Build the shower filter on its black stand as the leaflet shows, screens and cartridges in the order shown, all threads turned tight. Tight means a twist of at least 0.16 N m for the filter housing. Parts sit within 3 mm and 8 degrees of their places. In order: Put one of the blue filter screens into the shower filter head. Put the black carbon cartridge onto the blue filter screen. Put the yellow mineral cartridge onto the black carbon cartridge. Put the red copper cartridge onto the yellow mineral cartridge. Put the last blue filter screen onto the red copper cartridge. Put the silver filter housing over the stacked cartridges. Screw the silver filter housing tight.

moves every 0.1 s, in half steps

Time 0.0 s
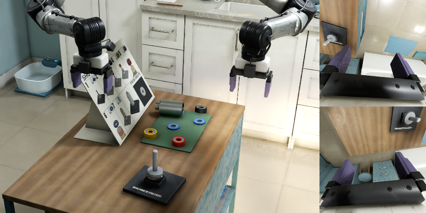C529 R445674598500600500594500467094e399635665 L566675598500600500594500467094e612633665

L500500500500500500476
L493508512503496501500
L484518527506492501500
L469534548511484502500
L455546567518478503500
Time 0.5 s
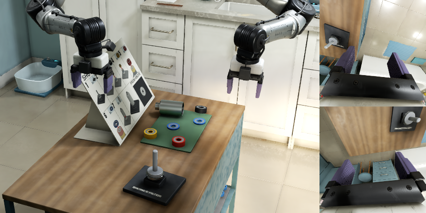C529 R446674598500600500594500467094e399635665 L563678603499600504596502473077e612636667

L446556579521474503500
L447558584522474505500
L447558584522474505500
L446556582521474503500
L446556582521474503500
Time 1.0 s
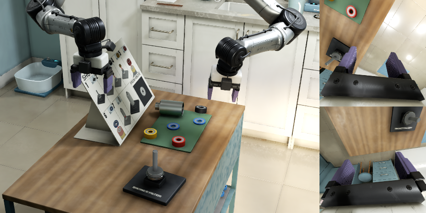C529 R445674598500600500594500467094e399635665 L548693625493597523600508498070e608648674

L447558584522472505500
L446556582520472506500
L445556580519474504500
L443556582521474503500
L445556580522474505500e466548558
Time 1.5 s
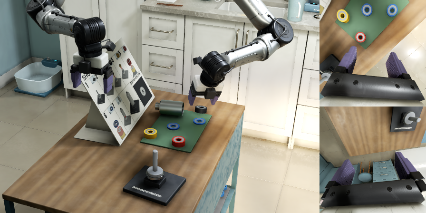C529 R445674598500600500594500467094e399635665 L532710649480590539596509527070e601660686

L446556582522472505500
L446556582521472503500
L445554580519474504500
L445554580520474506500
L446554579519474504500
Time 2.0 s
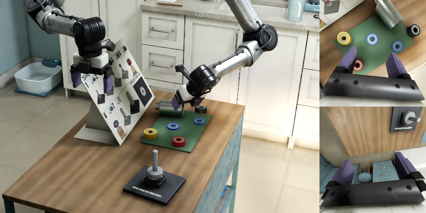C529 R445674598500600500594500467094e399635665 L517725671465580549585505552070e591671703

L445554578519474504500
L454546565517478504500
L466534550514484503500
L481518526507490500500
L492506510
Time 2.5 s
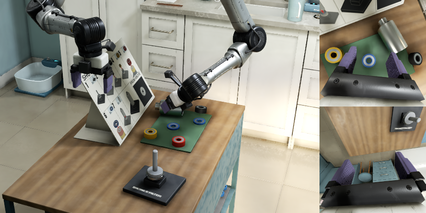C529 R445674598500600500594500467094e399635665 L508734684456573552577500564070e583675715

hold
L502500499
hold
hold
L501514497500500500492
L501532497
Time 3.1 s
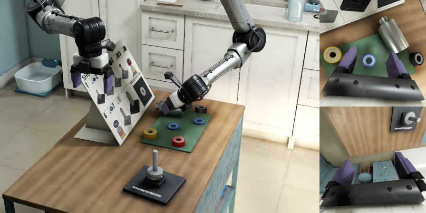C529 R446674598500600500594500467094e399635665 L508737684456573552576500565070e583675715

L499550498
L502562499
L501558497
L501544497
L502530499
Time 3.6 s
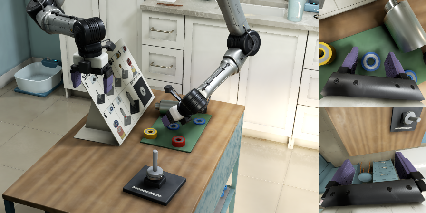C529 R445674598500600500594500467094e399635665 L508749684456573552576500565062e577678713

L500522500
L500512500
L500504500
hold
L500500500500500500484
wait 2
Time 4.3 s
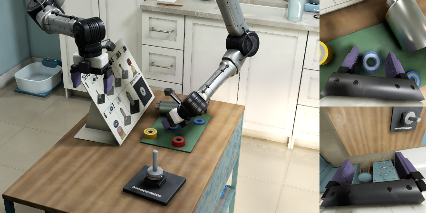C529 R445674598500600500594500467094e399635665 L508753684456573552576500565062e576679713

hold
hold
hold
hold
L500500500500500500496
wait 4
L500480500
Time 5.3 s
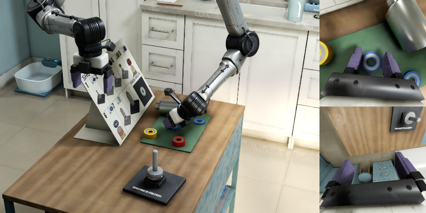C529 R445674598500600500594500467094e399635665 L508753684456573552576500565048e576679713

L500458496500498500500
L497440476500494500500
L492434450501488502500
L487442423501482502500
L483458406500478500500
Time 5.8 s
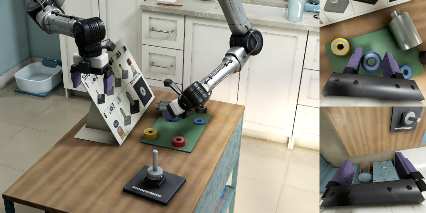C529 R446674598500600500594500467094e399635665 L507738674452573548571500571049e579677710

L478466398500476500505
L478468398500474500500
L482468398500474500500
L483468399500476500500e465510453
L480468399500476500500
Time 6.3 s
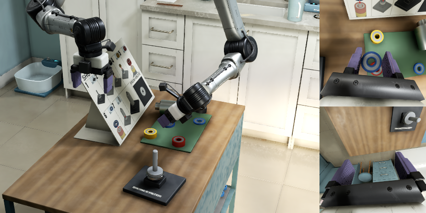C529 R446674598500600500594500467094e399635665 L502729647442573536553500585048e572681698

L480468399500476500500
L482468398499474498500
L482468398497474499500
L480468399498476501500
L483468399500476500500
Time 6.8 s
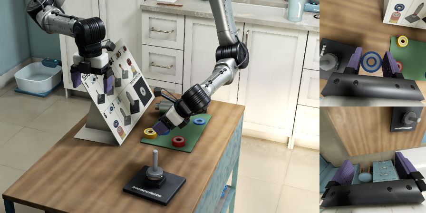C529 R445674598500600500594500467094e399635665 L497721619435573522532500595048e562681682

L483468399500476500500
L482472398500476500500
L483480399499476498500
L485490405499480498500
L488502432499486498500
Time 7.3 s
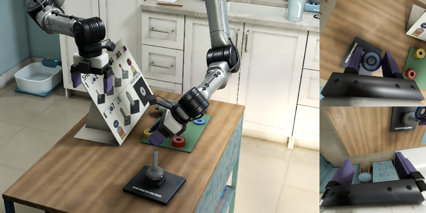C529 R445674598500600500594500467094e399634665 L492715593432573508512499599047e552677665

L492508458
L498512482498496501500
L500512496
L500508500
hold
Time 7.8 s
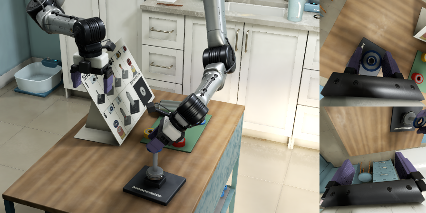C529 R445674598500600500594500467094e399634665 L491717587432573505508500600047e549676661

hold
hold
L502506503
L504514502
L504522502
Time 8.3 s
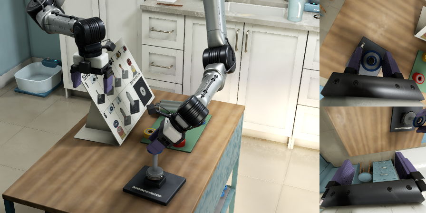C529 R445674598500600500594500467094e399634665 L491719587432573505508500600047e549676662

L500526500
L500542500
L500558500
L500566500
L500562500
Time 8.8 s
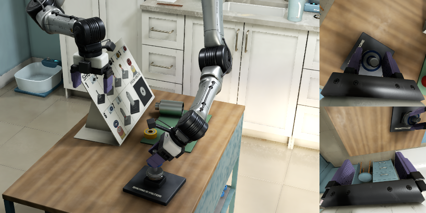C529 R445674598500600500594500467094e399635665 L492733587432573506508500600047e545675660

L500546500
L500530500499500498512
hold
L500504500
hold
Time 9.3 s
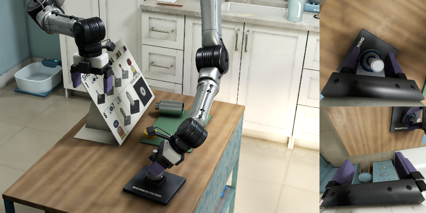C529 R445674598500600500594500467094e399634665 L492738587432573505508500600059e542675658

hold
hold
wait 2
L516482499500500500511
L534464497
L557442497
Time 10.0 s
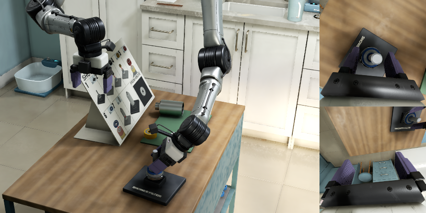C529 R445674598500600500594500467094e399634665 L495734587432573505508500600059e546675660

L568432502500502500500
L566444536499512498500
L556468573495522496500
L540496600492526495500
L530508611492530495500
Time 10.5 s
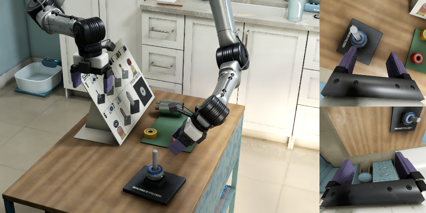C529 R446674598500600500594500467094e399635665 L510723599436576510520504598070e563677672

L525514614492532495500
L527514613492530495500
L527514613492530495500
L527514613492532495500
L527514613491532494500
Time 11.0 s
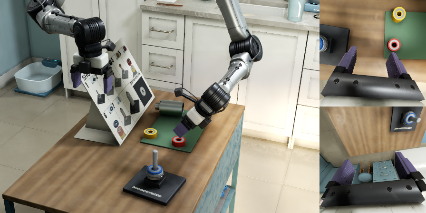C529 R445674598500600500594500467094e399634665 L517727630444580521548510587070e578677693

L527514613491530494500
L529514612492530495500
L528514610492530495500
L528514610491530494500
L526514611491530494500
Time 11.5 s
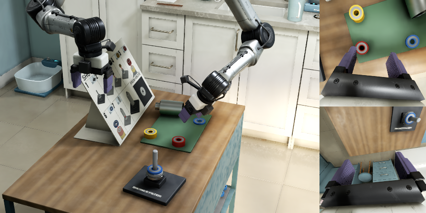C529 R445674598500600500594500467094e399634665 L525730660456585528570513570070e591670711

L528514610491530494500
L528512610492532495500
L528512610494532494500
L529514609491530494500
L529514609491530494500
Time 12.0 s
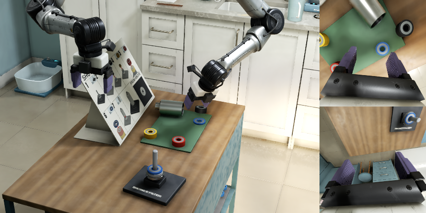C529 R445674598500600500594500467094e399634665 L532734689470590532588514546070e601659726

L528512610491530494500
L527512609491530494500
L525512603491528494500
L521510581494522494500
L515506557496516498500
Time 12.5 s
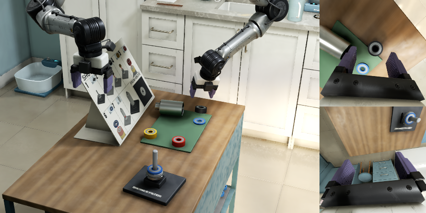C529 R446674598500600500594500467094e399634665 L539737717483593531597511521070e606649737

L508504528
hold
L500500500
hold
L500502500500500500492
L498520497
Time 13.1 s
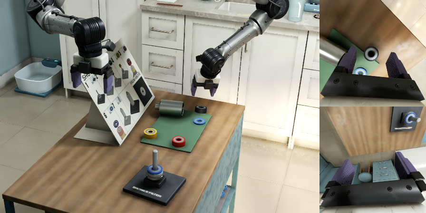C529 R445674598500600500594500467094e399634665 L540737720484594531598511517070e606648739

L497540495499500498500
L496552493
L496556493
L498546494
L498530497
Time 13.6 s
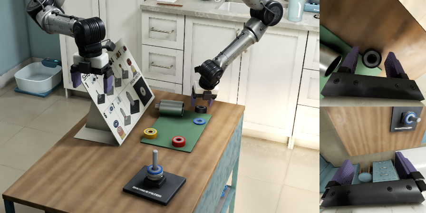C529 R445674598500600500594500467094e399634665 L539750719485594531598511517062e601655737

L501514497
hold
L500500500
L500500500500500500483
hold
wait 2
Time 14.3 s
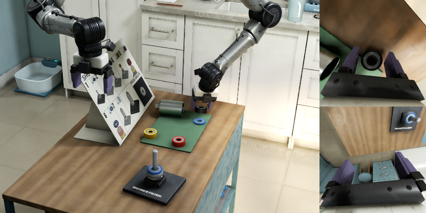C529 R445674598500600500594500467094e399634665 L540752719485594530598511517061e600656737

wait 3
L500500500500500500496
hold
hold
L501478502
L500456500
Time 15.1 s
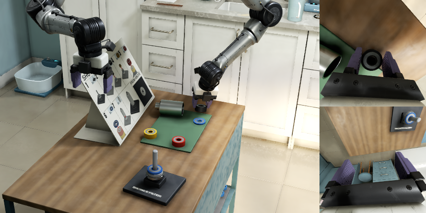C529 R445674598500600500594500467094e399635665 L539749719485594530598511517048e600655737

L493440478500496500500
L481438448503490501500
L471450421506486501500
L466468406506484501500
L462476399504482500500
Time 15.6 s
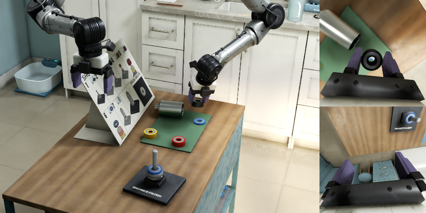C529 R446674598500600500594500467094e399635665 L533736701481593531595510528048e602656732

L462476399504482500500
L463476398506482501500
L463476398506482501500
L463476400506484501500
L463476400504484500500
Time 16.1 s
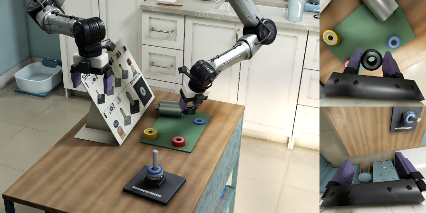C529 R445674598500600500594500467094e399634665 L523730674475591533590509543048e592669717

L463476398504482500500
L463476398504482500500
L463476400506484501500
L464476399504484502500
L463476398503482501500
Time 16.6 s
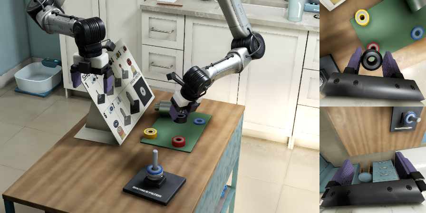C529 R445674598500600500594500467094e399635665 L513723647470590532581507558048e579677698

L463476398504482500500
L463476400504482500500
L464476399504482500500
L464476399504482500500
L463474398504484500500
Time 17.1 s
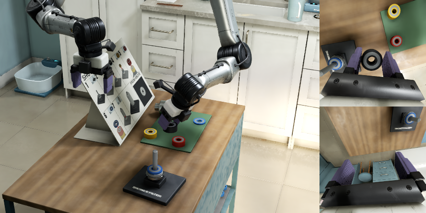C529 R445674598500600500594500467094e399635665 L504717620465588531571503570048e564679677

L463476398503484501500
L463478398503482501500
L464486399503482501500
L465494404504484500500
L473502425503486501500
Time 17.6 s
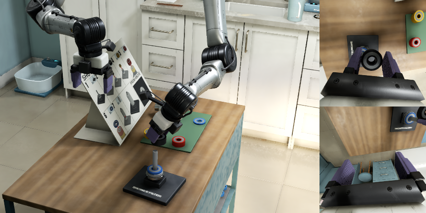C529 R445674598500600500594500467094e399635665 L494713593460587530559500580048e548673656

L481506448500490500500
L494508475
L497504492
L500500500500500500500
hold
L500502500
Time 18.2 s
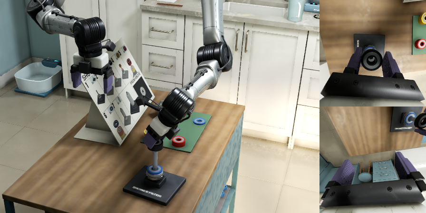C529 R445674598500600500594500467094e399635665 L492714588459587528557500582048e543669650

L500508500
L500516500
L500518500
L500522500
L500538500
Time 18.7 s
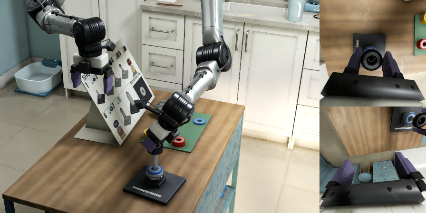C529 R445674598500600500594500467094e399634665 L492718588459587528557500582048e542669650

L500554500
L500562500
L500562500
L500548500
L500528500500500500511
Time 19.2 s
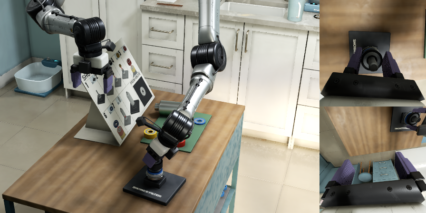C529 R445674598500600500594500467094e399635665 L492733589459586529557500582048e538668648

L500512500
hold
hold
hold
hold
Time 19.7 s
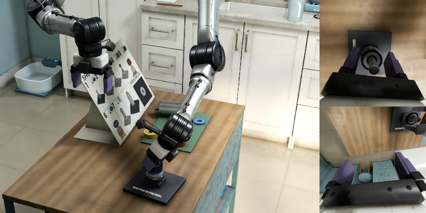C529 R445674598500600500594500467094e399634665 L492734589459586529557500582059e537668648

L500480500500500500511
L500456500
L501428502
L500418512499500498500
L499444546496500493500
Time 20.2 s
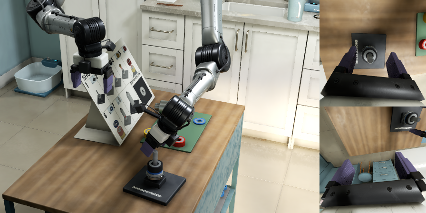C529 R445674598500600500594500467094e399634665 L492721589459587528557500582070e542670651

L495484581492500488500
L495510603490500485500e542542580
L496516605490500485500
L495516603490500485500
L493518604490500485500
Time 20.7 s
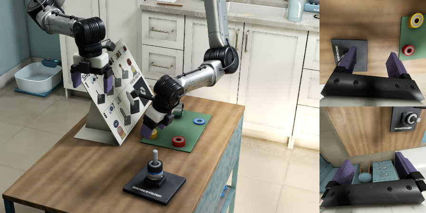C529 R446674598500600500594500467094e399635665 L491721617472594519557500582070e552680671

L493518604490500485500
L495516603490500485500
L495516603490500485500
L495516603490500485500
L494516601490500485500
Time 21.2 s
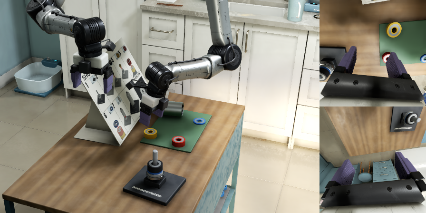C529 R445674598500600500594500467094e399635665 L489726645486599509556500583070e557684692

L494520599490500485500e514504562
L496536590489500483500
L499550577489500483500
L498550549492500488500
L500542519496500493500
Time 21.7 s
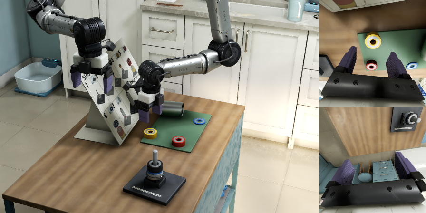C529 R445674598500600500594500467094e399635665 L488736664499600500556500583070e558685706

L501526502
hold
hold
hold
L500522500500500500492
L500544500
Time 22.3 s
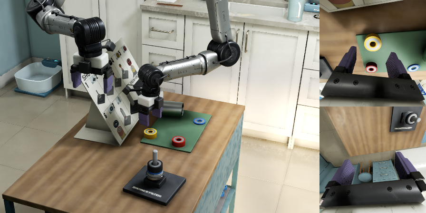C529 R446674598500600500594500467094e399635665 L488739663500600500557500582070e557685707

L500560500
L500562500e492500491
L500550500
L500532500
L500516500
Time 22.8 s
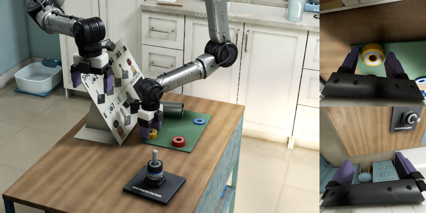C529 R445674598500600500594500467094e399634665 L488754664500600500556500583062e555686706

hold
L500500500
L498500501500500500483
hold
L500500500
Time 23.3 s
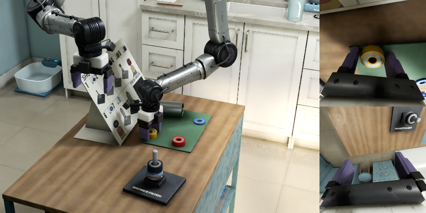C529 R445674598500600500594500467094e399635665 L488755664500600500556500583062e555686706

hold
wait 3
L500500500500500500495
hold
hold
L500478500
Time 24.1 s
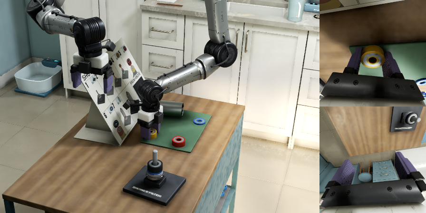C529 R445674598500600500594500467094e399635665 L488754664500600500557500582049e555686706

L501454494
L503434475
L505426449
L506432420e501498445
L506444406e494498431
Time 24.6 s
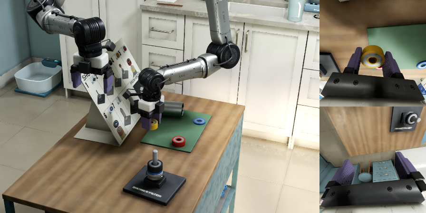C529 R446674598500600500594500467094e399635665 L490737651500600500557500582049e556685700

L508450400e490496428
L507452403e488492429
L508452400
L508452400
L508452400
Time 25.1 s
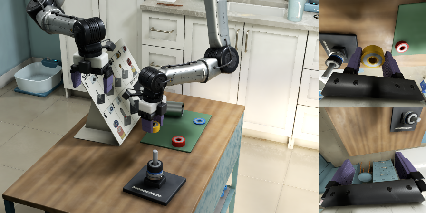C529 R445674598500600500594500467094e399635665 L492724625500600500557500583049e553683681

L508452400
L508456398
L508466398
L507484396
L506500399e476464430
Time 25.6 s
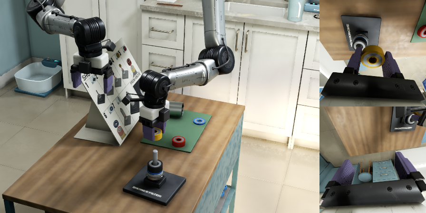C529 R446674598500600500594500467094e399635665 L493716600500600501557499582049e546676661

L506508420
L506512446
L503510475
hold
hold
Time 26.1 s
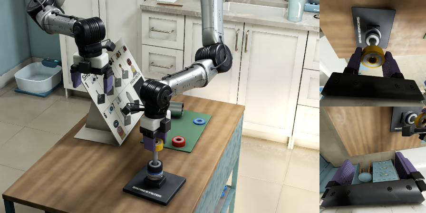C529 R445674598500600500594500467094e399635665 L494718587500600500556500583049e543671653

hold
L500508500
L499514498
L498516501
L498518501
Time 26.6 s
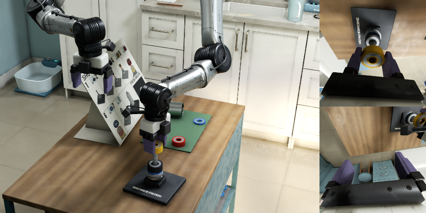C529 R445674598500600500594500467094e399635665 L494721587500600500556500583049e542671653

L500526500
L500536500
L500544500
L500546500
L500536500
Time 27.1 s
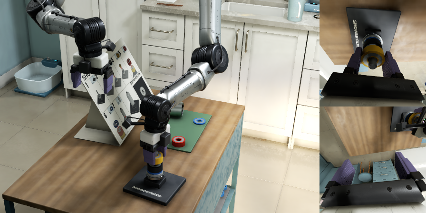C529 R445674598500600500594500467094e399635665 L494730587500600500556500583049e540672654

L500522500500502500510
L500510500
hold
hold
hold
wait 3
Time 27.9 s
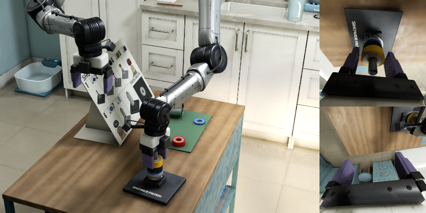C529 R445674598500600500594500467094e399635665 L494733587500600500557500582059e539672654

L500480500500500500511
L500456500
L502426499
L503412505
L510432534e539508516
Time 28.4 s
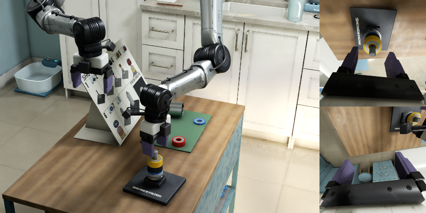C529 R445674598500600500594500467094e399635665 L495719587500600500557500582068e542672654

L520468565
L530508588
L531532594
L531542597500498500500
L531544597
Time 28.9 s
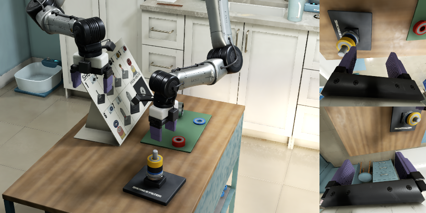C529 R445674598500600500594500467094e399635665 L502720609500600500557500582070e556679670

L531544597e551514576
L531542594
L533540593
L530542595
L530542592
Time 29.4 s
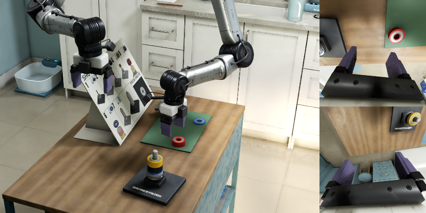C529 R445674598500600500594500467094e399635665 L510731634500600500557500583070e568681691

L530538588
L524530570e533490552
L514522548
L507510522
hold
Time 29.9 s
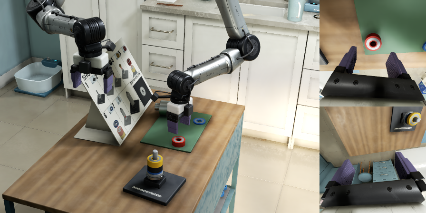C529 R446674598500600500594500467094e399635665 L515738650500600500557500582070e576679703

hold
L500500500
L500504500500500500492
L500522500
L500542500
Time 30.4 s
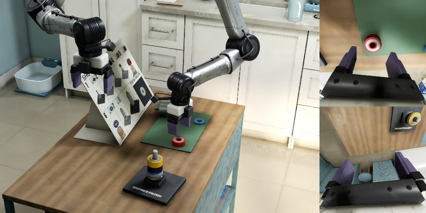C529 R446674598500600500594500467094e399635665 L515742650500600500557500582068e575680704

L500558500
L500562500
L500550500
L500534500
L502516499
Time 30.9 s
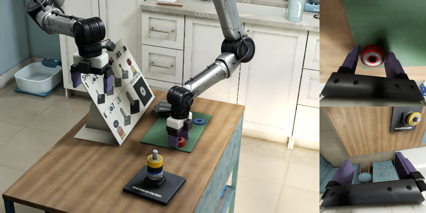C529 R445674598500600500594500467094e399635665 L515754650500600500557500582062e571681704

L500504500
hold
L500500500500500500484
L500500500
hold
hold
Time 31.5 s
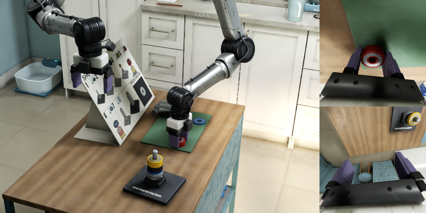C529 R445674598500600500594500467094e399635665 L515754650500600500557500582049e571681704

hold
L500500500500500500495
L500500500500500500495
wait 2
L500476500
L498452497e517492494
L493432474
L486422448
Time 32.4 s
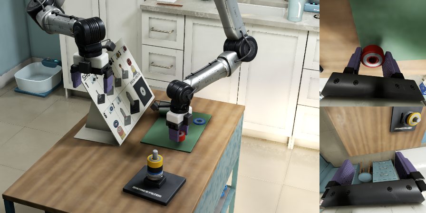C529 R446674598500600500594500467094e399634665 L515746648500600500557500582049e573680702

L476424425
L470436412
L469442406
L469442406
L470442405e461492416
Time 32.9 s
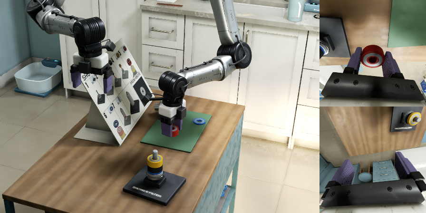C529 R445674598500600500594500467094e399635665 L508730628500600500557500582049e564681684

L469444406e460486414
L468448404
L466454403
L467474400
L468494402
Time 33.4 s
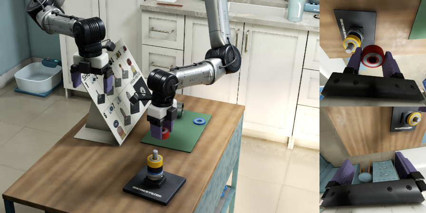C529 R446674598500600500594500467094e399635665 L499716600500600500556500583049e551676662

L476508421
L482512445
L493510474
L497504492
hold
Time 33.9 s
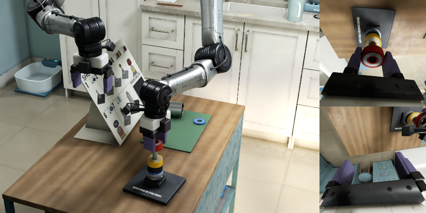C529 R445674598500600500594500467094e399635665 L494718587500600500557500582049e542671653

hold
L500508500
L500514500
L501518502
L500518500
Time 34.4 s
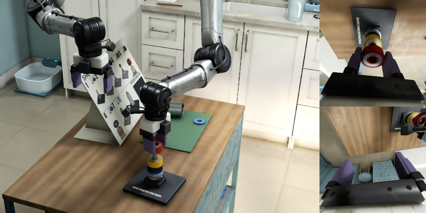C529 R445674598500600500594500467094e399635665 L494720587500600500557500582049e542672653

L500526500
L500534500
L500532500
L500524500500502500510
L500512500
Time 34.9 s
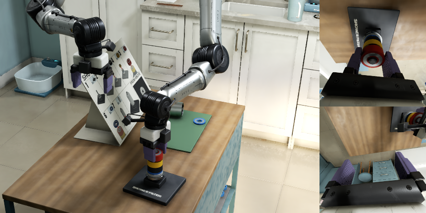C529 R445674598500600500594500467094e399635665 L495728587500600500557500582049e540672654

hold
hold
hold
hold
hold
hold
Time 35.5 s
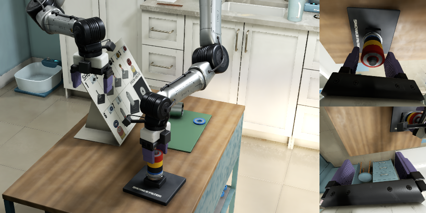C529 R445674598500600500594500467094e399635665 L495728587500600500557500582059e540672654

L500478500500498500511
L501452502
L506428513500500500500e529498501
L512424530
L524458560
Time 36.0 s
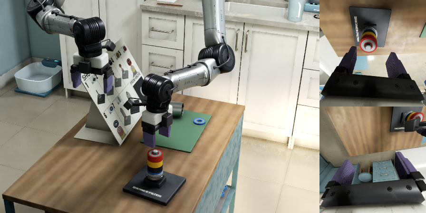C529 R446674598500600500594500467094e399635665 L496713591500600499557501582070e545672655

L535502589
L542528603
L542532603
L541532602e564518582
L541532602e563510581
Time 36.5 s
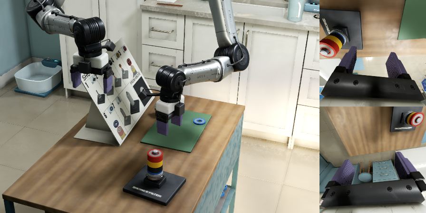C529 R445674598500600500594500467094e399635665 L506719615500600500557500582070e561679675

L543532601e560504583
L540530600e558500584
L540530600e557494585
L540530600e554488584
L540530600e553480583
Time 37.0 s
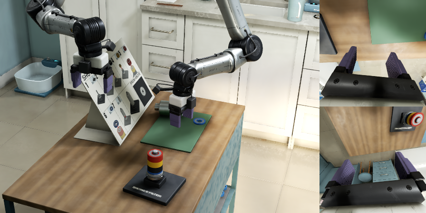C529 R445674598500600500594500467094e399635665 L518728645500600500557500582070e577678698

L540530600e552476581
L540530600e551470579
L540530600
L541530602
L541530602
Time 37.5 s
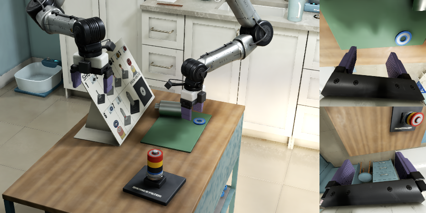C529 R445674598500600500594500467094e399635665 L529736672500600500557500582070e590670719

L541530597
L539528594e534456557
L530522576
L522516553
L509508525
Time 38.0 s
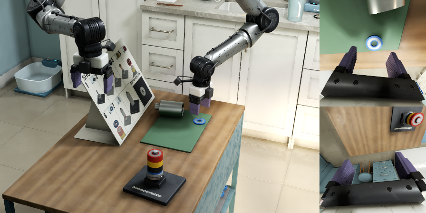C529 R446674598500600500594500467094e399635665 L537742691500600500557500582070e597660733

L503502508
L500500500
hold
L500504500500500500492
L500518500
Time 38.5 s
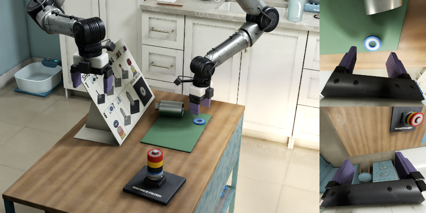C529 R446674598500600500594500467094e399635665 L537743692500600500557500582070e597660734

L500536500
L499550498
L499552498
L500542500
L500528500
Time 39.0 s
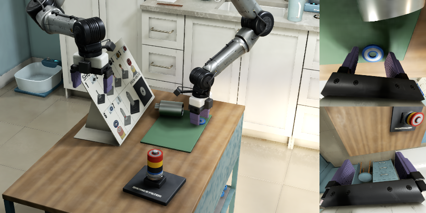C529 R445674598500600500594500467094e399635665 L537754692500600500557500582062e592664733

L500514500
hold
hold
L500500500500500500484
hold
hold
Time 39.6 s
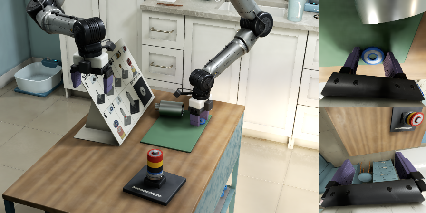C529 R445674598500600500594500467094e399635665 L537756692500600500557500582053e591665733

hold
hold
L500500500500500500496
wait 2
L500480500e514492496
L500456496
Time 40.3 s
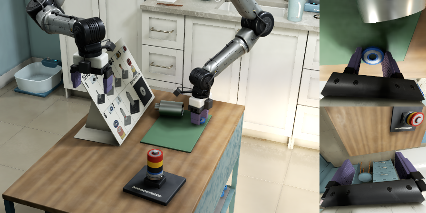C529 R445674598500600500594500467094e399635665 L537753692500600500557500582048e592664733

L491440475
L479436449
L469448422
L462462408e477536439
L459470403e466542429
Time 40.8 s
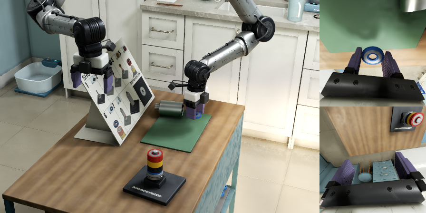C529 R445674598500600500594500467094e399635665 L530739674500600500557500582048e592667724

L459472403e462540429
L459472403e458536427
L461472402
L461472402
L460472404
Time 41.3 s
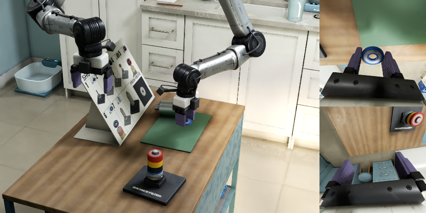C529 R446674598500600500594500467094e399635665 L519732648500600500557500582048e581677705

L460472404
L461472402
L461472402e450508414
L461472402e450502414
L462472403e447496417
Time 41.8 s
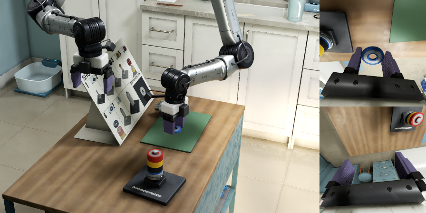C529 R446674598500600500594500467094e399635665 L509724622500600500557500582048e567680683

L460472404
L460472404
L460474404
L460482404
L462492408
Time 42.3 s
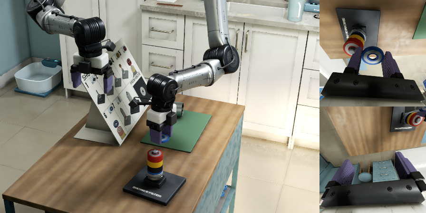C529 R445674598500600500594500467094e399635665 L498718596500600500557500582048e550676662

L472500426
L479506449
L489506476
hold
L502500499
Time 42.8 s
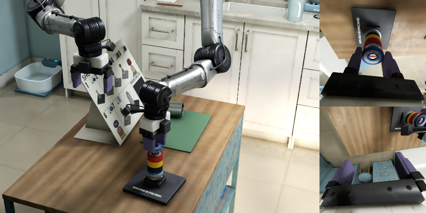C529 R446674598500600500594500467094e399635665 L494719587500600500557500582048e542672653

hold
L500502500
L500508500
L500514500
L500516500
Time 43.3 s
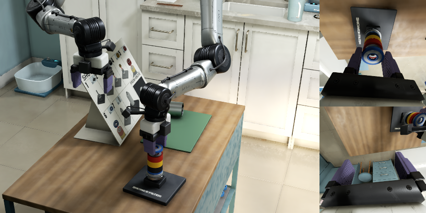C529 R445674598500600500594500467094e399635665 L494721587500600500557500582048e542672653

L500516500
L500516500
L500516500500500500511
L500510500
hold
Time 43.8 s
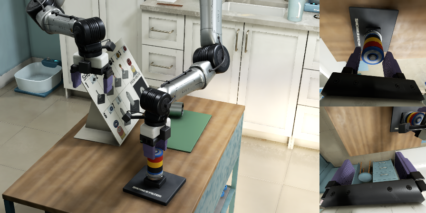C529 R445674598500600500594500467094e399635665 L495725587500600500557500582057e541672654

hold
hold
hold
L499478503500500500518
L501460509e516498499
L505468542499496498500e529512524
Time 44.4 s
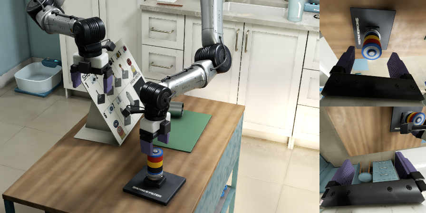C529 R445674598500600500594500467094e399635665 L494720588500600500557500582077e542672654

L508488580500492496500e536530553
L507506607500490496500e536538572
L508512609498490494500e533534578
L511514610498488494500e533528581
L511516610498488494500
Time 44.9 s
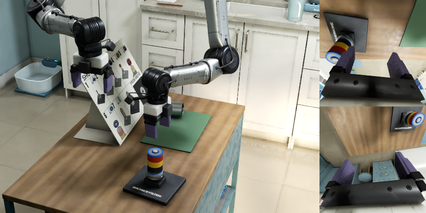C529 R445674598500600500594500467094e399635665 L497721616505600498548499588077e552680672

L511516610500490496500
L508516609500490496500
L508514609498490494500
L508514609498490494500e526508578
L509514608498490494500e526504578
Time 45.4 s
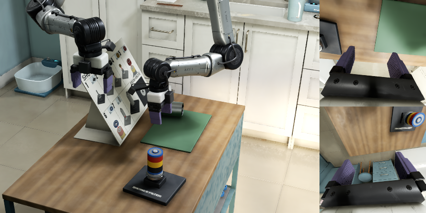C529 R445674598500600500594500467094e399635665 L499724645510599497540499592077e559684694

L511514607500488496500e523500580
L508514609498488497500e521496581
L508516609497490495500e520492580
L508514609498490494500e517488579
L508514606500490496500e517484579
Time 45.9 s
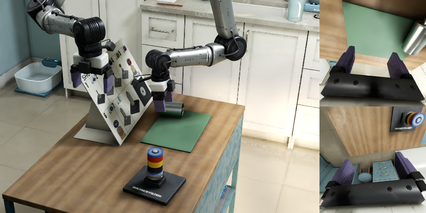C529 R445674598500600500594500467094e399635665 L502728674515599496530499595077e565683716

L508514606500490496500e516482577
L509514608498490494500e515478576
L508514606498490494500e514474574
L509512603500490496500e514474570
L507510581498492497500e510478553
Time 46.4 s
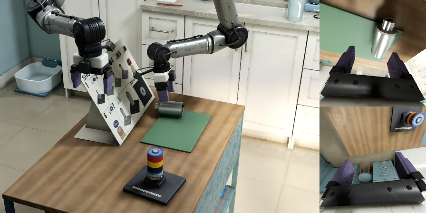C529 R445674598500600500594500467094e399635665 L504732702519598496521499598077e569677735

L505506556498494497500e506484536
L501504528
hold
hold
hold
L500518500500500500492
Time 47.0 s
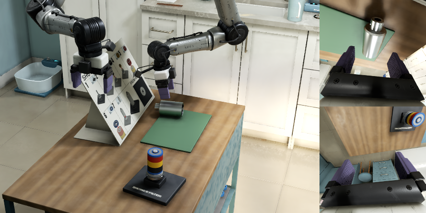C529 R445674598500600500594500467094e399635665 L504732707521598496519500598077e569675740

L500540500
L499556498
L499558498501502502500
L500548500e496508486
L502534499500500500500e497506488
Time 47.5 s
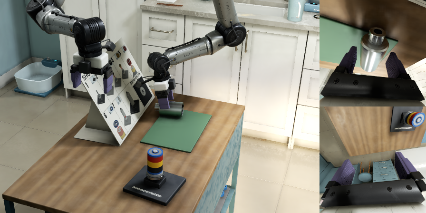C529 R445674598500600500594500467094e399635665 L504745707520598496520500598069e567676738

L500526500e496504493
L498524501
L500522500
L502520499
L500512500
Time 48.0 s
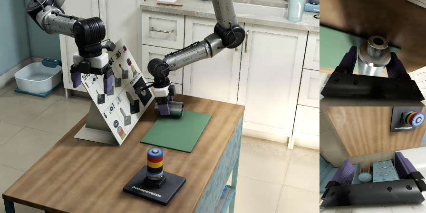C529 R445674598500600500594500467094e399635665 L504752707521598496520500598069e566677737

hold
L500500500
L500500500500500500486
hold
hold
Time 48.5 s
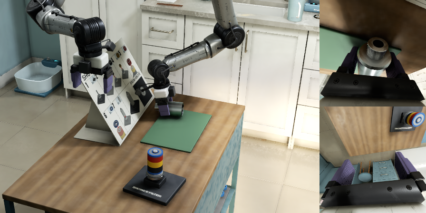C529 R445674598500600500594500467094e399635665 L504752707521598496520500598059e566677737

hold
hold
hold
L500478500500500500495
L500456496499500503500
L497438473499498510500e524492497
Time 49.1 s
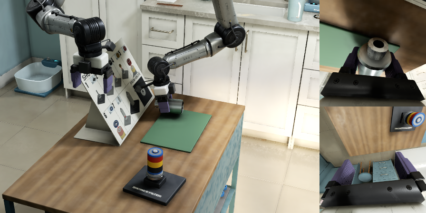C529 R445674598500600500594500467094e399635665 L504748707520598496520500598058e567676738

L494432449498494520500e531496482
L491444427499492529500e531498471
L489460417498492534500e528500466
L487466409497492535500e526502459
L489466408497490535500e524502456
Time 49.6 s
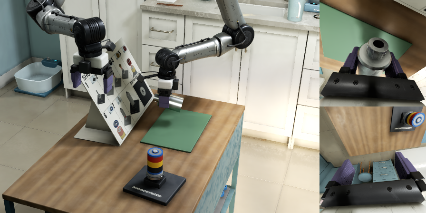C529 R446674598500600500594500467094e399635665 L502734688494600495512506599058e575676731

L490466409498490537500e524500456
L488466410498490537500e521500455
L490466409497492535500
L489464408497492535500
L489464408498490537500
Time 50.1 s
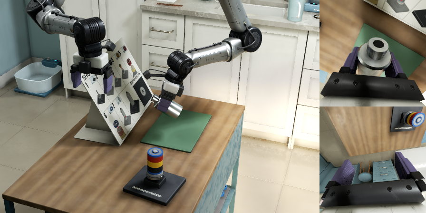C529 R445674598500600500594500467094e399635665 L499725664462592491501510599058e580676719

L490464409498490537500e512498452
L490464409498490537500e513498449
L490464409497490535500
L490464409497490535500
L490462409498492537500
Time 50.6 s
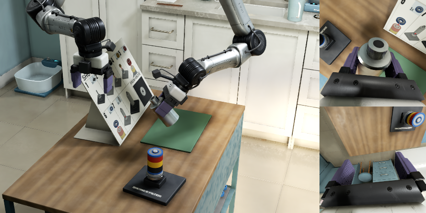C529 R445674598500600500594500467094e399635665 L495715639435574484488511599058e582676706

L491462408498492537500
L491462408498490534500
L492462410498490534500
L491460408498490537500
L492464406498490537500
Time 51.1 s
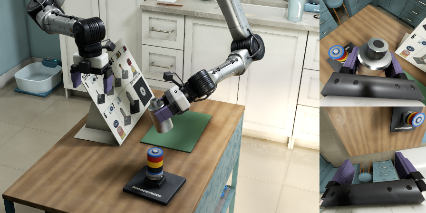C529 R446674598500600500594500467094e399635665 L493705615416548477477506597058e578678693

L491472401497490535500
L492488398497490533500
L493500400498492527500
L494508421498494520500
L496512446499496513500
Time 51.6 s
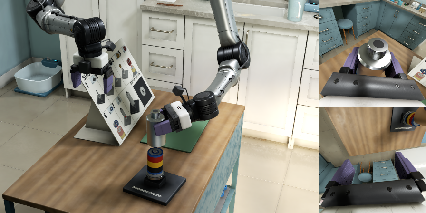C529 R445674598500600500594500467094e399635665 L491702589408523470469501595058e563680679

L498510475
hold
L500500500
hold
L500500500
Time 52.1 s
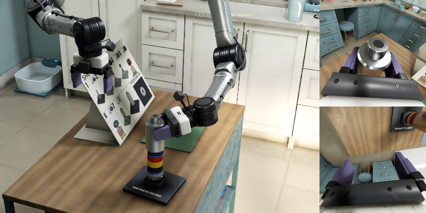C529 R445674598500600500594500467094e399635665 L491703586407521469468500595058e560680676

L500508500
L500516500
L500520500
L500522500
L502530499
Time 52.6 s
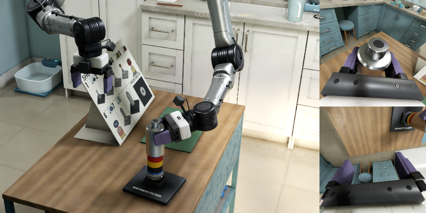C529 R445674598500600500594500467094e399635665 L491708586407521469468500595058e558681676

L500538500
L500548500
L500556500
L500556500
L500552500
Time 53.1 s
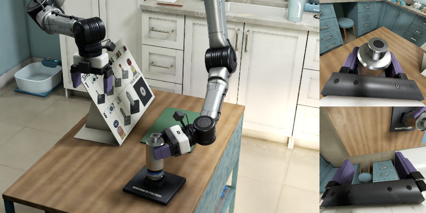C529 R446674598500600500594500467094e399635665 L491721586407521469468500595058e552681674

L499538498
L500524500500500500510
L500510500
hold
L500502500
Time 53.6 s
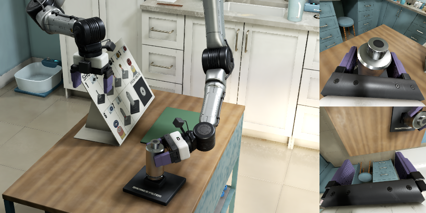C529 R445674598500600500594500467094e399635665 L491726586407521469468500595068e549681672

hold
hold
L501500502503500493506
L503500501506500484500
L504500500508500476500
L503498501509500470500
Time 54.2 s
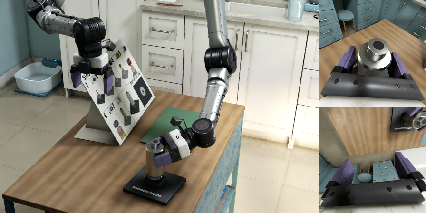C529 R446674598500600500594500467094e399635665 L492727586410531470468500595074e552680672

L504498502512500466500
L507498503512500464500
L506498501511500465500
L503500501512500466500
L503500501513500465500
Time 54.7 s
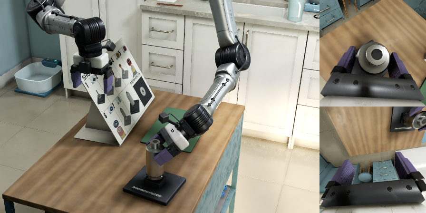C529 R446674598500600500594500467094e399635665 L493726586425561475468500595074e562677669

L504498500512500464500
L506500501511500465500
L504502502512500466500
L501502502513500465500
L503500501512500464500
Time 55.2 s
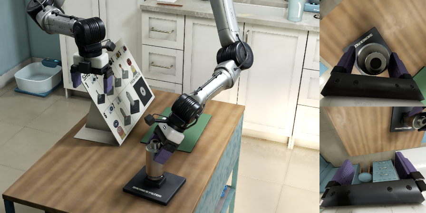C529 R445674598500600500594500467094e399635665 L494727587449584483468500595074e562673661

L503500501511500465500
L501502502511500465500
L500502500512500464500e474482462
L500502500513500465500
L504500500512500466500
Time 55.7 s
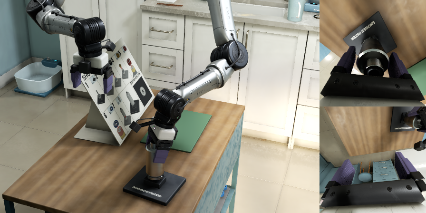C529 R445674598500600500594500467094e399635665 L494727587479598493468500595074e555669652

L501500502510500467500
L500500500509500473500
L500500500507500481500
hold
hold
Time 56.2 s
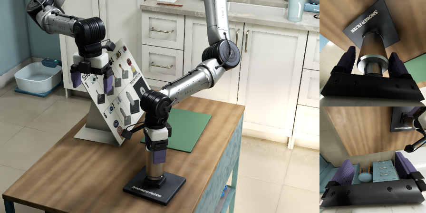C529 R445674598500600500594500467094e399635665 L494727587499600500468500595074e548667647

hold
L500500500500502500481
hold
hold
hold
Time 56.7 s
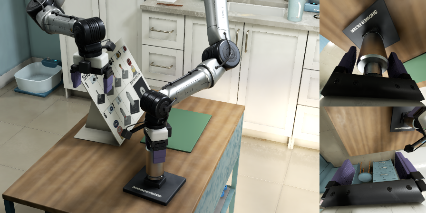C529 R445674598500600500594500467094e399635665 L495727587500600500469500595066e548667647

hold
hold
L500500500500500500495
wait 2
L500500500500546500500
L500500500500592500500
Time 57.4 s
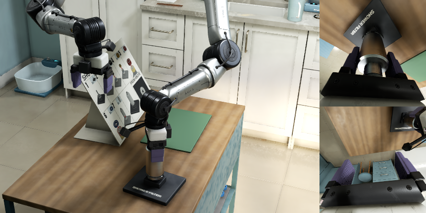C529 R445674598500600500594500467094e399635665 L495727587500600500481500598058e549666646

L500500500500610500500
L500500500500612500500e517474475
L500500500499612498500
L500500500499612498500
L500500500500612500500
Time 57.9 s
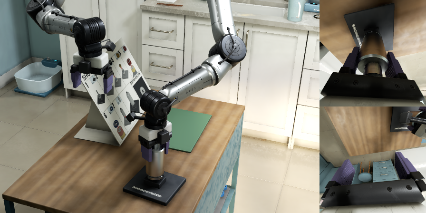C529 R446674598500600500594500467094e399635665 L495727587500600500581500558058e552660641

L500500500500612500500
L501500502500612500500e510476479
L501500502500612500500
L501500502500612500500
L501500502500614500500
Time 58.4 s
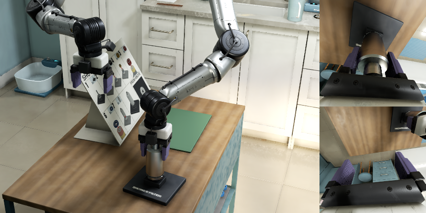C529 R445674598500600500594500467094e399635665 L494727587500600500591500460058e554654636

L501500502500612500500
L501500502500612500500
L501500502500612500500e504478483
L501500502500612500500
L501500502500612500500
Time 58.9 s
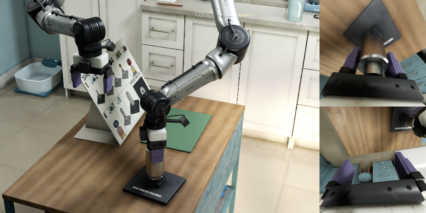C529 R445674598500600500594500467094e399635665 L494727587500600500511500401058e555649632

L501500502500614500500
L503500501500614500500
L503500501500612500500
L503500501500612500500e499480487
L502500499500612500500
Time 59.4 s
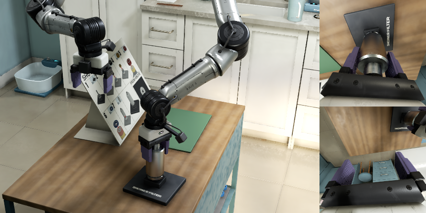C529 R445674598500600500594500467094e399635665 L494727587500600500426500432058e555645629

L502500499500612500500
L502500499500614500500
L502500499500612500500
L502500499500604500511
L500500500500566500500
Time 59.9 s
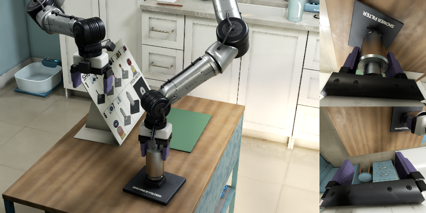C529 R445674598500600500594500467094e399634665 L494727587500600500406500533058e554642626

L500500500500526500500
L500500500
L500500500500492500500e500494496
L500500500500454500500
L499498498500414500500
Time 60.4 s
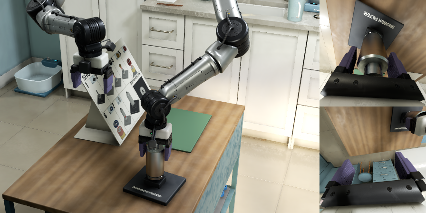C529 R446674598500600500594500467094e399635665 L495727587500600500401500516069e554641626

L500500500500394500500
L500500500500390500500
L501502502500390500500
L498500501500390500500
L498500501500390500500e500510507
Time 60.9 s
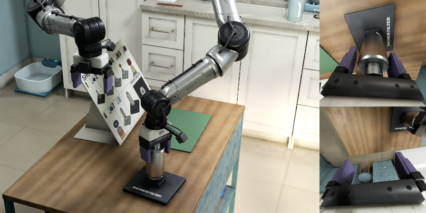C529 R445674598500600500594500467094e399635665 L494727587500600500434500425069e555646629

L500500500500390500500
L502500499500390500500
L500502500500390500500
L498500501500390500500
L498500501500390500500
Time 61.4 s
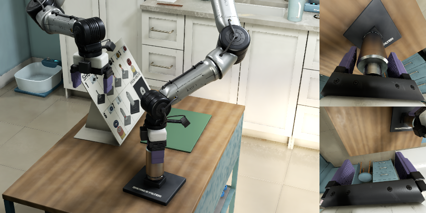C529 R445674598500600500594500467094e399635665 L495727587500600500530500405069e555650632

L500500500500390500500e499514510
L500500500500392500500
L500500500500392500500
L500500500500390500500
L500500500500390500500
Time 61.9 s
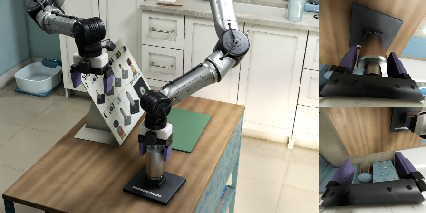C529 R445674598500600500594500467094e399635665 L495727587500600500597500475069e554654636

L500500500500390500500
L500502500500390500500e494516513
L500500500500390500500
L500500500500390500500
L498500501500398500500
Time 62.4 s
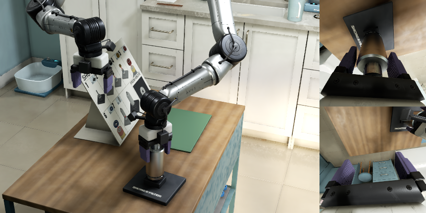C529 R446674598500600500594500467094e399635665 L494727587500600500572500569069e553660640

L500500500500436500500
L502500499
hold
L498500501500500500486
hold
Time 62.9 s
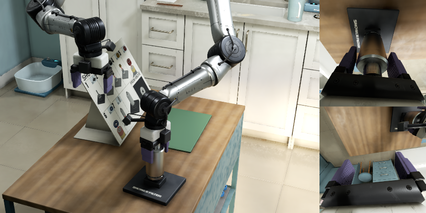C529 R445674598500600500594500467094e399635665 L495727587500600500558500581069e552661642

hold
hold
hold
hold
L500500500500500500493
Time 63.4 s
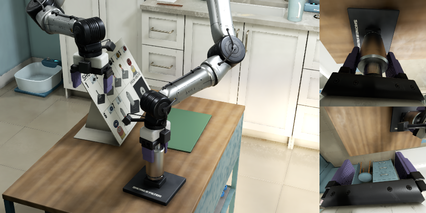C529 R445674598500600500594500467094e399635665 L494727587500600500558500581059e552661642

hold
hold
L500500500500500500504
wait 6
L500500500500546500500
L500500500500592500500e511478481
L500500500500612500500
L500500500500612500500
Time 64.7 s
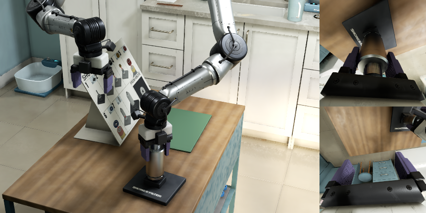C529 R446674598500600500594500467094e399635665 L494727587500600500592500540059e553658639

L500500500500612500500
L500500500500612500500
L500500500500612500500
L500500500500614500500e505476482
L500500500500614500500
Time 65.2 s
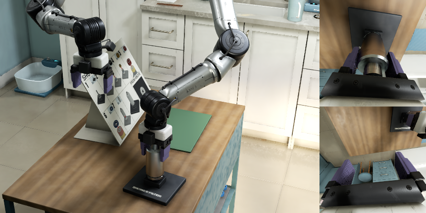C529 R446674598500600500594500467094e399635665 L494727587500600500581500441059e554653634

L500500500500612500500
L500500500500612500500
L500500500500612500500
L500500500500612500500e502480485
L500500500500612500500
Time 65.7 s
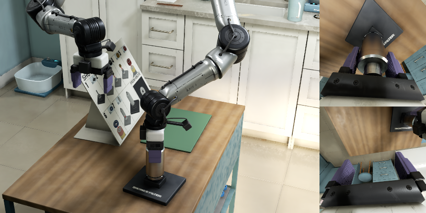C529 R446674598500600500594500467094e399635665 L494728587500600500490500401059e555648631

L500500500500612500500
L500500500500614500500
L500500500500612500500
L501500502500612500500e500480488
L501500502500612500500
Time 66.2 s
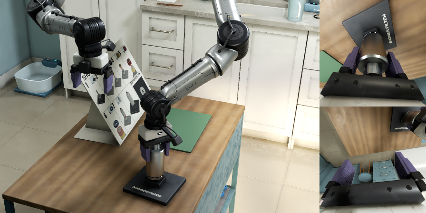C529 R445674598500600500594500467094e399635665 L494728587500600500409500459059e554644627

L501500502500612500500
L501500502500614500500
L501500502500606500510
L501500502500566500500
L501500502500524500500
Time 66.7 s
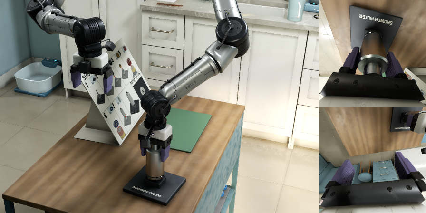C529 R445674598500600500594500467094e399635665 L494728587500600500410500544059e554641626

hold
hold
hold
L499500498500492500500
L500500500500454500500
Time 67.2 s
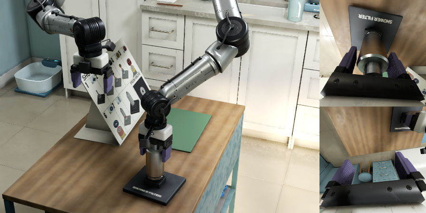C529 R446674598500600500594500467094e399635665 L495728587500600500411500546069e554641626

L500500500500414500500e500506504
L500500500500394500500
L499500498500390500500
L500502500500390500500
L500500500500390500500
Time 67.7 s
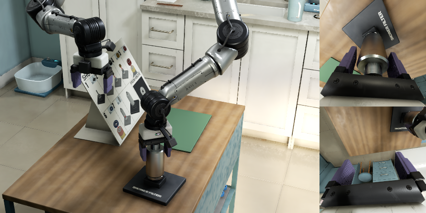C529 R445674598500600500594500467094e399634665 L495728587500600500406500467069e554644628

L500500500500390500500e503512508
L500500500500390500500
L500500500500390500500
L498500501500390500500
L498500501500390500500
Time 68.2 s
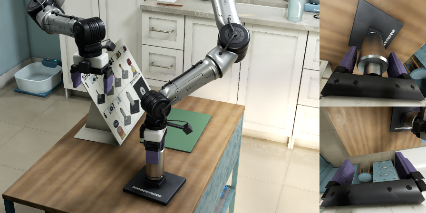C529 R446674598500600500594500467094e399635665 L495728587500600500489500401069e555648631

L500500500500390500500e499514510
L500500500500390500500
L500500500500390500500
L500500500500390500500
L500500500500390500500
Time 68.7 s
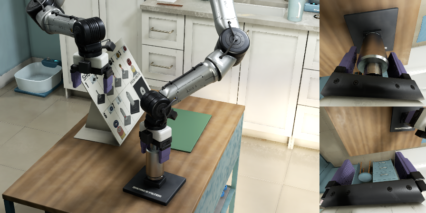C529 R445674598500600500594500467094e399635665 L494728587500600500579500438069e554653634

L500500500500390500500e496516512
L500502500500390500500
L500500500500390500500
L501500502500390500500
L500500500500390500500
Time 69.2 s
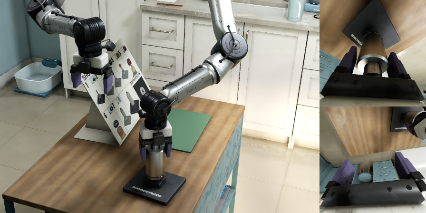C529 R445674598500600500594500467094e399635665 L494728587500600500597500525069e553658639

L500500500500398500500e492516514
L498502501500436500500
L502500499499476498500
hold
L500500500500500500486
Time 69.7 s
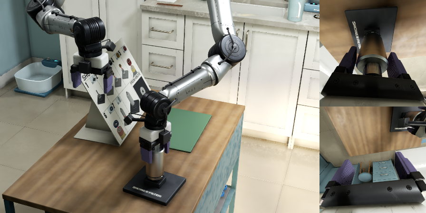C529 R445674598500600500594500467094e399635665 L495728587500600500565500576069e552660641

hold
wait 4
L500500500500500500494
hold
hold
hold
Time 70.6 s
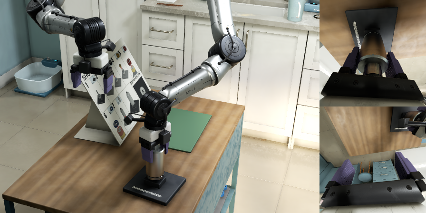C529 R445674598500600500594500467094e399635665 L494728587500600500566500575059e552660641

L500500500500548500500
L500500500500594500500
L500500500500610500500
L500500500500612500500e510476479
L500500500500612500500
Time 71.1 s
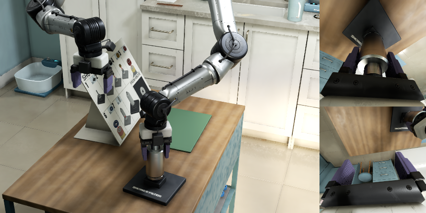C529 R446674598500600500594500467094e399635665 L494728587500600500599500510059e553656637

L501500502500612500500
L501500502500612500500
L501500502500614500500
L500500500500614500500
L500500500500612500500e501478483
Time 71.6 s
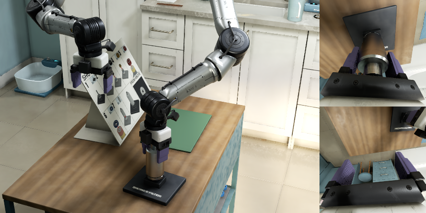C529 R445674598500600500594500467094e399635665 L494728587500600500559500419059e554652633

L501500502500612500500
L501500502500612500500
L501500502500612500500
L500500500500612500500
L500500500500612500500
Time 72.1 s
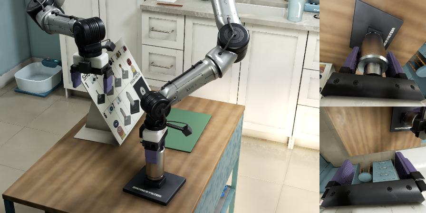C529 R445674598500600500594500467094e399635665 L494728587500600500470500405059e554647630

L500500500500612500500e499480487
L501500502500614500500
L501500502500614500500
L500500500500612500500
L500500500500612500500
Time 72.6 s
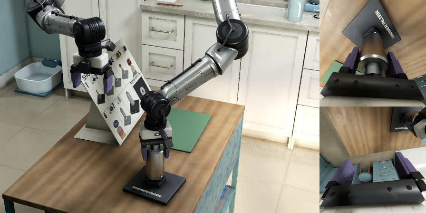C529 R445674598500600500594500467094e399635665 L494728587500600500401500488059e554643627

L500500500500612500500e498482489
L500500500500604500510
L500500500500566500500
L500500500500526500500
hold
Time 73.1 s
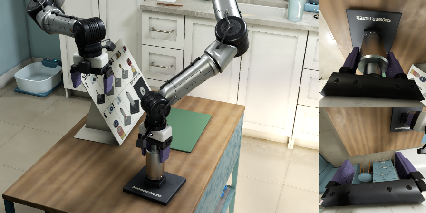C529 R445674598500600500594500467094e399635665 L494728587500600500417500556061e553640625

hold
hold
L500500500500492500500
L500500500500456500500
L500500500500416500500
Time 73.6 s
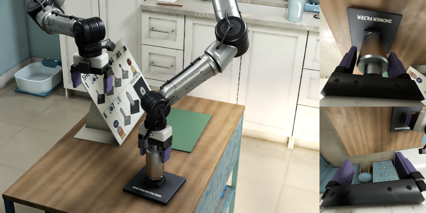C529 R445674598500600500594500467094e399635665 L494728587500600500411500545069e553641625

L501500502500398500500
L502500499500394500500e504508507
L500500500500394500500
L500500500500394500500
L498500501500394500500
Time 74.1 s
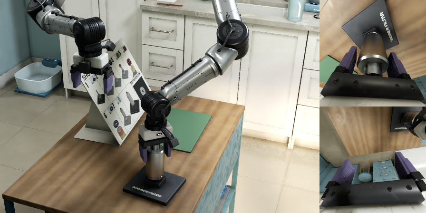C529 R445674598500600500594500467094e399635665 L495728587500600500412500452069e554644628

L500500500500394500500
L500500500500394500500
L500500500500394500500e501512509
L500500500500394500500
L500500500500394500500
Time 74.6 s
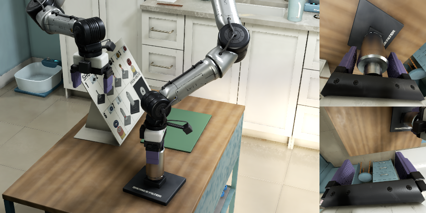C529 R445674598500600500594500467094e399635665 L495728587500600500482500402069e555648631

L499502503500394500500
L498500501500394500500
L500500500500394500500e496512509
L502500499500394500500
L502500499500394500500
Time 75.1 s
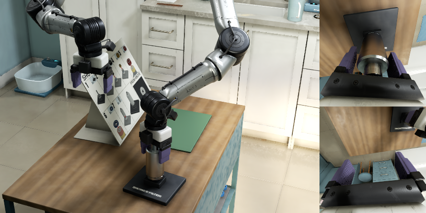C529 R445674598500600500594500467094e399634665 L494728587500600500572500430069e554652634

L500502500500394500500
L498500501500394500500
L500500500500394500500e496516512
L500500500500394500500
L500500500500394500500
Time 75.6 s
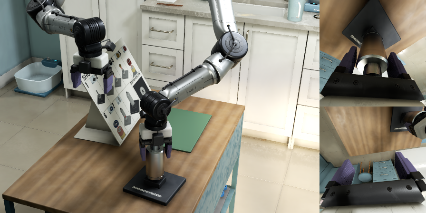C529 R445674598500600500594500467094e399635665 L495728587500600500598500522069e553657638

L498500501500396500500
L500500500500402500500
L502500499500438500500
L500500500500478500500
hold
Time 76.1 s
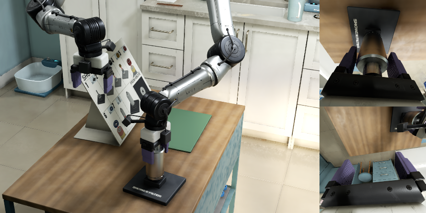C529 R446674598500600500594500467094e399635665 L495728587500600500555500583069e551661642

L499500498500500500486
hold
L500500500
hold
hold
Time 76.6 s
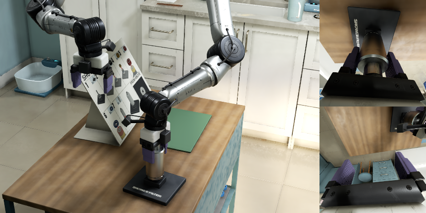C529 R445674598500600500594500467094e399635665 L494728587500600500555500583059e551661642

hold
hold
L500500500500500500494
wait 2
L500500500500544500500e509488487
L500500500500590500500
L500500500500608500500
L500500500500608500500
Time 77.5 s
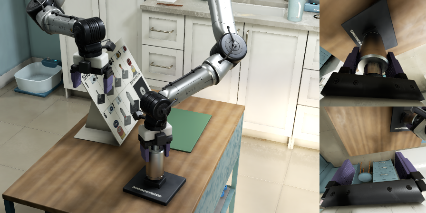C529 R445674598500600500594500467094e399635665 L494728587500600500593500536059e553658639

L500500500500608500500
L500500500500608500500e507476481
L501500502500608500500
L501500502500608500500
L501500502500608500500
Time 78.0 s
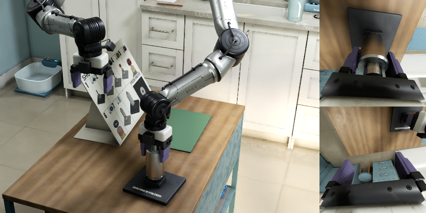C529 R445674598500600500594500467094e399635665 L494728587500600500580500441059e554653634

L500500500500608500500
L501500502500608500500
L501500502500608500500e502480485
L501500502500608500500
L501500502500608500500
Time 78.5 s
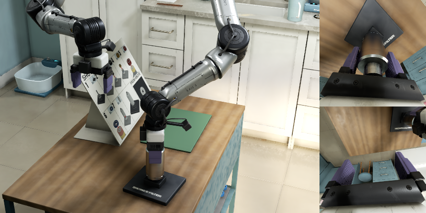C529 R445674598500600500594500467094e399635665 L494728587500600500503500400059e554648631

L501500502500608500500
L501500502500608500500
L501500502500608500500
L500500500500608500500e497482488
L500500500500608500500
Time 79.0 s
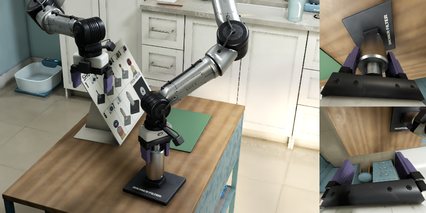C529 R445674598500600500594500467094e399635665 L494728587500600500413500452059e554645628

L500500500500608500500
L501500502500608500500
L500500500500600500500
L500500500500564500500
L500500500500526500500
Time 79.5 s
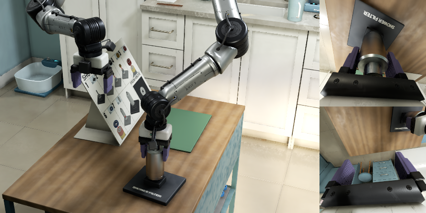C529 R446674598500600500594500467094e399635665 L494728587500600500403500525059e554642626

hold
hold
L502500499500504500510
hold
hold
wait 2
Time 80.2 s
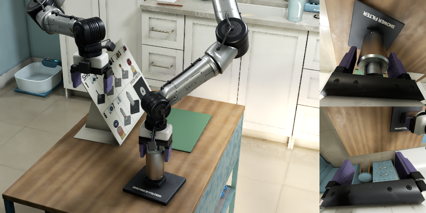C529 R446674598500600500594500467094e399635665 L495728587500600500404500527069e554642626

hold
L500498500500500500525
L500484500
L500468500e512478490
L499444498
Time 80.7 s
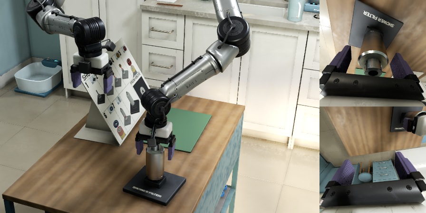C529 R445674598500600500594500467094e399635665 L495726587500600500404500527092e555640625

L499428498
L500420500
L500422500
L500438500
L500460500
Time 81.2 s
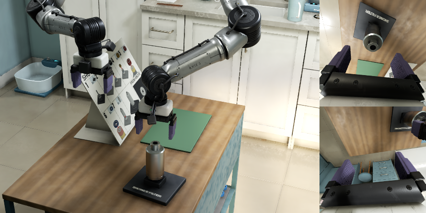C529 R446674598500600500594500467094e399635665 L494706587500600500404500527094e562630622

L501482502
hold
hold
hold
hold
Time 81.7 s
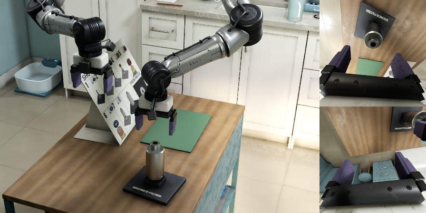C529 R445674598500600500594500467094e399635665 L495703587500600500404500527094e563629622

hold
hold
hold
hold
hold
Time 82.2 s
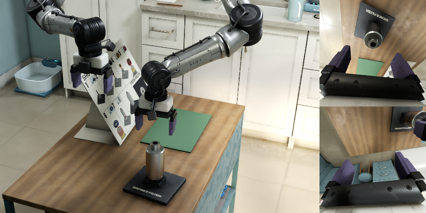C529 R445674598500600500594500467094e399635665 L495703587500600500404500527094e563629622

done
